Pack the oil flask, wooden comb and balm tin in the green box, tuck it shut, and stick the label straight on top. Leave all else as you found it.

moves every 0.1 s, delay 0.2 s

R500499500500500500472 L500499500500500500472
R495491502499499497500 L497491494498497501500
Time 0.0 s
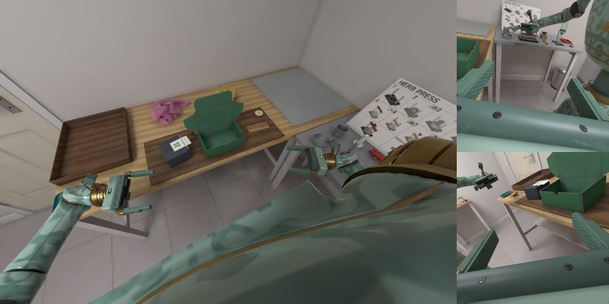C556 R566637333402510517518513597110e609594262 L438625296598508517517503402110e399596220 E473555

R487477506497497493500 L493479486496491502500
R481466507496496491500 L490469478495488502500
R478462508495495489500 L488464475494486503500
R478461510495495488500 L488463476493485503500
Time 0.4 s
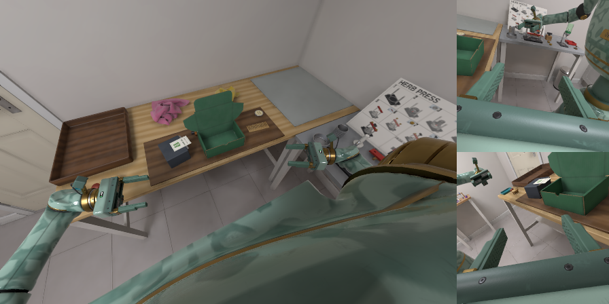C556 R561628335403520513516515598082e613590261 L435617290595512528528499404082e396595206 E473555

R478461510494495488500 L487462476493485503500
R478460510494496489500e511482522 L487463480493486503500
R479460510495496489500e509481528 L488464487494486504500e492475465
R479460510495495489500e508477534 L488467497494486506500
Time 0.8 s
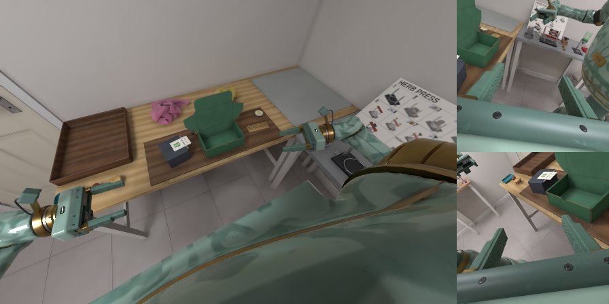C555 R551610340407538503512521597082e619582269 L430601280586521547549491413082e390585183 E473555

R479461510495495489500 L489470507494487508500
R476462510496496489500 L489472518494488509500
R472464507498496491500 L488474525494489510500
R467468504501496494500 L488475529494490511500
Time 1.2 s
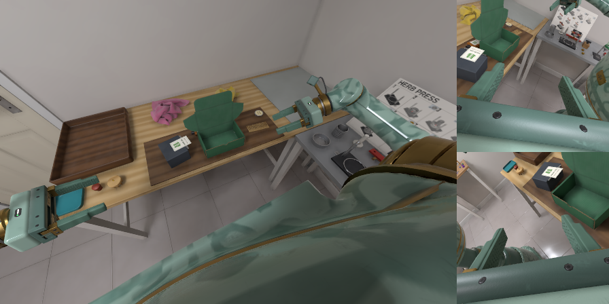C555 R541593344416553493509526596082e622570285 L425587283571536560567491426082e384574178 E473555

R462473501504497496500 L489476531494490511500
R457478498507498499500 L489477530494490511500
R454483496509498501500e483505523 L489479527495490510500
R453485495510498502500e477516523 L492486518497493506500
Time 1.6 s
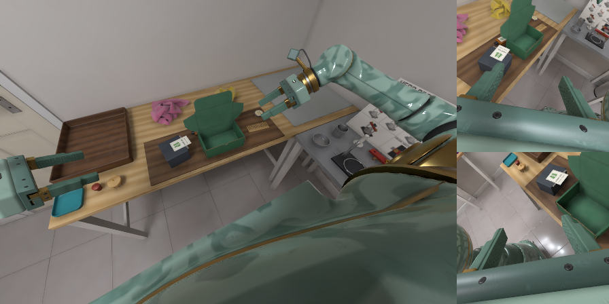C556 R524581345420560492506520598082e619560300 L420576296554553566578497438082e377567192 E473555

R452486494510499503500e473519523 L497494508
R454487493510499503500e470519522 L499499501500499501500
R459488494509498503500
R472491496506498502500
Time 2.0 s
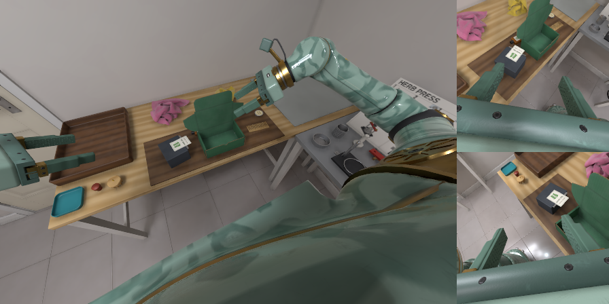C556 R503575343419559499503505600082e607567310 L418572301546557568582500443082e376566198 E473555

R487496498
R497499499501500501500 L501499500
R500500499
hold
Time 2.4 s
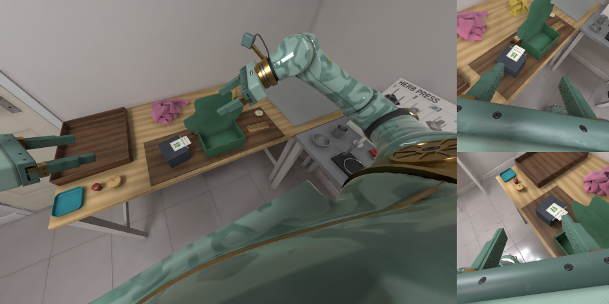C556 R496572342418558501501500600082e602569314 L418572301546557568582500443082e376566198 E473555

hold
B500499500
B503492499
B508481497
B512468496
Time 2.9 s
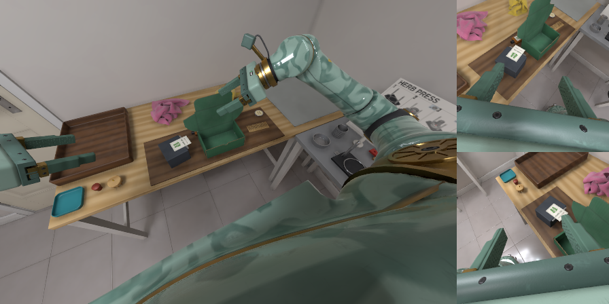C555 R496572342418558501501500600082e603569314 L418572301546557568582500443082e377566199 E473555

B516458495
B519451494
B521446493
B522443493
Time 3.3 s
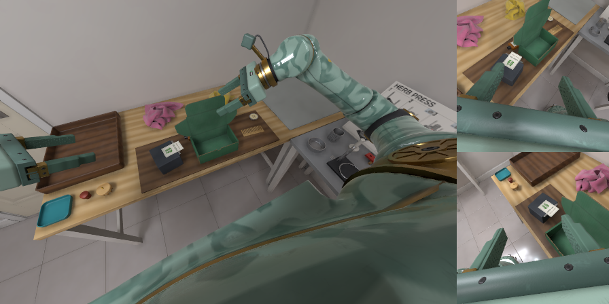C556 R496573342418557501502500600082e604569316 L418572301546557568582500443082e378566201 E473555

B521445493
B519450493
B516458494
B512468496
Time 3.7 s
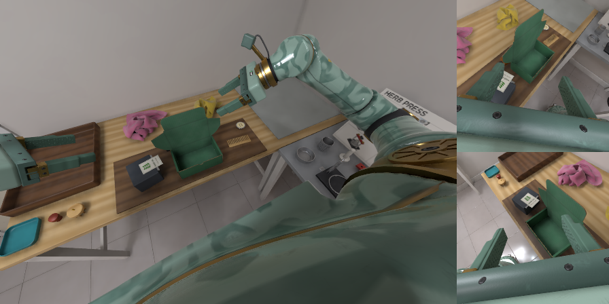C556 R496573342418557501501500600082e603569315 L418572301546558567582500443082e377566200 E473555

B508479498
B503492499
hold
hold
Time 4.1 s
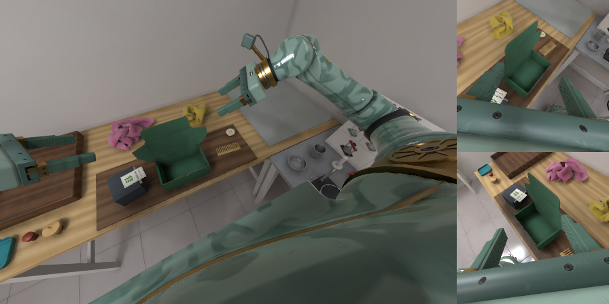C556 R496573342418557501501500600082e601569313 L418572301546558567582500443082e375566197 E473555

hold
hold
hold
hold
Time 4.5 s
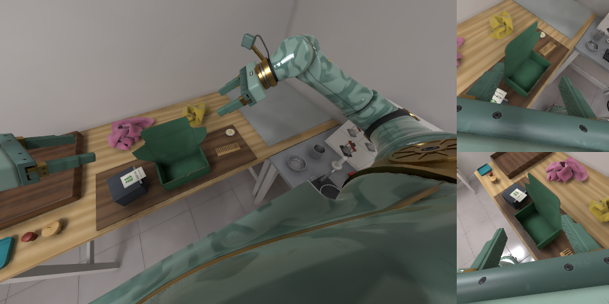C555 R496572342418557501501500600082e602569314 L418572301546557568582500443082e376566198 E473555

hold
hold
hold
hold
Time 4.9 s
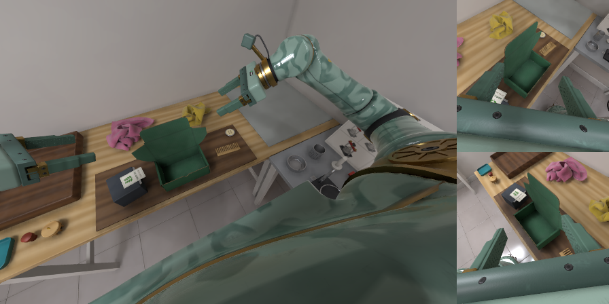C555 R496572342418557501501500600082e602569314 L418572301546557568582500443082e376566198 E473555

R500502500 L500503500
R500508500e502503501 L500508500e498505500
R500514500e504507502 L500513500e497510500
R500517500e503512503 L500517500e497515500
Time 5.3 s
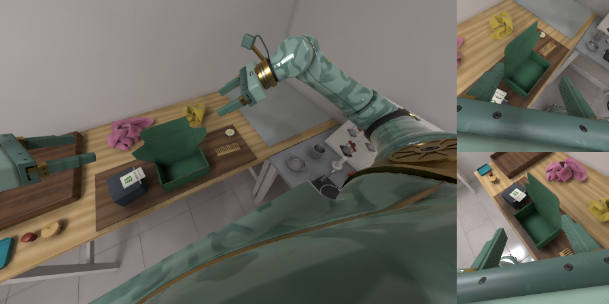C555 R496573342418557501501500600082e602569314 L418573301546557568582500443082e376567198 E473555

R500521500e503516502 L500521500e497517499
R500526499e503519501 L500526499e498520499
R500526500e503519501 L500525500e498521499
R500524500e502518502 L500524500e498520500
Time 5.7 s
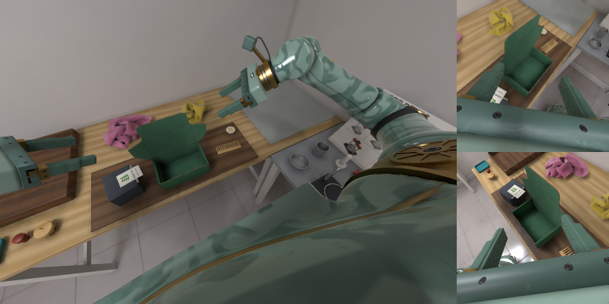C556 R497574340418557501501500600082e605568313 L419573299546557568582500443082e375565196 E473555

R500521500e502518502 L500521500e498519500
R500520500e501518502 L500520500e498518501
R500519500e501517503 L500519500e497517501
R501521500499500500500e502518503 L500521499e497519501
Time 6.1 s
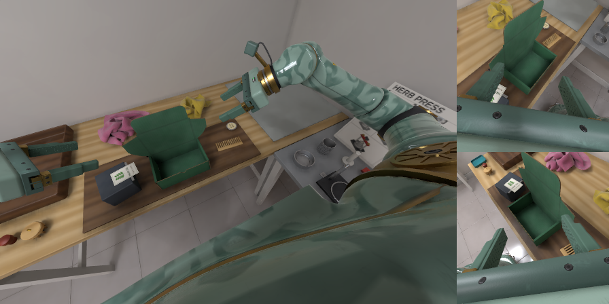C556 R498575338418557501501500600082e607566311 L420575297546557568582500443082e376565193 E473555

R500522500e502518502 L500522499499500500500e497520500
R500520499e501517503 L500520500e497518501
R500519499e501517503 L500519500e497518501
R500520500e501517503 L501519500e497518500
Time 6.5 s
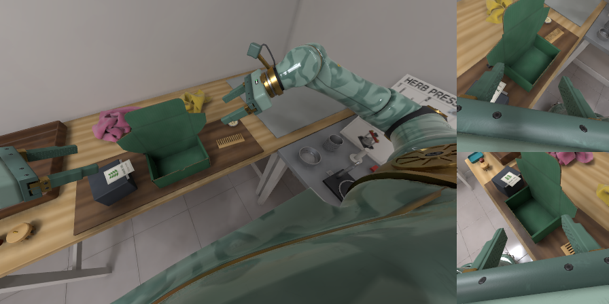C556 R499575335418557501501501600082e609564309 L421575294546558567583500444082e376563191 E473555

R500519500e502517503 L500519500e497517500
R501520499e502517503 L500520500e497518499
R501521499e502517502 L501522499e497518499
R500520499e502516503 L500520499e497517499
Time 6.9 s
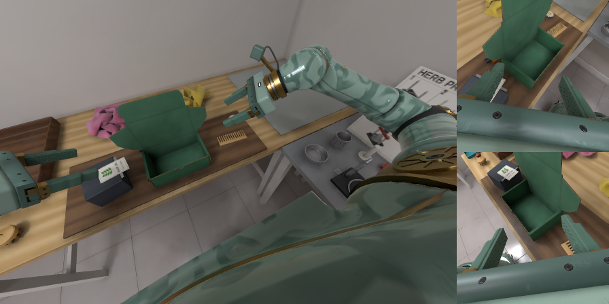C556 R501574332418557501501500600082e612563307 L423574291546558567583500444082e376562188 E473555

R500520500e502516503 L500519499e497517499
R500519500e502515503 L500519500e497516500
R500516499e502513503 L501516500e497515500
R500511499e502511504 L501511499501500500500e496512500
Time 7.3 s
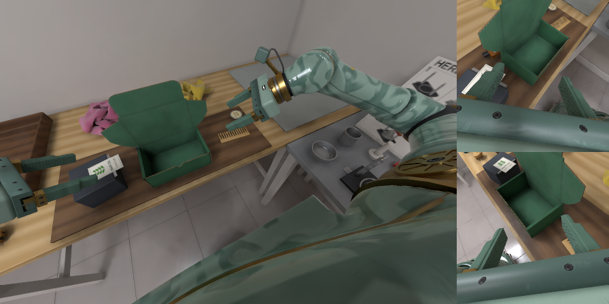C556 R503574328418557501502501600082e614560305 L425574288546558567583500444082e377560184 E473555

R501505499501500500500e502506503 L500506499e497507499
Re501501501 L500501499
hold
hold
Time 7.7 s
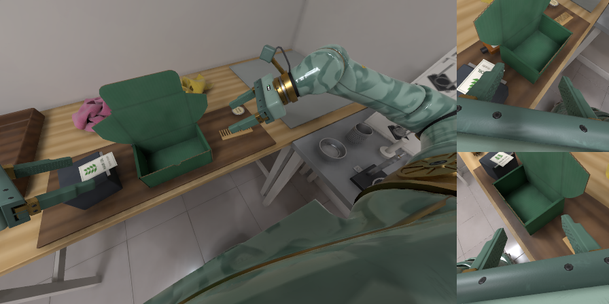C556 R505571325418557502502500600082e617556303 L426571284546557568583500444082e377556181 E473556

hold
hold
E506499
R500500499 E527496
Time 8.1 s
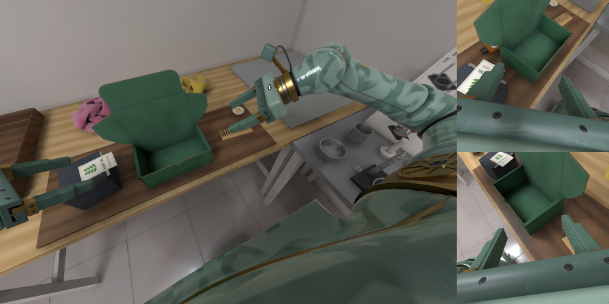C556 R504571325418557501502500600082e617556303 L426571285546557568583500444082e377556181 E473555

E556491
E580487
E584486
E566489
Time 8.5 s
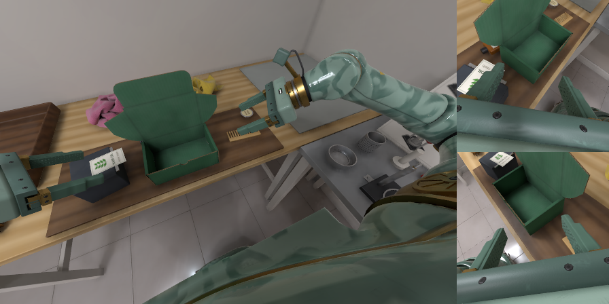C554 R518572324419557513516500599082e626557286 L435572295555557560574500432082e371557199 E481554

hold
hold
hold
hold
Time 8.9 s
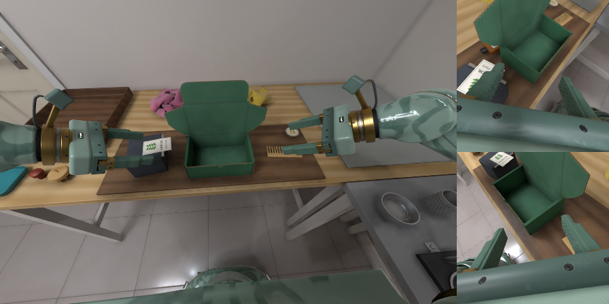C552 R542573316426557534542500591082e636558250 L454573310570557543553500415082e368558235 E496552

hold
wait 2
R506509511499496497497 L496501516500505502489
R512518523498492494497 L492502533499511503500
R515525528498490494500 L491502543498513503500
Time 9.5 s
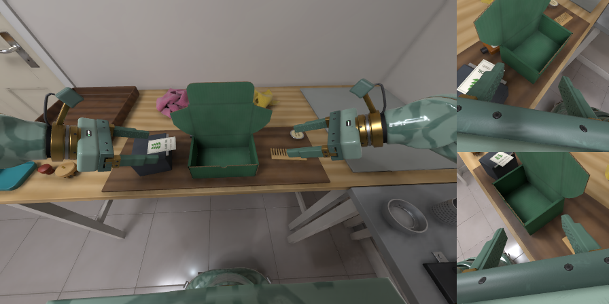C551 R544573316426558534542500591082e636559251 L455573311570558542551501414082e369560239 E497552

R518528526498490494500 L490502544499514504500
R521529521499490495500 L492504543500515505500
R522530518499489496500 L494509544500514506500
R523532516499490497500 L498516543501514508500
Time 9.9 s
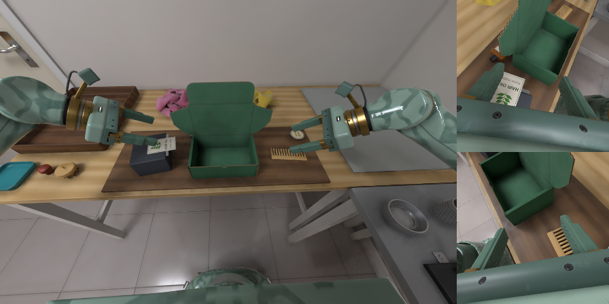C552 R551585327427566521527499596079e631564258 L451574330574562525532501405071e378564259 E497552

R524532514500490497500 L501522542503514509500
R522529511500491497500 L504526539504513509500
R518524509500492498500 L508530536504513509500
R510513506 L515533531503513508500
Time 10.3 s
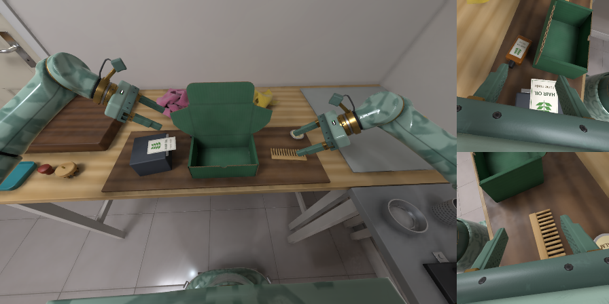C552 R561599334428569508511500599079e628567263 L450582349571570510509504401071e391560279 E497552

R503503502500499499500 L522533525501513505500
R500500499 L531530515499513500500
L537527506496512497500
L534521499495509496500
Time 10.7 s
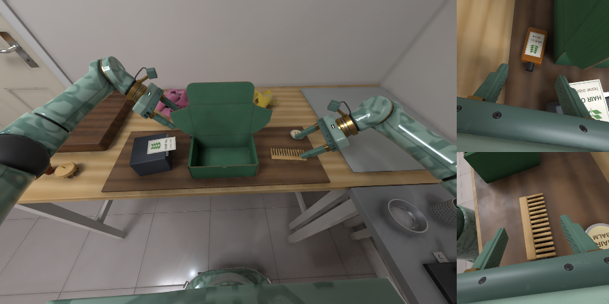C552 R565604336429570504506500600079e626567265 L458595361566575496487506401071e413556293 E497552

L529514496495507495500
L521509495497505496500e548492509
L510504497e524495503
L501501499500500500500e507498501
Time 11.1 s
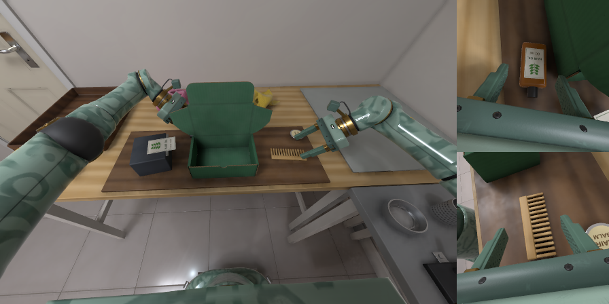C552 R565604336429570504506500600079e626567265 L473604361570569481473500404071e436554300 E497552

hold
hold
L501507498501502505497
L502515497502503509500
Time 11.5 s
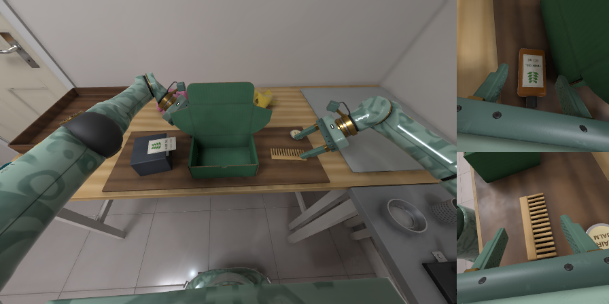C552 R565605336429570504506500600079e626568265 L474604360570569480473500404071e438553300 E497552

L503518497503503508500
L504517496502502506500
L505515497501501503500
L505512498
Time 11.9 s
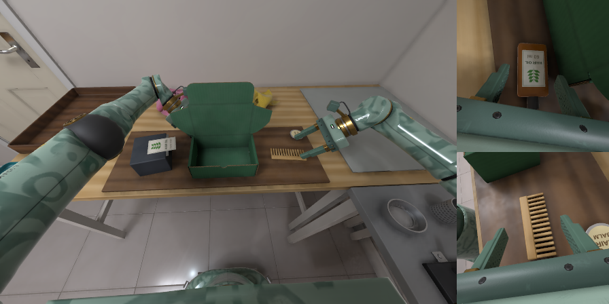C552 R565605336429570504506500600079e626568265 L475611359561576480469500405068e436556299 E497552

L504506498
hold
hold
hold
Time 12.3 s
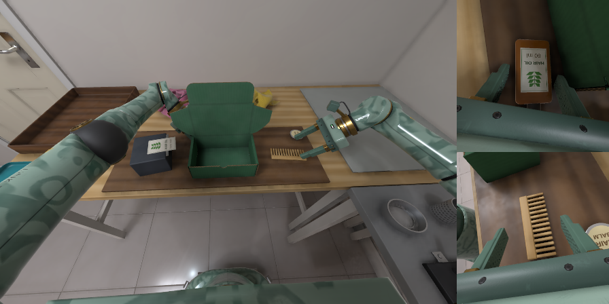C552 R565605336429570504506500600079e626568265 L477615358560578480468500405068e438558299 E497552

hold
hold
hold
L500499499
hold
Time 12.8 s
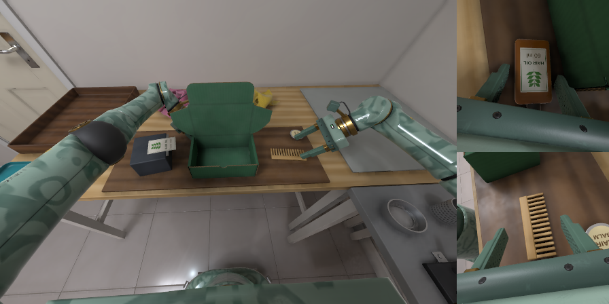C552 R565605336429570504506500600079e626568265 L477615359560578480468500405068e438558299 E497552

hold
L500499500500500501477
hold
L500499499
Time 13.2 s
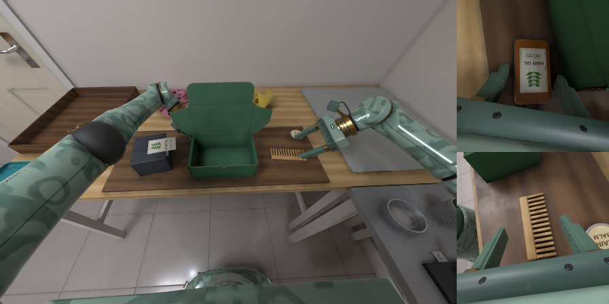C552 R565605336429570504506500600079e626568265 L477615358560578480468500405065e438558299 E497552

hold
R499501500 L500498500
R492513501 L500488507503499503494
R484525502 L498477514506497506500
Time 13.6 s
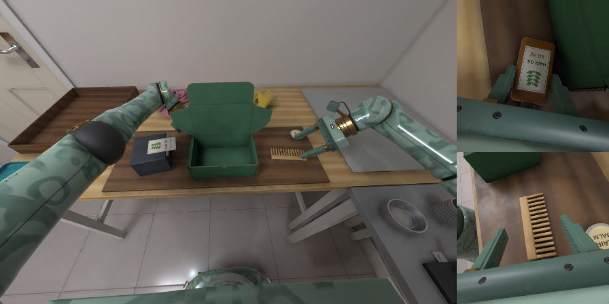C552 R565605336429570504506500600079e626568265 L477615359559578480468500405050e438558299 E497552

R483526501500501500500 L482475516507493506500
R486520500 L465479513506489504500
R491511500 L454481507505488502500
L450483501504489501500
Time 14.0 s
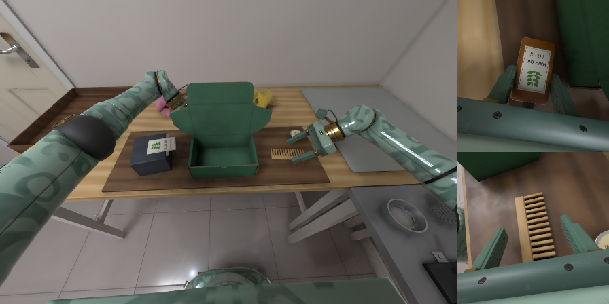C552 R558615337429570504506501600079e622573266 L471607364554584491475505403050e425554298 E497552

L450483496503489500500e454503481
L454482491501490501500e459501479
L464479477497493505500
L476477463492497507500
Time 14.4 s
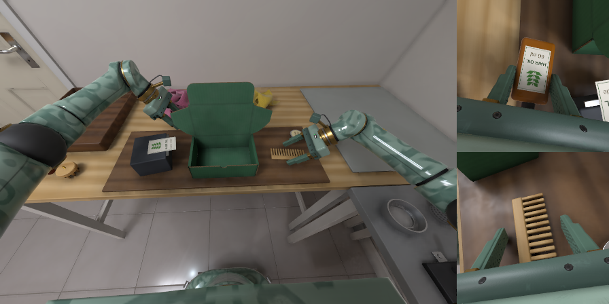C552 R557616337429570505507500600079e622574267 L450599365553585505493511401050e405555290 E497552

L490478454488500509500
L501479450486503510500
L510482449487504510500
L519485452489504509500
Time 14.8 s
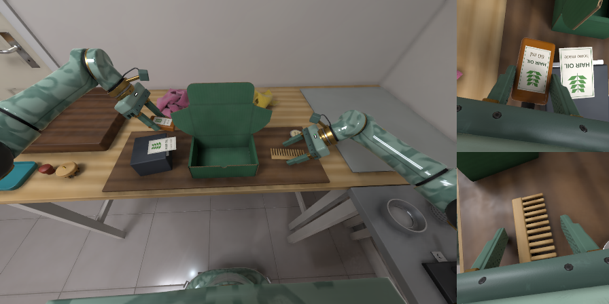C552 R557616337428570505507500600079e622574267 L441590348542591497497498400050e392549282 E497552

L530491461494503507500
L540498472499501506500
L548505481503501504500
L551508489507501502500e522515515
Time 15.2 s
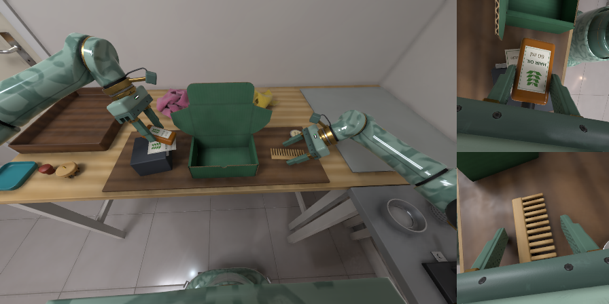C552 R557616337428570505507500600079e622574267 L451585329530594485494486401050e392546283 E497552

L551509493509500501500
L551510494509499501500
L550513495508499501500
L547518497506498500500
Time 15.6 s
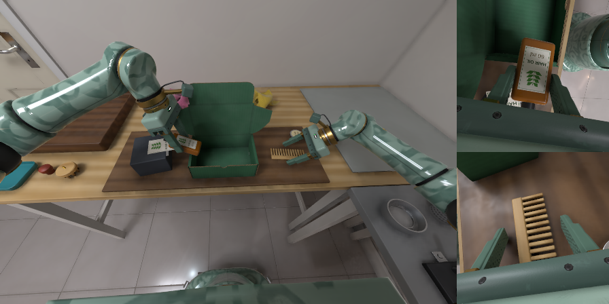C552 R557616337428570505507500600079e622574267 L474589325526597495494497400050e403552289 E497552

L539528504502496498500
L529537509498494497500
L517537509497495497500
L509533506498497497500
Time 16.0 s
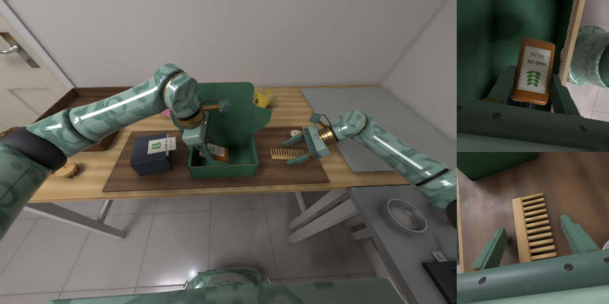C552 R557616337428570505507500600079e622574267 L492599325526596502499502400050e415560293 E497552

L503528503e505520494
L500522501500499500500
L499514500
hold
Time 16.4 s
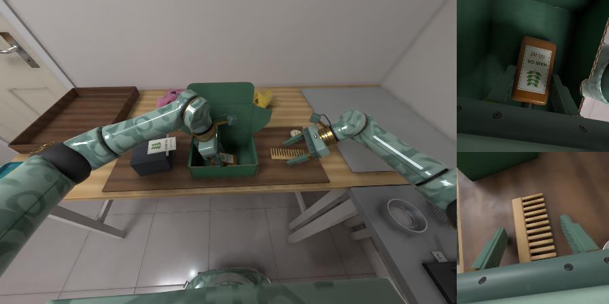C552 R557616337429570505507500600079e622574267 L496613327530595501503500400050e418569291 E497552

hold
hold
R501501499500500500468 L499503500499500502513
hold
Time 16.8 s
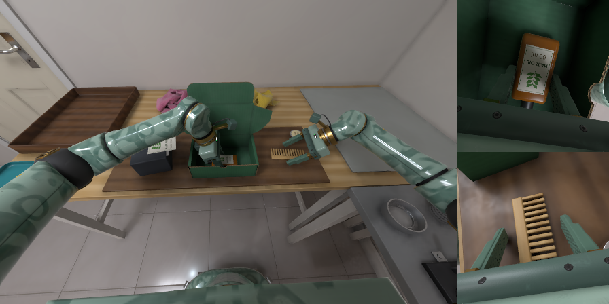C552 R557616337428570505507500600079e622574267 L496614328530595502504500400049e418569291 E497552

R500501500
hold
hold
R500501500499500499495 L500500500500500500500
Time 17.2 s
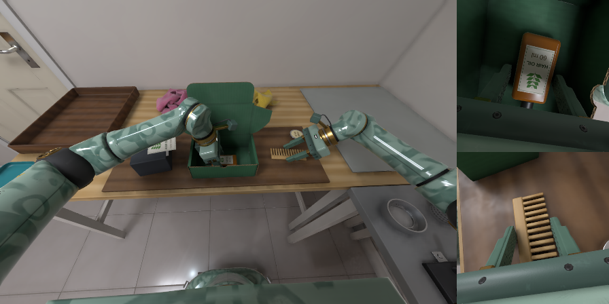C552 R557616337428569505507500600051e622574267 L496615327529596501504500400063e418569291 E497552

R498493500 L500491500
R495478501 L500474500501499501500
R488464500 L499459501503499504500
R479460498499500499500 L497452501505498506500
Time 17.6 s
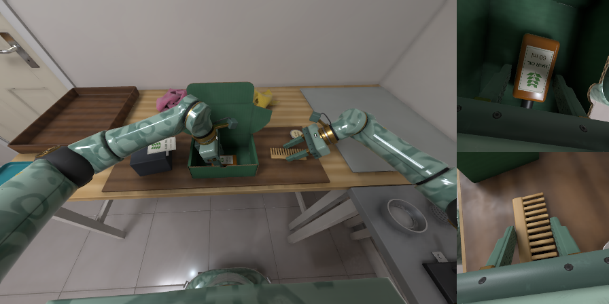C552 R556612337429570504507501600051e622572267 L496610327528596502505500400063e418566292 E497552

R471464495498500498500 L491452501505498506500
R464470490499499497500 L481454501502499505500e491468504
R460474486500498496500 L471458500500501505500e485471500
R460475486500497496500 L465462499499502505500
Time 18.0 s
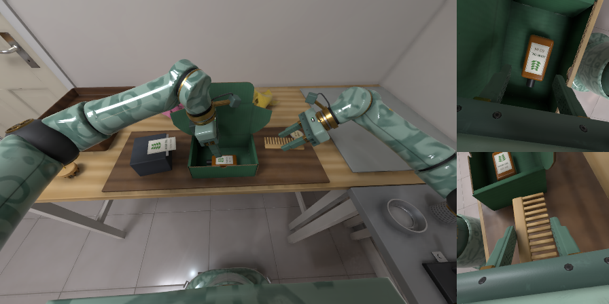C552 R544596335431572503506502600051e620569273 L492589328520598508507507400063e416551296 E497552

R460476488500497496500 L462464500498501504500
R460475492501497496500 L461466502497501504500
R459482492503499495500 L462471510496501505500
R458495491504501495500e473501520 L465479524496501507500
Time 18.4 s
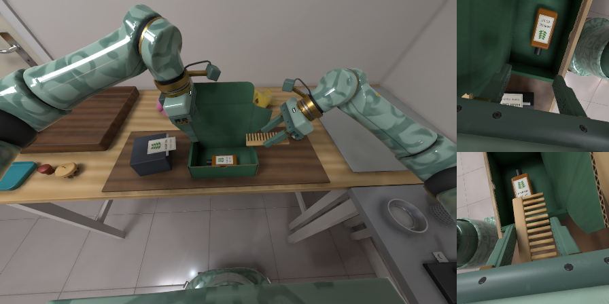C552 R526585330436577500502501600051e612566284 L475573329514599506504505400063e406538293 E497552

R460510489505502495500e473508515 L472489534497500507500
R465523488504502494500e475512510 L481499537498500506500
R467531493501499495500 L489503528499500505500
R468533501497496496500 L496502514
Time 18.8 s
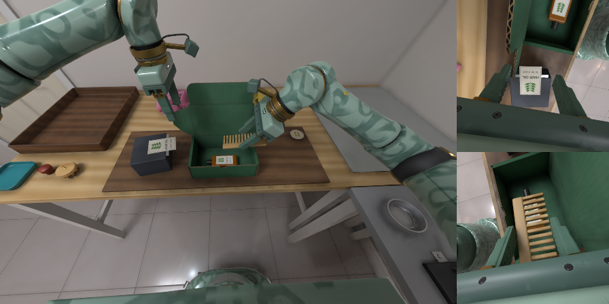C552 R508589326444582507504495600051e600568291 L463567342505600500504500400063e409528293 E497552

R475532505496495496500
R484529505497496497500
R492526503498497499500
R498522501
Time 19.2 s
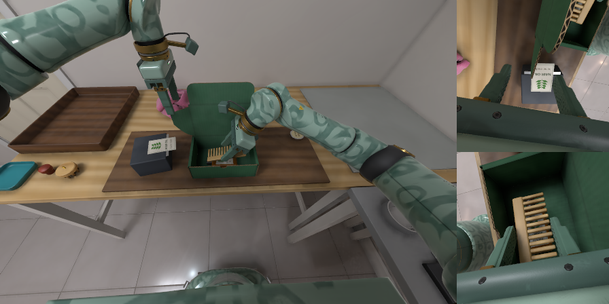C552 R497603327449586499497500600051e588572295 L462568345503600500504500400063e411527294 E497552

R500515500
R501508500
hold
hold
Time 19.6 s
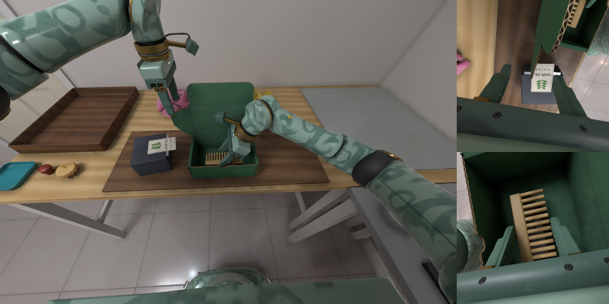C552 R496610328448585498496500600051e587575294 L462568345502600500504500400063e411527294 E497552

hold
hold
R500501500500500499513
hold
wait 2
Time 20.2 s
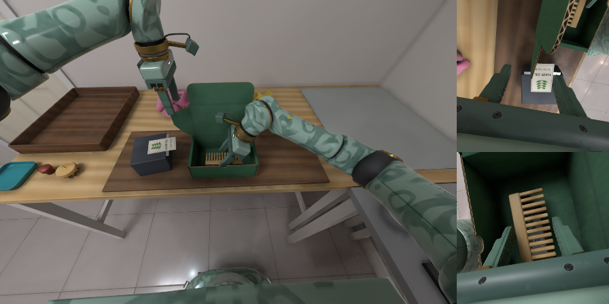C552 R496610328448586498496500600064e587575294 L462568345502600500504500400063e411527294 E497552

R503493499501502500500
R508480500504504501500
R516473501507505502500
R527475501509507503500
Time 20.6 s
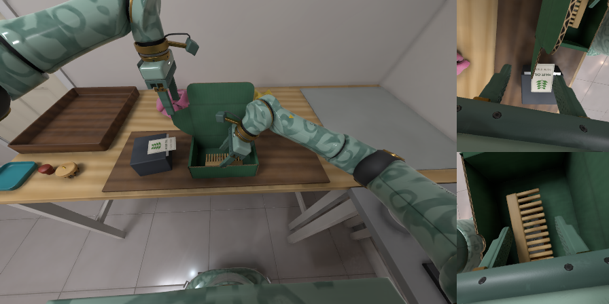C552 R498606328448585502499498600064e589574294 L462568345503600500504500400063e411527294 E497552

R536479501507506504500
R542484500501502505500e536498479
R545488501496498505500
R547490502493497505500
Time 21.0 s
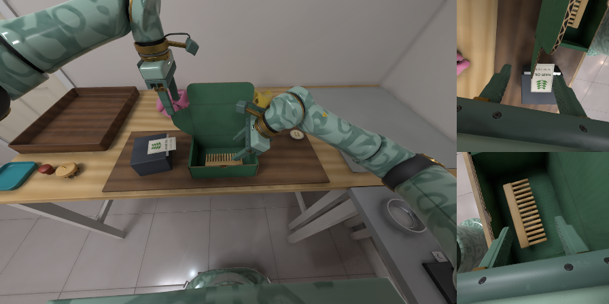C552 R513597328443581513507489599064e604572287 L462568345503600500504500400063e411527294 E497552

R546493505493497506500
R545497510494498506500
R544501516495499506500
R542506522496501506500
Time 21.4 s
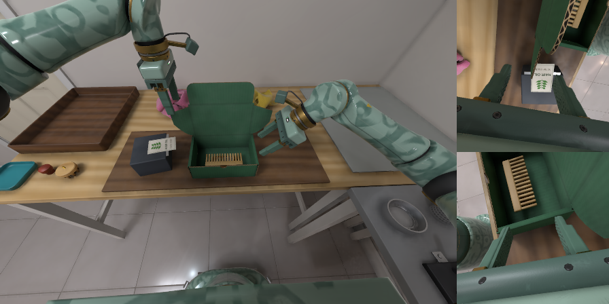C552 R533594331436577503504499600064e617568278 L462568345503600500504500400063e411527294 E497552

R539509525498502506500
R538510526499503505500
R538510527499503504500
R539510528500503504500
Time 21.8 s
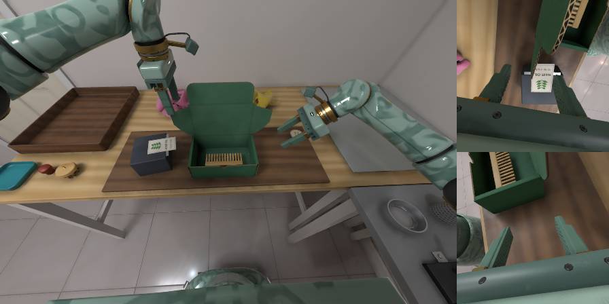C552 R551597342429571502506504600064e620567275 L462568345503600500504500400063e411527294 E497552

R539511527501503503500
R539511526502503501500
R538510525503503500500
R534508522503503500500
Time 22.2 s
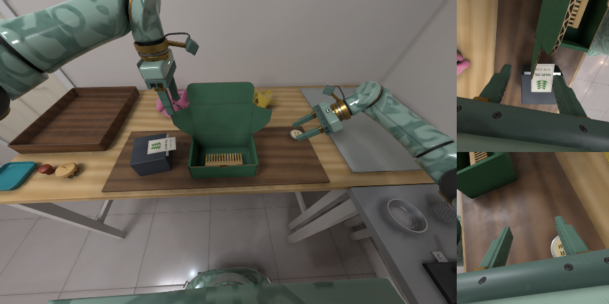C552 R569602354426567505510503599064e617565279 L462568345502600500504500400063e411527294 E497552

R524505515502503499500
R511502507
hold
hold
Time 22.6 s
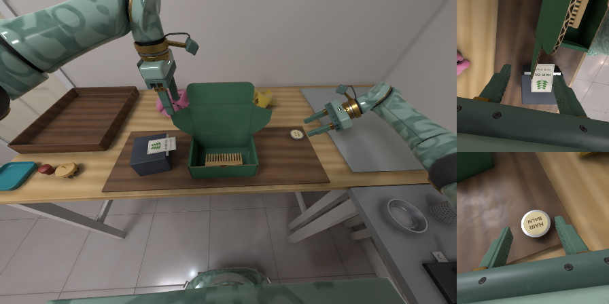C552 R580605361426567510514501599064e614563283 L462568345502600500504500400063e411527294 E497552

hold
hold
R490513501500500500520
R482525502
R482525502
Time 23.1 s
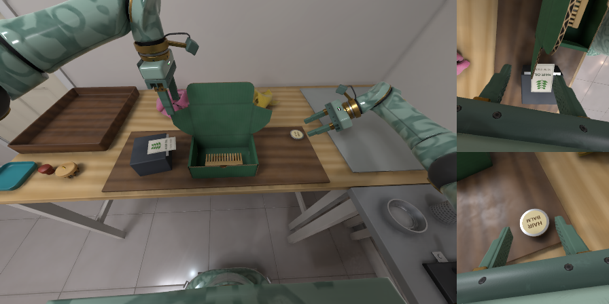C552 R579606361427567510514500599064e613564284 L462568345502600500504500400063e411527294 E497552

R486520502
R492511500
hold
hold
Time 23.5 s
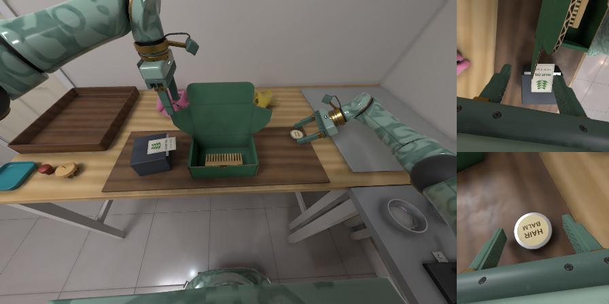C552 R572616362426567510514501599084e610568285 L462568345502600500504500400063e411527294 E497552

hold
R500500500500500500467
hold
hold
hold
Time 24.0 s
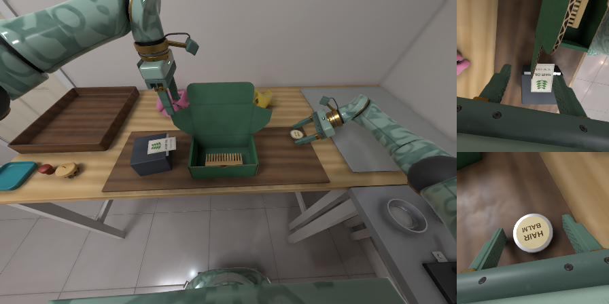C552 R572616362426567510514500599066e610568285 L462568345502600500504500400063e411527294 E497552

R497493497500501500500
R491479492499503500496
R484469486499504501500e518502481
R475468479499505501500
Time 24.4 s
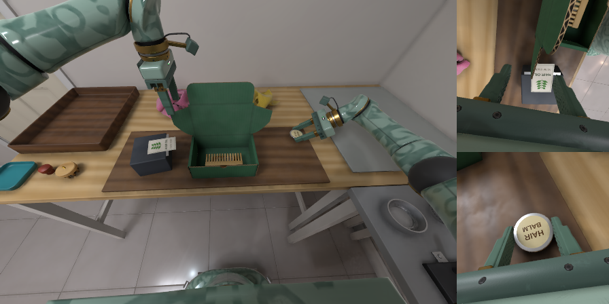C552 R571614361427567511515500599054e613568282 L462568345502600500504500400063e411527294 E497552

R469473473499501500500
R466478469499494497500
R466483468500492495500
R467483465500494496500
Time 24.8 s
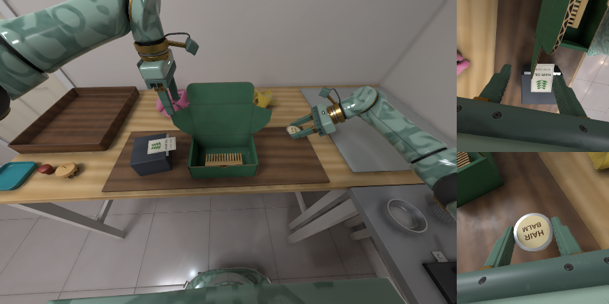C552 R559601352428568513519501598054e619568275 L462568345503600500504500400063e411527294 E497552

R467484465500497497500
R466485467501499497500
R462488471502499496500
R459492476502500495500
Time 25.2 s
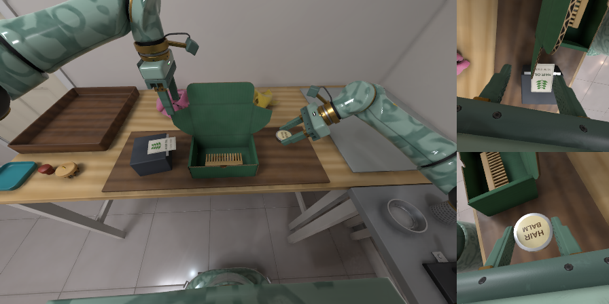C552 R544594337432573509512500599054e621567273 L462568345502600500504500400063e411527294 E497552

R456495482502501495500
R454497487502501495500
R452500490502500495500
R452503493501498495500
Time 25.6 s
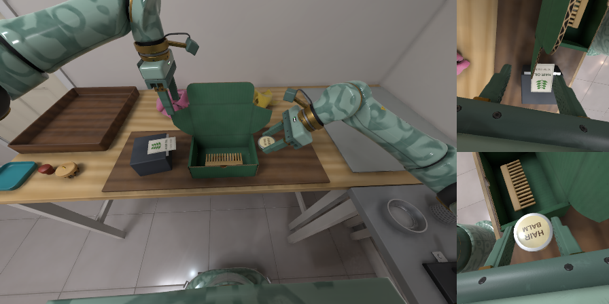C552 R526591327437577512513495599054e614569280 L462568345502600500504500400063e411527294 E497552

R454509498499495497500
R458516504496491499500e459509520
R466522507495490500500
R478525506497492501500
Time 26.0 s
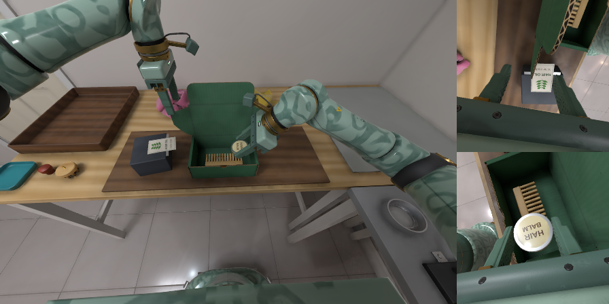C552 R505594325442581508507496600054e597571292 L462568345502600500504500400063e411527294 E497552

R489525503498495501500
R497522501
R500515500 L500499499
R501506499
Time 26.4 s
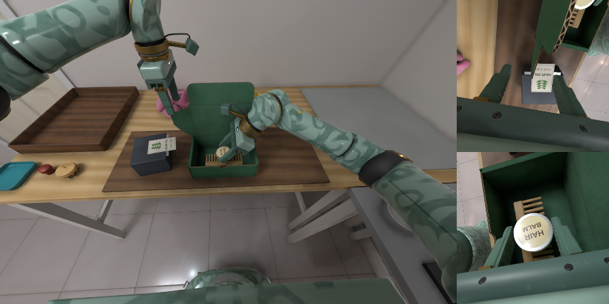C552 R496605328441581497496501600054e589576293 L462568345502600500504500400063e411527294 E497552

hold
hold
R500501500
hold
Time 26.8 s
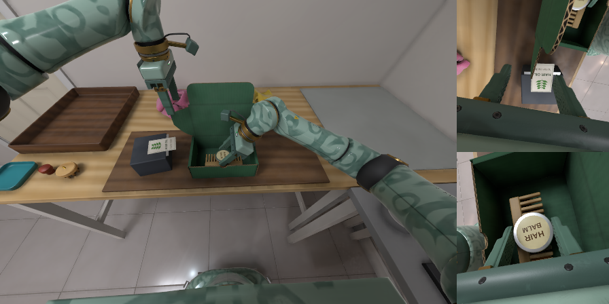C552 R496608328441581497496501600054e590576292 L462568345502600500504500400063e411527294 E497552

hold
R500501500501500500514
hold
hold
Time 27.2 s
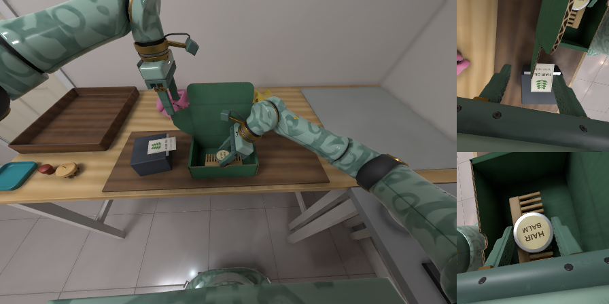C552 R496608328441581497496500600062e590576292 L462568345502600500504500400063e411527294 E497552

hold
R501492499501501499500
R502478500503504499500
R507467501505506497500
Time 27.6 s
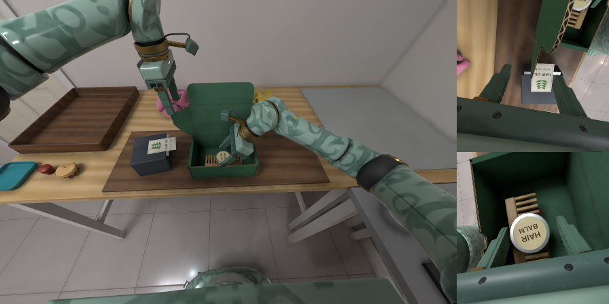C552 R496607327441581498497500600068e590576292 L462568345502600500504500400063e411527294 E497552

R516463501507506494500
R525464501505504491500
R532464502501500488500
R535465502499498486500
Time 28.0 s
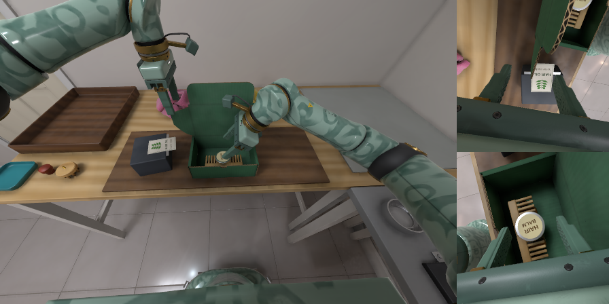C552 R503592328449585510504491600068e595566295 L462568345503600500504500400063e411527294 E497552

R535466501498497486500
R536465503497496486500
R537466507497496485500e504459503
R534472516497498484500
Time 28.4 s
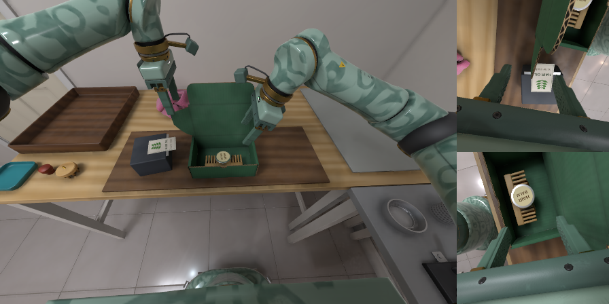C552 R518576330467594506499493600068e600547298 L462568345502600500504500400063e411527294 E497552

R528481527497499484500
R521490535497500485500
R513499537497501487500
R507502528498501492500
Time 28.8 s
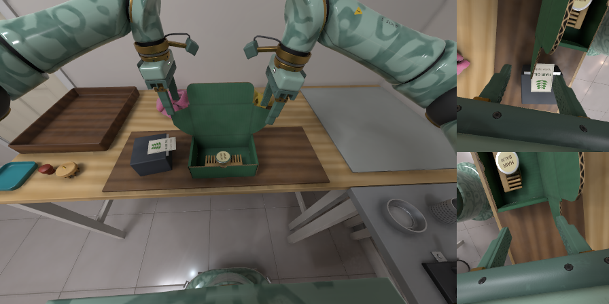C552 R531568341490599501496498600068e595531301 L462568345502600500504500400063e411527294 E497552

R502501513
hold
hold
R500500500500500499500
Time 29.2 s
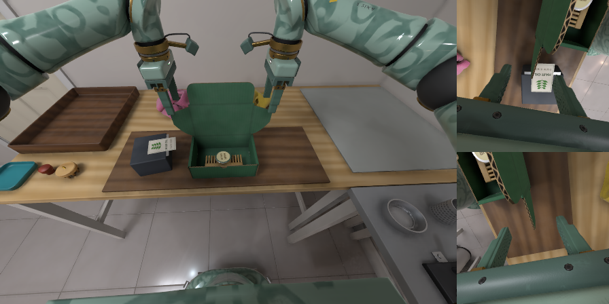C552 R533568348497600499497500600068e589527302 L462568345502600500504500400063e411527294 E497552

hold
R500499499
R500506498500499500462 L501506499500500500468
R501518498 L502518499
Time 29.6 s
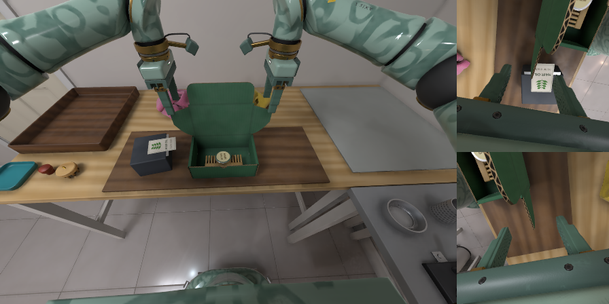C552 R533569348498600499497501600068e589527302 L462568345502600500504500400063e411527294 E497552

R501527499 L502527500500501500500
R500528500 L501528500
R499521499 L501521499
R499509499 L500509499
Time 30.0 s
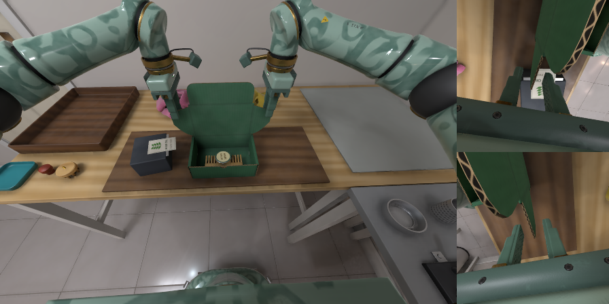C552 R533579348498600499496501600030e590533303 L462578345502600500503500400031e411533295 E497552

R500501499
hold
hold
hold
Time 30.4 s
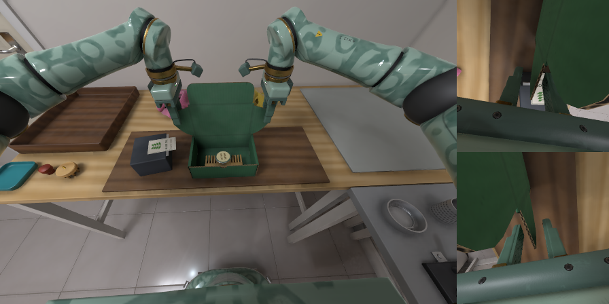C552 R533581348498600499496501600030e590535303 L462581345502600500503500400031e410535295 E497552

hold
hold
R500499499
hold
hold
R500499499501500500470 L500500499500500500469
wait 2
L500499500
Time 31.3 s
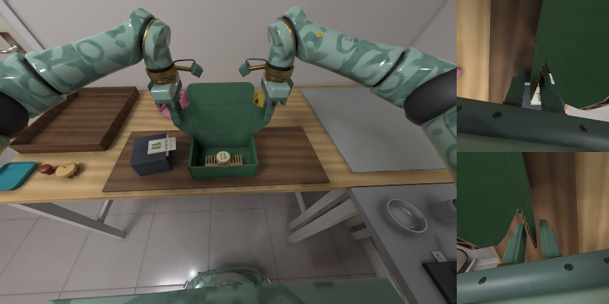C552 R533581348498600500496500600002e591535303 L462581345502600500503500400002e410535295 E497552

R500499498500503500500 L500499498500496500500
R500499495500510500500 L501499495500489500500
R500499493500516500500 L501499493500484500500e497507499
R499500493500518500500 L502499492499482500500e498508499
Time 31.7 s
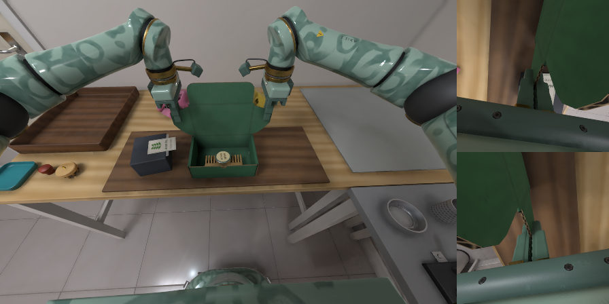C552 R533581347498600500503500600002e591535302 L462581344502600501511500401002e410535294 E497552

R499500493500518500500 L502500493499482500500
R498499492500518500500e502508499 L503499493499482500500
R498499492500518500500 L503499492499482500500
R497500493500518500500 L504499492499482500500
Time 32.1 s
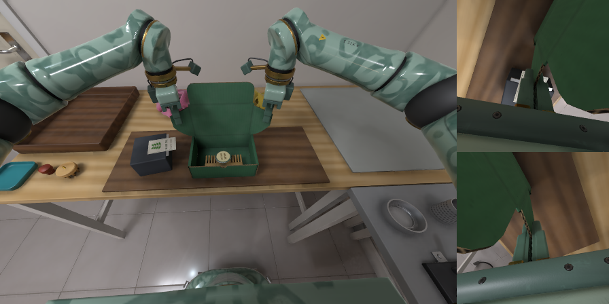C552 R532581344498600501530500595002e592538302 L463581342502600501538500407002e409538294 E497552

R496500493500519500500 L504499493499482500500
R496499493500519500500 L505499493500481500500
R496499494500518500500 L505500493500482500500
R495500494500518500500 L505499494499482500500
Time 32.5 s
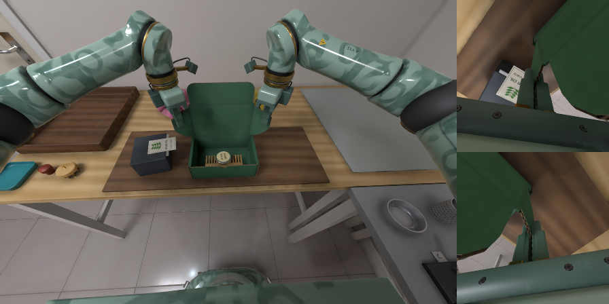C552 R531581341498600501556500583002e592540302 L465581339502600502562500422002e408540294 E497552

R495500494500518500500 L506499494499482500500
R495500494500518500500 L506499494499482500500
R494500495500518500500 L507499495499482500500
R494500495500518500500 L507499496499482500500
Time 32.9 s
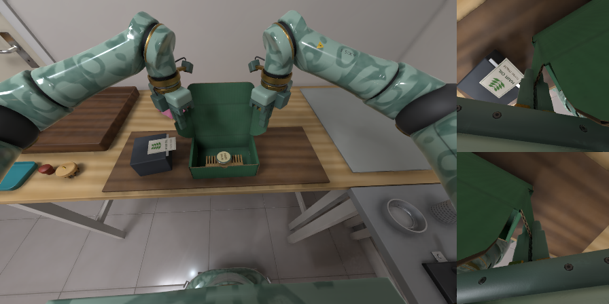C552 R529581338498600501577500564002e591542302 L467581337501600502582500442002e409542294 E497552

R493500496501518500500 L507500496499482500500
R493500496501518500500e496500502 L508500496499482500500
R493500497500517500500e497497502 L508499496499483500500e504497502
R493500497500517500500e496496502 L508499497499483500500e504493502
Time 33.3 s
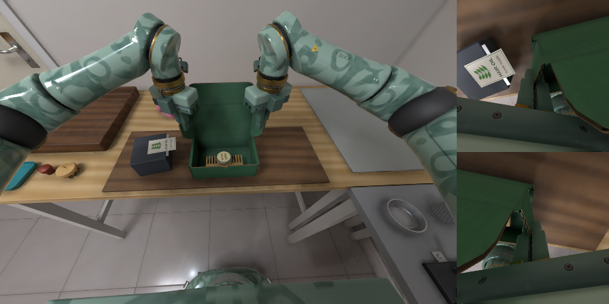C552 R526581337499600502592500539002e590543303 L470581335501600503595500468002e411544295 E497552

R493500498501518500500 L509499498499482500500e506497502
R493500498501517500500 L509499498499483500500e506500502
R493501497503515501500 L508501497502485499500e502499501
R494503495507512501500e503502499 L506503495506489499500
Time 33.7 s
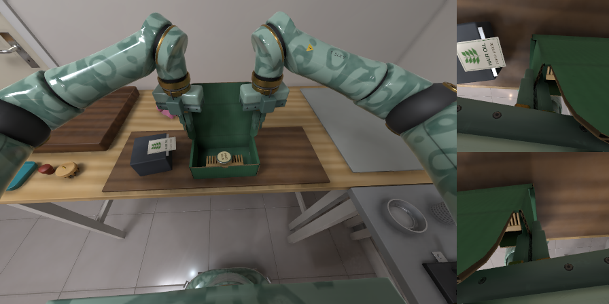C552 R523581336499600502599500512002e587542304 L473581335500600503600501495002e413542296 E497552

R496505492511507501500e509501497 L505504492510493499500
R499507490515502501500e513502495 L503506489514498500500e488505494
R500509489518500500500e515499494 L502509488517501500500e485499493
R500510489519499500500e513494495 L502510488517501500500e485495493
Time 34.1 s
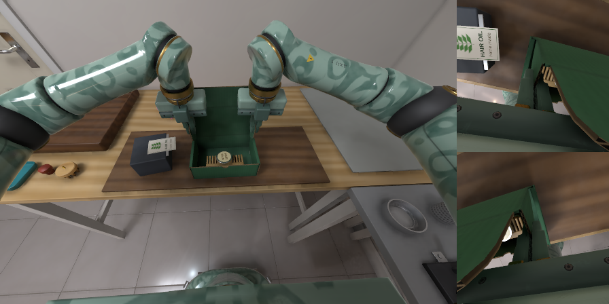C552 R522583333499598518600501499002e591543302 L474583332499598519600500508002e410544294 E497552

R500511490518499500500e510490497 L501511489517501500500e489493494
R500511491517499500500e505488498 L501512490516501500500e492492496
R500512492517499499500e501488500 L501513490516501500500e495492498
R499511492516499499500e495481502 L501513491515501500500e500485500
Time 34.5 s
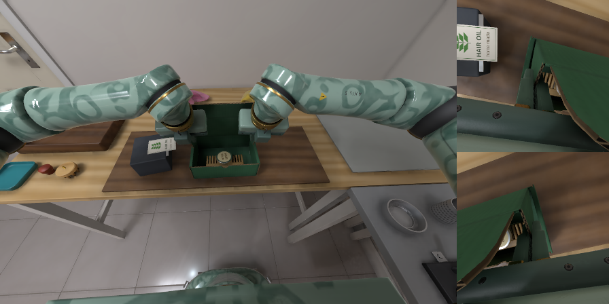C552 R522588329498589546600503500002e596540300 L475587328498588547600499508002e405540292 E497552

R499509494512499499500e492477503 L501510493510501500500e503482501
Re494485502 L500506495503501500500e502489501
L500503497
hold
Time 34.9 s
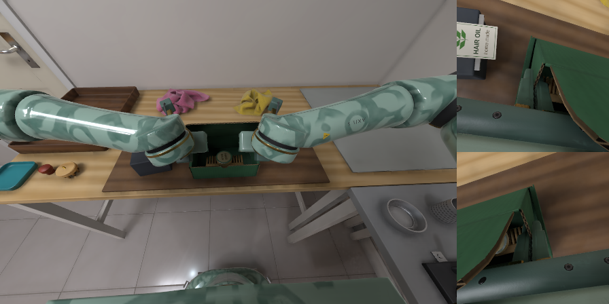C552 R522591327497579561600503501002e594533301 L475590326497578562600498508002e405534292 E497552

hold
L500502498498501500540
L500502498498501500540
L500501499499501500540
R500500500 L500500499499501500540
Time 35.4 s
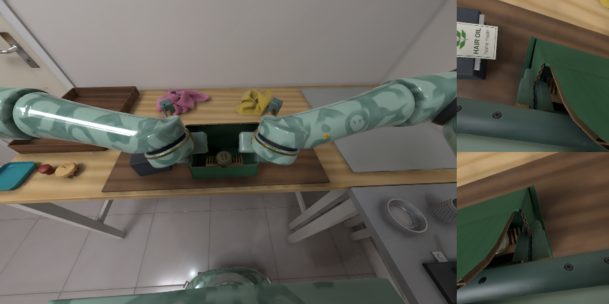C552 R522591326497579561600503501002e594533301 L475591325497579561600498507029e405534292 E497552

L500500499499501500532
hold
L497491498500503501500e497490497
L493477496500509504500e488474491
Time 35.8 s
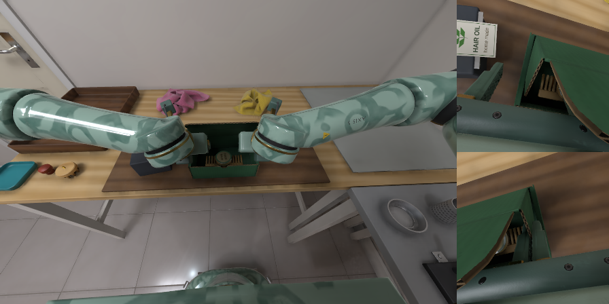C552 R522591326497579561600503501002e594533301 L475591325498580561600498506085e405534292 E497552

L491470495500514506500e482471486
L492474495501516506500
L496483498502517507500
L501494501503517506500
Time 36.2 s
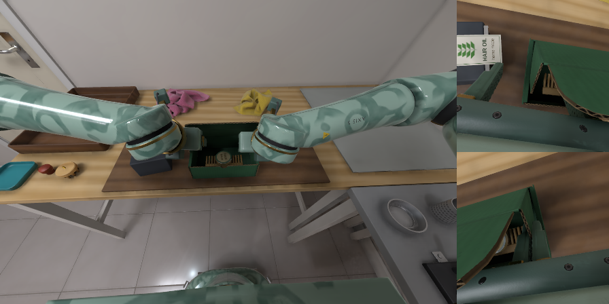C552 R522591327497579561600502502002e594533301 L472581324502579561599504491085e399524287 E497552

L504501502504517506500
L505503503505517506500
L505503503505517505500
L505503502505516505500
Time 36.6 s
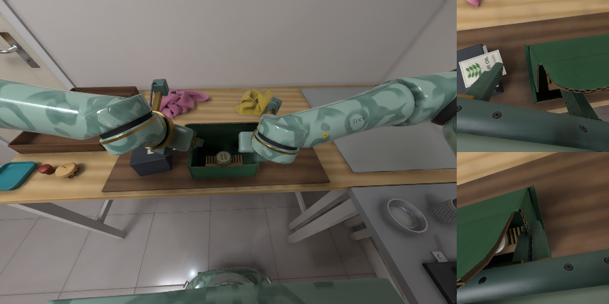C552 R522591326497579561600502502002e594533301 L473579324511577563593515465085e396524284 E497552

L505504502505516505500
L505504502505517505500
L505504502505517505500
L504505502505517505500e493501494
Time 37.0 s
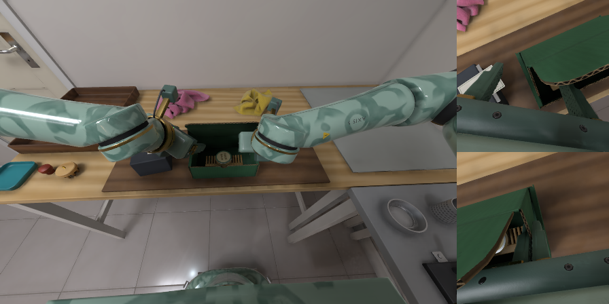C552 R522591326497579561600502502002e594533301 L475581325521573565579526445085e392526282 E497552

L504505502505517505500
L504504502505517505500
L503505502504517505500e492508494
L503506502504517505500e491508494
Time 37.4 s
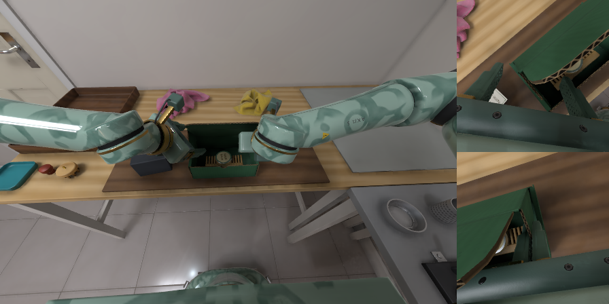C552 R522591327497579561600502502002e594533301 L477583326532570563559537428085e390527280 E497552

L503506502505517504500e495504495
L503506502505517504500
L502507502505517504500
L502509504506517505500
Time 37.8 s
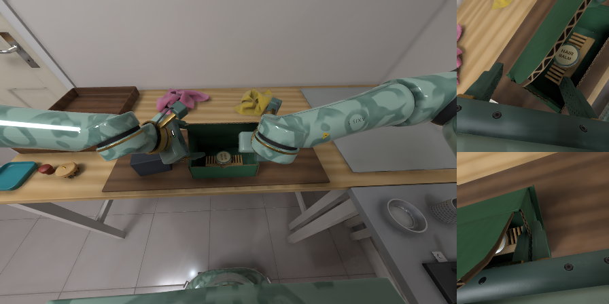C552 R522591326497579561600502502002e594533301 L478586327543569558536546419085e387529278 E497552

L502510505507516504500
L501510506507515504500
L500508505505511503500
hold
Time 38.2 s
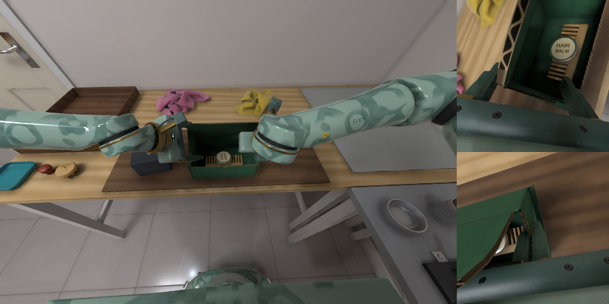C552 R522591326497579561600502502002e594533301 L479590329553567552511556418085e386530277 E497552

hold
hold
R500500500500501500540 L500500500500500500475
R500500500500501500540
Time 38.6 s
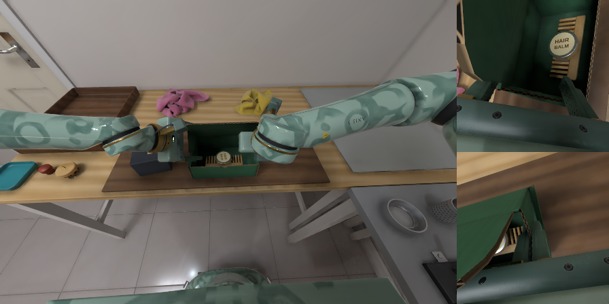C552 R522591326497579561600502502002e594533301 L479592330555567551504558419085e386530277 E497552

R500500500500500500540
R500500499500500500513
hold
L500500499500500500496
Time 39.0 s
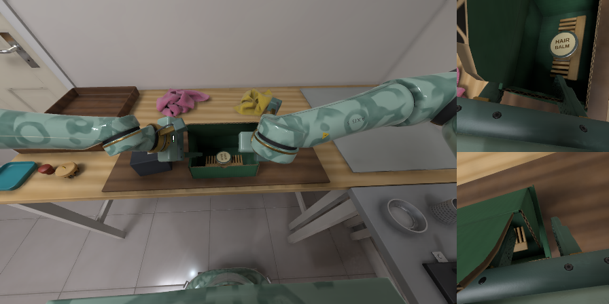C552 R522591326497580561600503501055e594533301 L479592330555566551504559419063e386530277 E497552

R504493498500496499500e507491496
R511482496500490498500e522479488
R514477494500485499500e531481481
R512478493500483499500
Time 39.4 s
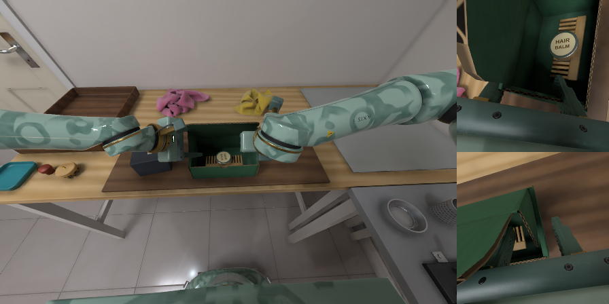C552 R524588326494580560600501508055e598529299 L479592330555566551504559419063e386530277 E497552

R509481495500482500500
R507484495500482500500
R507485495500482501500
R506485496500482501500
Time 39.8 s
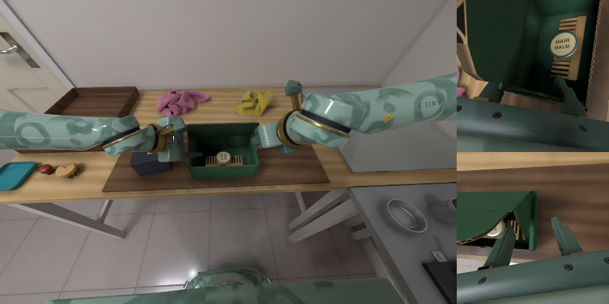C552 R529579323479580557594500535055e612526289 L479592330555566551504559419063e386530277 E497552

R504485497500482501500
R502484497500482501500
R500483498501482500500
R496483501500482500500
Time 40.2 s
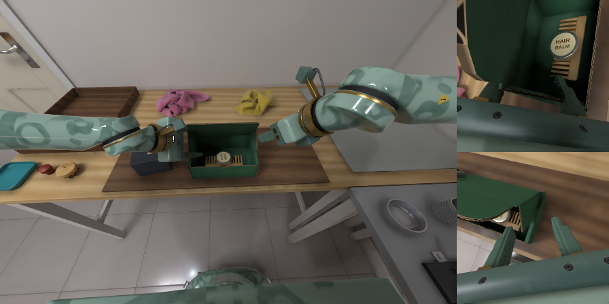C552 R531573322462579548580502559055e622527280 L479592330555566551504559419063e386530277 E497552

R490481504499482500500
R485480507500482500500
R479478509500481500500
R474478512499481500500
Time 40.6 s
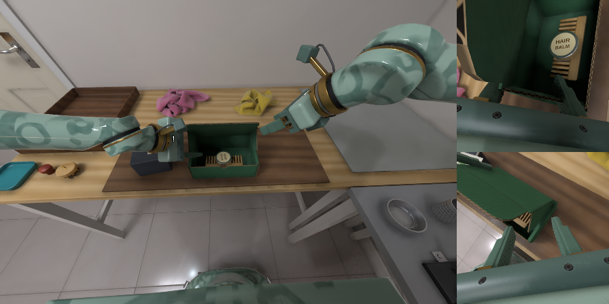C552 R527564324451579536561502579055e622525279 L479592330555566551504559419063e386530277 E497552

R472479513499482500500
R473483512500482500500
R476494508501482500500
R480506504501482501500
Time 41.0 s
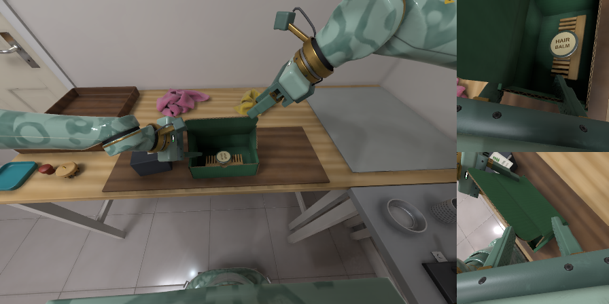C552 R515556329443580519535503593055e612522288 L479592331555566551504559419063e386530278 E497552

R482514501501482501500
R483518499501482501500
R486520496502484501500
R490522491502489500500
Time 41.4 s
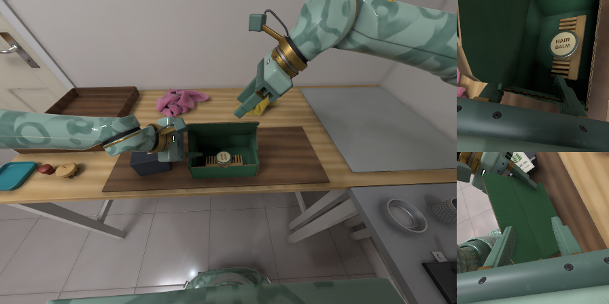C552 R507561330439579503508502600055e604526295 L479592330554567551504559419063e386530278 E497552

R494525487501493500500
R498529486502497500500
R500532491503500500500
R500531499
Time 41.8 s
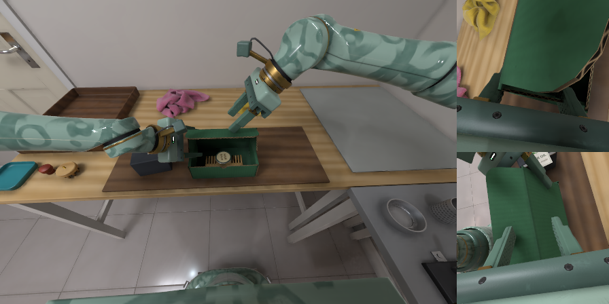C552 R504571326438579498496499600055e604531296 L479592331555566552504560420063e386531277 E497552

R500528504497500499500
R500522510494500499500
R501514509494501499500
R501509505
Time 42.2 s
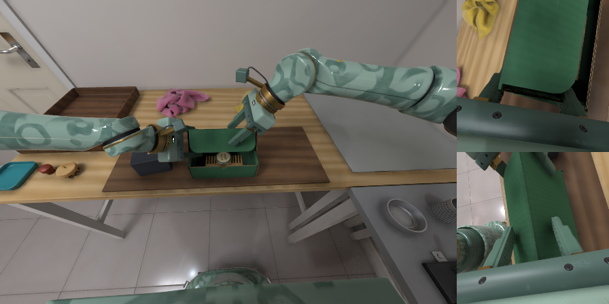C552 R504581327438578495495503600055e602537297 L479592331555566551504559420063e386531278 E497552

hold
hold
hold
L500500499499500500527
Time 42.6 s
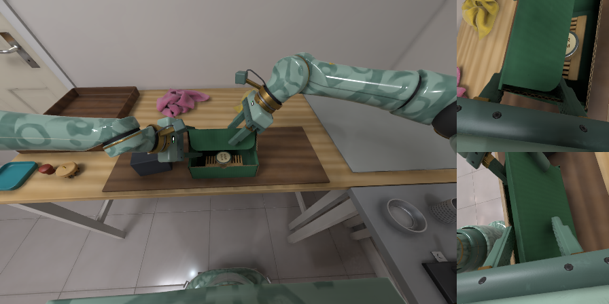C552 R504583329438578493496505600055e602538298 L479592331555566551504559420063e386531277 E497552

hold
hold
hold
L496495498
L489488492
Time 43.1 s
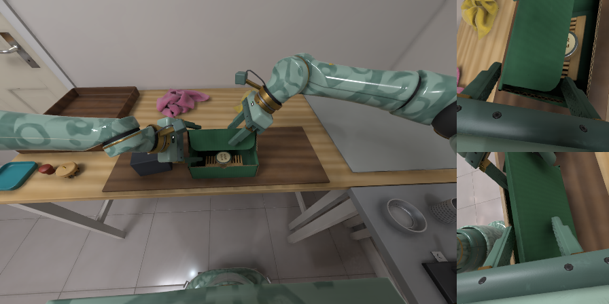C552 R504583329438578493496505600055e602538298 L479592330555566551504559419090e386530277 E497552

L482483488500501500500e486483480
L476481487
R501504498503500500500 L475483488
R501508495508500500500 L477487490500500501500e483498473
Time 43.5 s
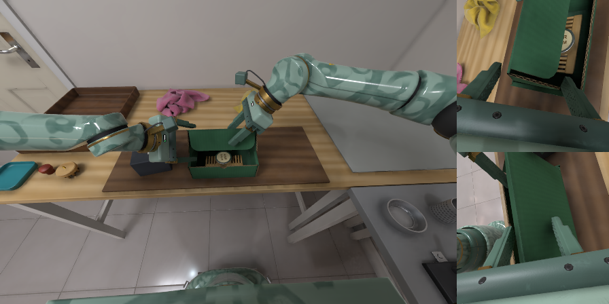C552 R504583328438578493496505600055e602538298 L473586327555566550504559419090e380524269 E497552

R501511493512501500500 L485491493e488502481
R502512492514501500500 L493496497e494502491
R502513491515500500500e510499494
R502513491515500499500
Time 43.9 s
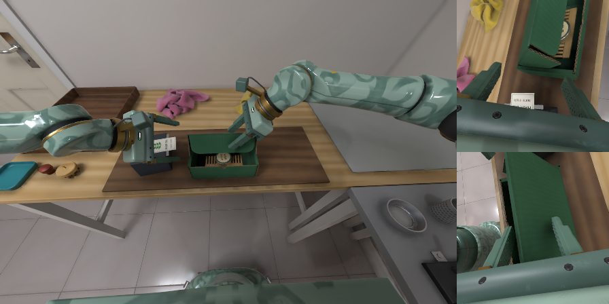C551 R504586327438578505496491599056e606539295 L465581323555566551503559419090e375525260 E497552

R502513492514501500500
R501513492514500500500
R501512493513500500500
R501512494512500500500
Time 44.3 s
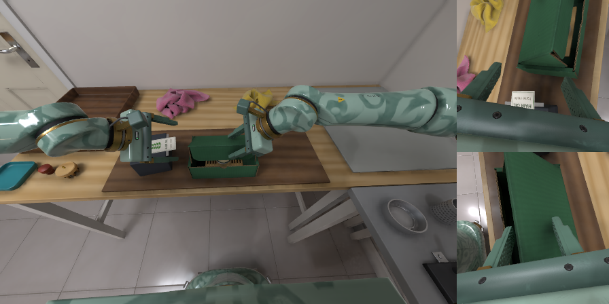C552 R504591323437574524496467594056e609540293 L465581323555567550503559419090e375524260 E497552

R501509495509500500500
R501504496
hold
hold
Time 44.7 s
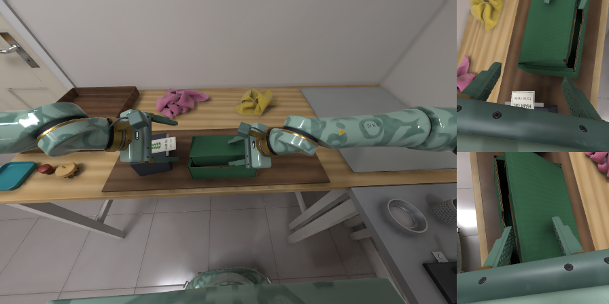C552 R504595321437569536496451587056e610545292 L465581323555567550503559419090e375524260 E497552

R501501496493500500503
R501501494487500500500
R500501494484501499500
R500502494483501499500
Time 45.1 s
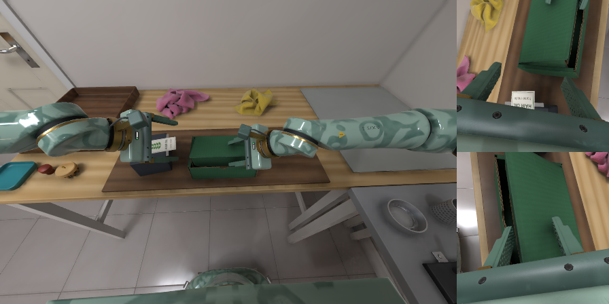C552 R504595321437571531496457590059e609543292 L465581323555567550503559419090e375524260 E497552

R500503494482500499500
R500504494482500499500e494495504
R500506494482500499500e492498505
R501509494482501499500
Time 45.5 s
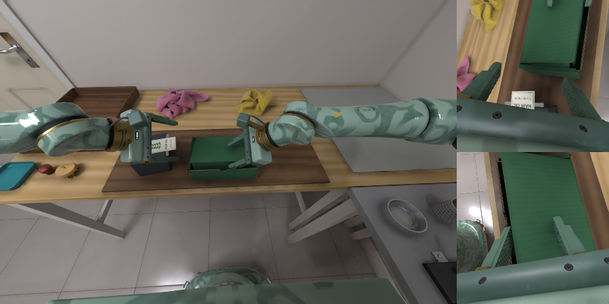C552 R504596319438577514496479598059e607541294 L465581323555567550503559419090e375524260 E497552

R501512495482501499500
R500512495484500499500
R500511495490500499500
R500510495
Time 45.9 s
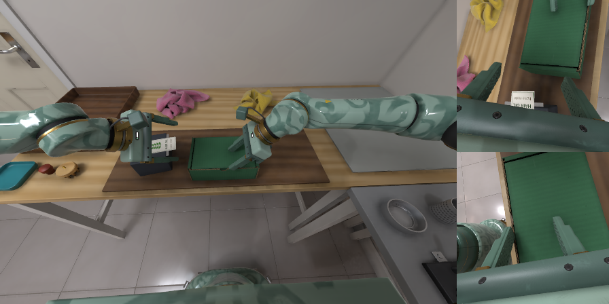C552 R504598318438578495496503600059e605543295 L465581323555567550503559419090e375524260 E497552

R500503495
R500494495
R500486495
R500482498
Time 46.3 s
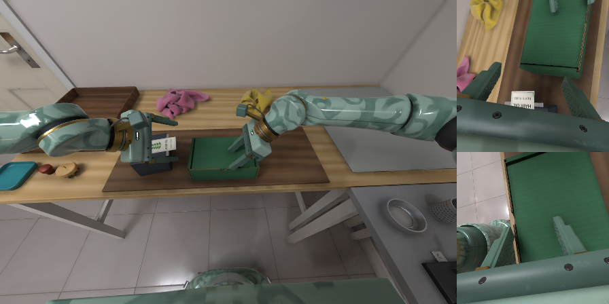C552 R504597318438578492496507600059e605542295 L465581323555567550503559419090e375524260 E497552

R501488499
hold
hold
hold
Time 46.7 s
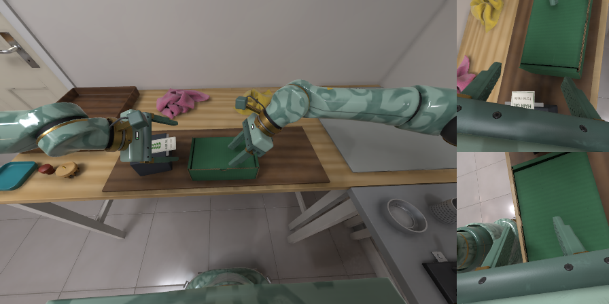C552 R504592317439578491496509600059e605540295 L465581323555567550503559419090e375524260 E497552

R491499503495505500495 L494494493494499501470e497497495
R483498507489511500500e492501506 L488489488488499503500e496493489
R480498508487513499500 L485489487486499502500
R480498509487513499500 L484490488485498501500
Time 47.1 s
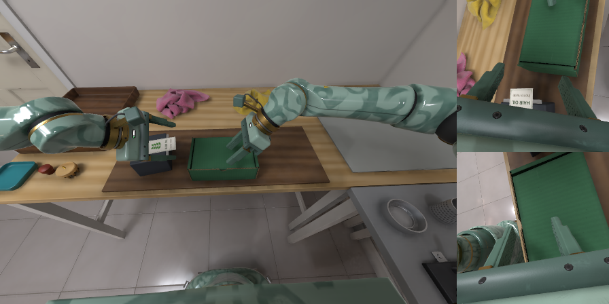C552 R501592318438577489504517598054e602540297 L462579320553572545503551414060e374523258 E497552

R480498509487513500500 L483491491484498499500
R480498508487513500500 L482494494484499497500
R480497509487513500500 L481497499485499495500
R479498509487513500500 L481500502486499493500
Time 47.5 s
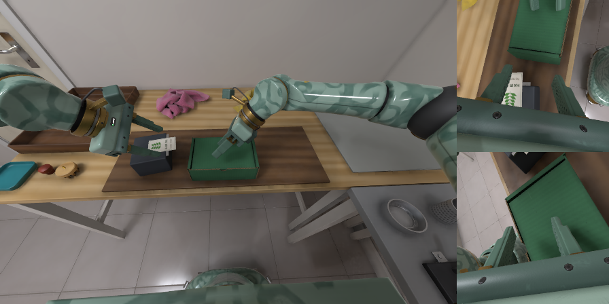C552 R491591322436575486523537590054e593541302 L454575316554580528506530405060e372522253 E497552

R480498509487513500500 L482502506487499492500
R480498509488513500500 L482504508488499491500
R480497509488513500500 L483505510489499491500
R480497509487513500500 L486505509492499491500
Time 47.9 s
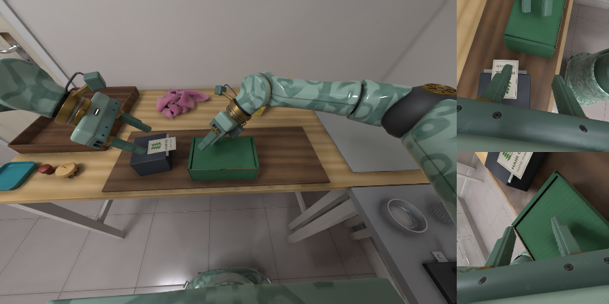C552 R482590327433572483540554574054e584543304 L446576319563577513510509401060e371526252 E497552

R480497509487513500500 L492503505496499495500
R480498509487513500500
R480498508487513500500 L500499500500500500500
R480498509488513500500
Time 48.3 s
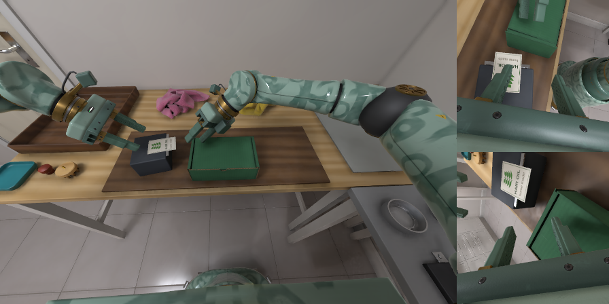C552 R473589331430569482553567552054e576545306 L442578321569572508511500401060e371528253 E497552

R479498510488513500500
R480500509488512500500
R481504508488511500500
R484507506490509501500
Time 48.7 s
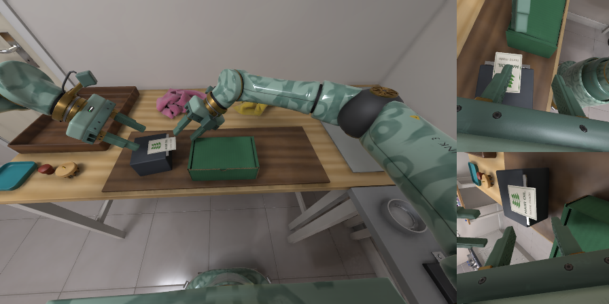C552 R464589335427566483561575527054e566546307 L442578321569572508511500401060e371528254 E497552

R491505503495505501500
R498502501499502500500
hold
hold
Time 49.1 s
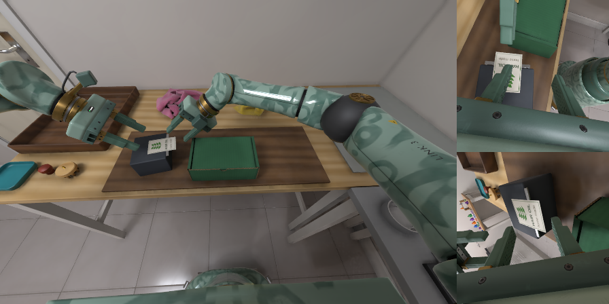C552 R460591337425564483562577514054e561549307 L442578321569572508511500401060e371528254 E497552

R491505496500499500500
R481511493
R480513494
R484512496
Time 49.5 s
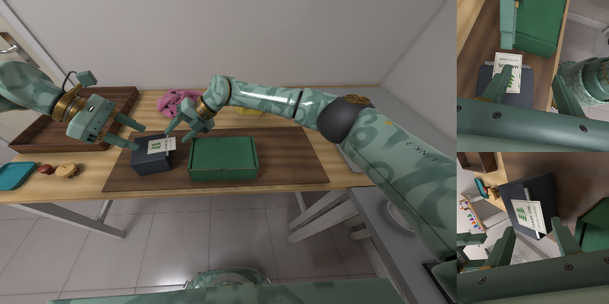C552 R455594335425564482562577514054e557550306 L442578321569572508511500401060e371528254 E497552

R492507497 L501499499
hold
hold
R500499500
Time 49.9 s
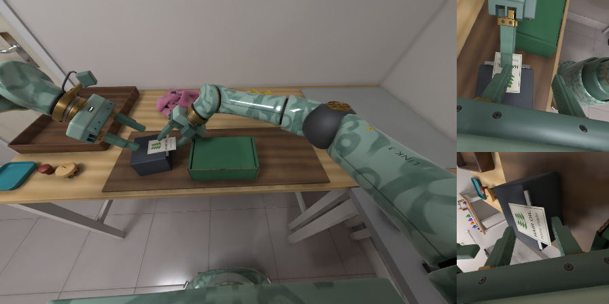C552 R451597334425564482562577514054e553552306 L442577321569572508511500401060e371528254 E497552

hold
R500500500500500500460 L500500500500500500460
R501500500500500500460 L500500499500500500460
R500499499500500500460 L500499499500500500460
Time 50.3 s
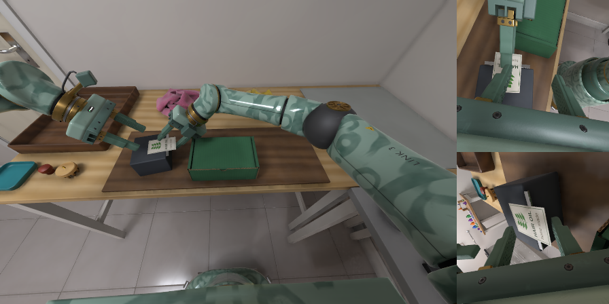C552 R451597335425564482562577514054e553552306 L442578321569572508511500401045e371528254 E497552

R500499499 L500499499500500500480
hold
hold
R500499500500500500476
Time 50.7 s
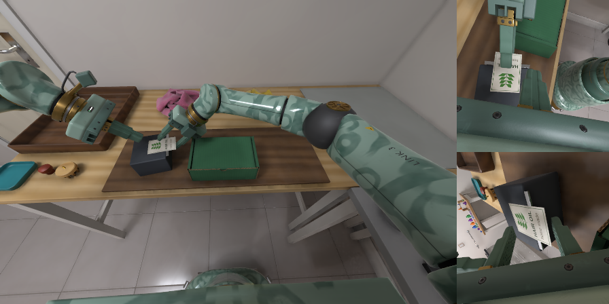C552 R451597334425564482562577514024e553552306 L442577321569572508511500401000e371528254 E497552

hold
R500499499
hold
R499494499500500501500
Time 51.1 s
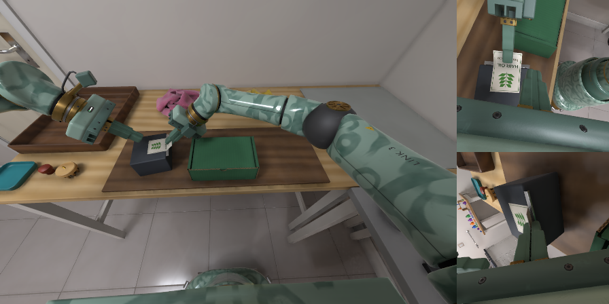C552 R451597334425564482562577515000e553552306 L442577321569572508511500401000e371528254 E497552

R497483499499500503500
R504476497499501505500 L509502501
R518476495498503507500 L525506503e508494516
R534481494498504507500 L539509504
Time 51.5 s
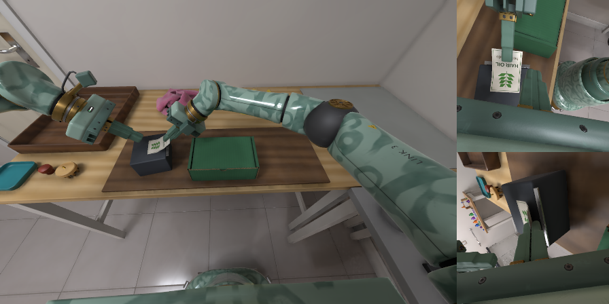C552 R452591334423561482559579514000e556551306 L444578322569572508511500401000e372528255 E497552

R546490492499505505500 L545510505
R552496491499506503500 L546511505
R553498491499505503500 L545510505
R553498491500505503500 L546511505e525495531
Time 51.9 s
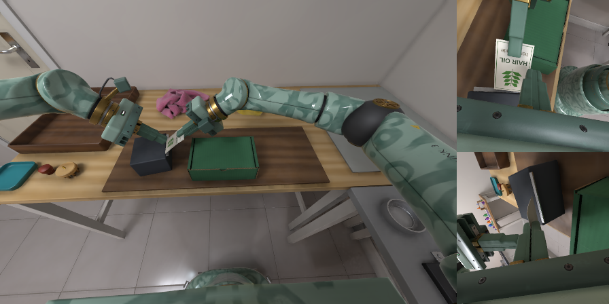C552 R470586331417554488554584508000e580551305 L462583324569572507511500401000e378526267 E497552

R552497491500506502500 L546511505e528495531
R550498491499505502500e548497476 L543510505
R545499492499504502500 L538509505500499500500
R532499495500503501500 L527506503
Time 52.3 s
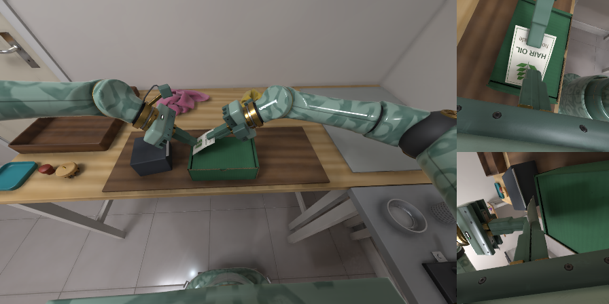C552 R493585328414551495551586503000e603551295 L482588326569572507511500401000e390524280 E497552

R515499497 L512502501
hold
hold
hold
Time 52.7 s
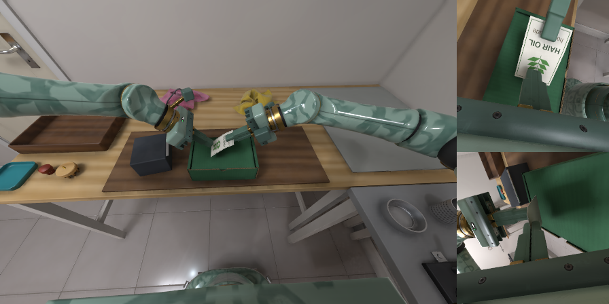C552 R501584326413550498550587502000e611551290 L489590328569572508512500401000e396524285 E497552

hold
R500513500
R501525500 L500500499
R503526500
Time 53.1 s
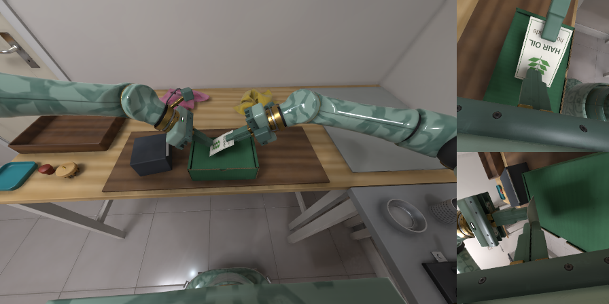C552 R501587327414550498550587502000e611552290 L489589328569572508512500401000e396524285 E497552

R505521500 L501501500
R503512499 L502512500
R501503499 L504522501
L504522501
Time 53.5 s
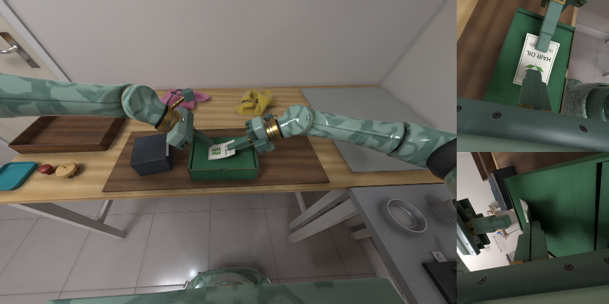C552 R503596327413550498550587502000e610557289 L489592328569572508512500401000e396526285 E497552

L502515500
L500507499
hold
L499506499
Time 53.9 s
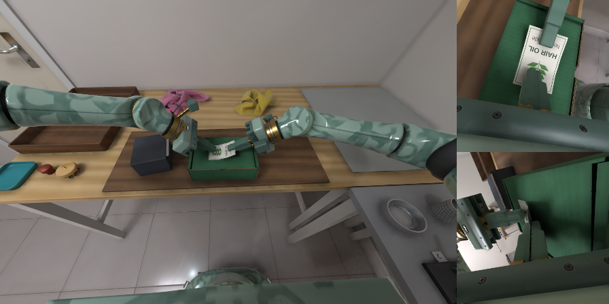C551 R503596327413550498550587502000e611557289 L490598328569571508511501401000e397530287 E497552

hold
R500499499499500500510
R500499499499500500509
hold
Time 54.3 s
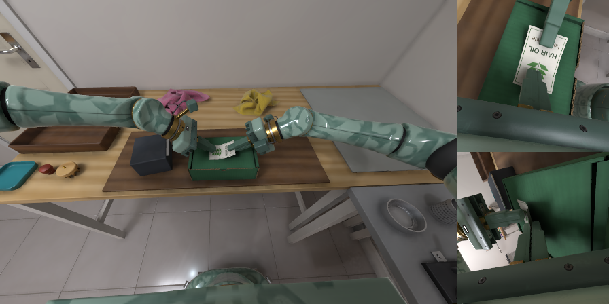C552 R503596327413550498550587502005e611557289 L490598328570571508511500401000e397530287 E497552

hold
R501499501
R507494501
R514490501
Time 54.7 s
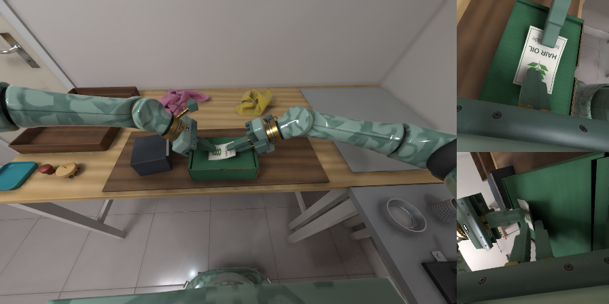C551 R503596327413550498550587501008e611557289 L490598328570571508512501401000e397530287 E497552

R520492501500500497500
R522497502500500492500 L500505499
R519503503500500488500 L504498499
R516508503500500487500 L510491499
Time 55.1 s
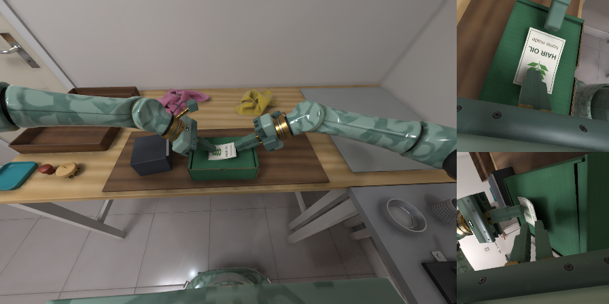C551 R511593327416555498555584501008e615553286 L490598328570571508512501401000e397530287 E497552

R511510502501500490500 L523491500
R506510500501500495500 L534496500
L537500500
R500502500 L533501500
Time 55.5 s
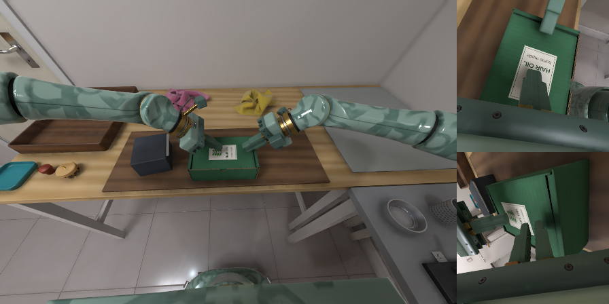C552 R516597328425566499566575502008e616549287 L500595328569572508511500401000e405526291 E497552

R500502500 L519500500
hold
hold
L500500500
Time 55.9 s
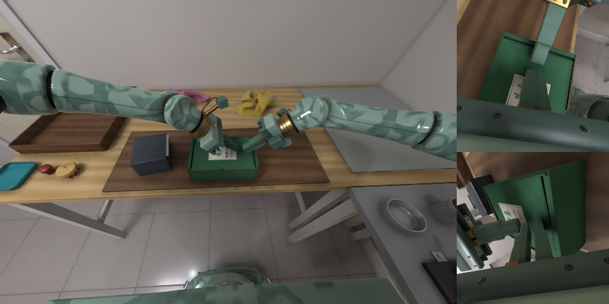C552 R516597328425566499566575502008e615549287 L509595329569572508512500401000e413526295 E497552

hold
L500505500
R500503500500500499500 L498509499
L491507499
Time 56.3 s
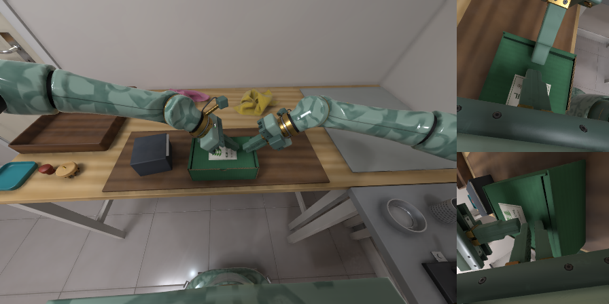C552 R516597328425566499566575502008e615549287 L509596329569572508512500401000e413526295 E497552

L482502500
L476502500
L475502500
L475502500
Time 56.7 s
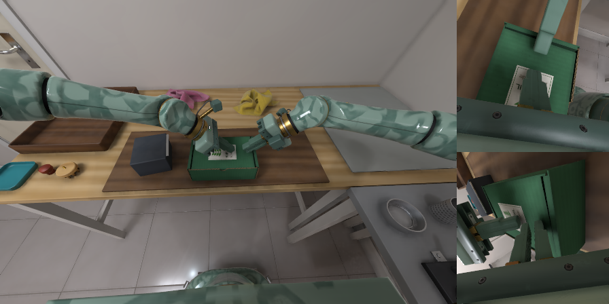C552 R516597328425566499566575502007e615549287 L503598328569572508511500401000e407528293 E497552

L476502500
L476502500
R501502500 L476501499e485499490
R505495500 L480494499e487493490
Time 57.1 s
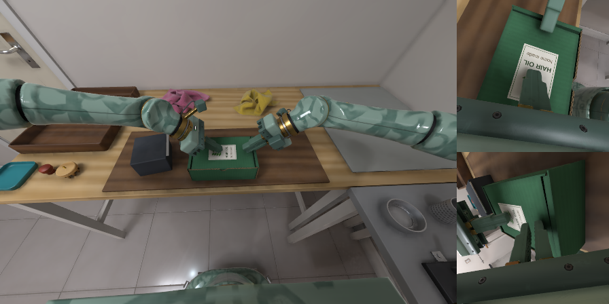C552 R516597328425566499566575502007e615549287 L493598328570571508511500401000e399530288 E497552

R510487500 L485485500e490490491
R511482500 L490480499
R510483499 L492483498
R505489499 L495490499
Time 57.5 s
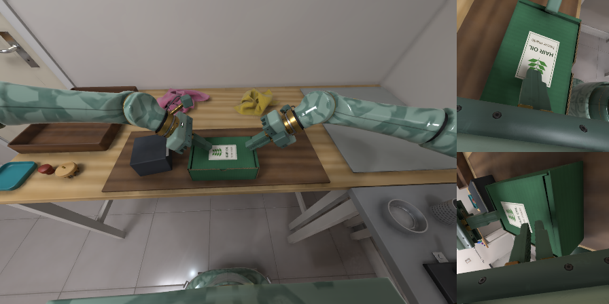C552 R519593328426567499567574502008e618546285 L486592328569572508512500401000e394527284 E497552

hold
hold
hold
R517492500500500500540 L483491498500501500540
R535484501500500500540 L465483497500501500540
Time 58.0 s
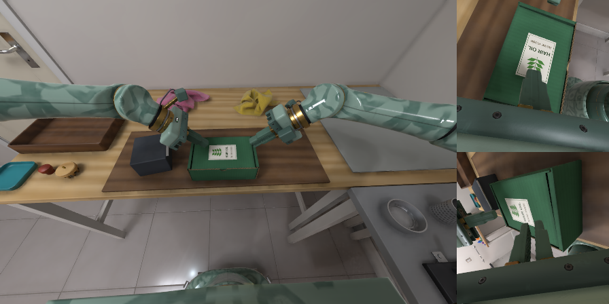C552 R521590328426567499567574502008e619545284 L485590327569572508512500401000e393526283 E497552

R543479500500499500533 L456479495500500500540
R544479500 L455479495500500500522
R542481501 L457481497
R536484500 L464484497e485497478
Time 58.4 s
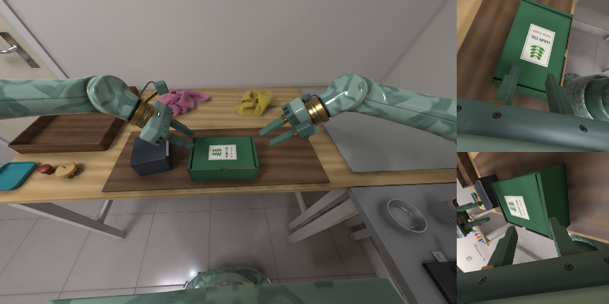C552 R536583328426567498567574502050e627542275 L470583326569572508511500401050e381525271 E497552

R521490500 L479490498
R507497500
L499500500
hold
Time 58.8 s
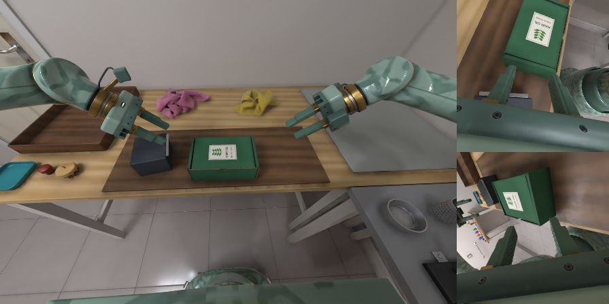C552 R548577329426567498567574502050e630540270 L458577325569572508511500401050e377524265 E497552

hold
hold
hold
hold
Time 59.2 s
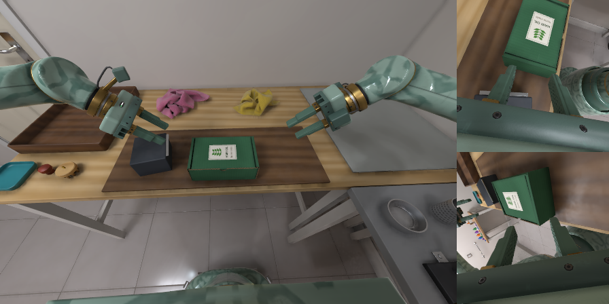C552 R548577329426567498567574502050e630540270 L458577325569572508511500401050e377524264 E497552

hold
hold
hold
hold
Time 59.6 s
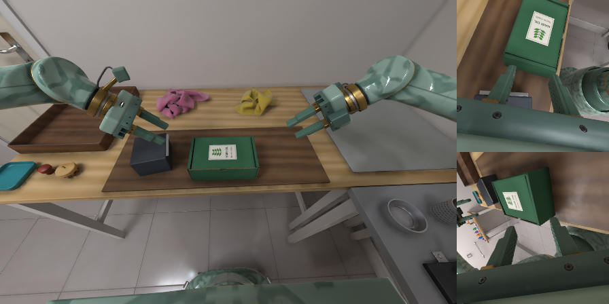C552 R548577328426567498567574502050e630540270 L458577325569572507511500401050e377524264 E497552

hold
hold
hold
hold
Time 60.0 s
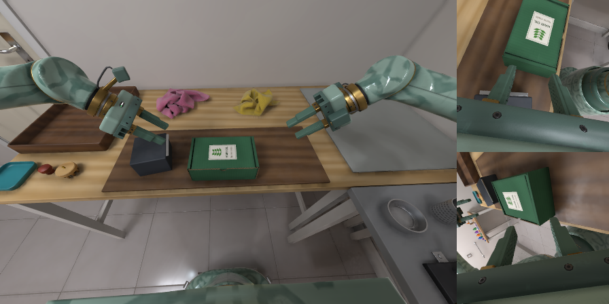C552 R548577328426567498567574502050e630540270 L458577325569572507511500401050e377524264 E497552

done
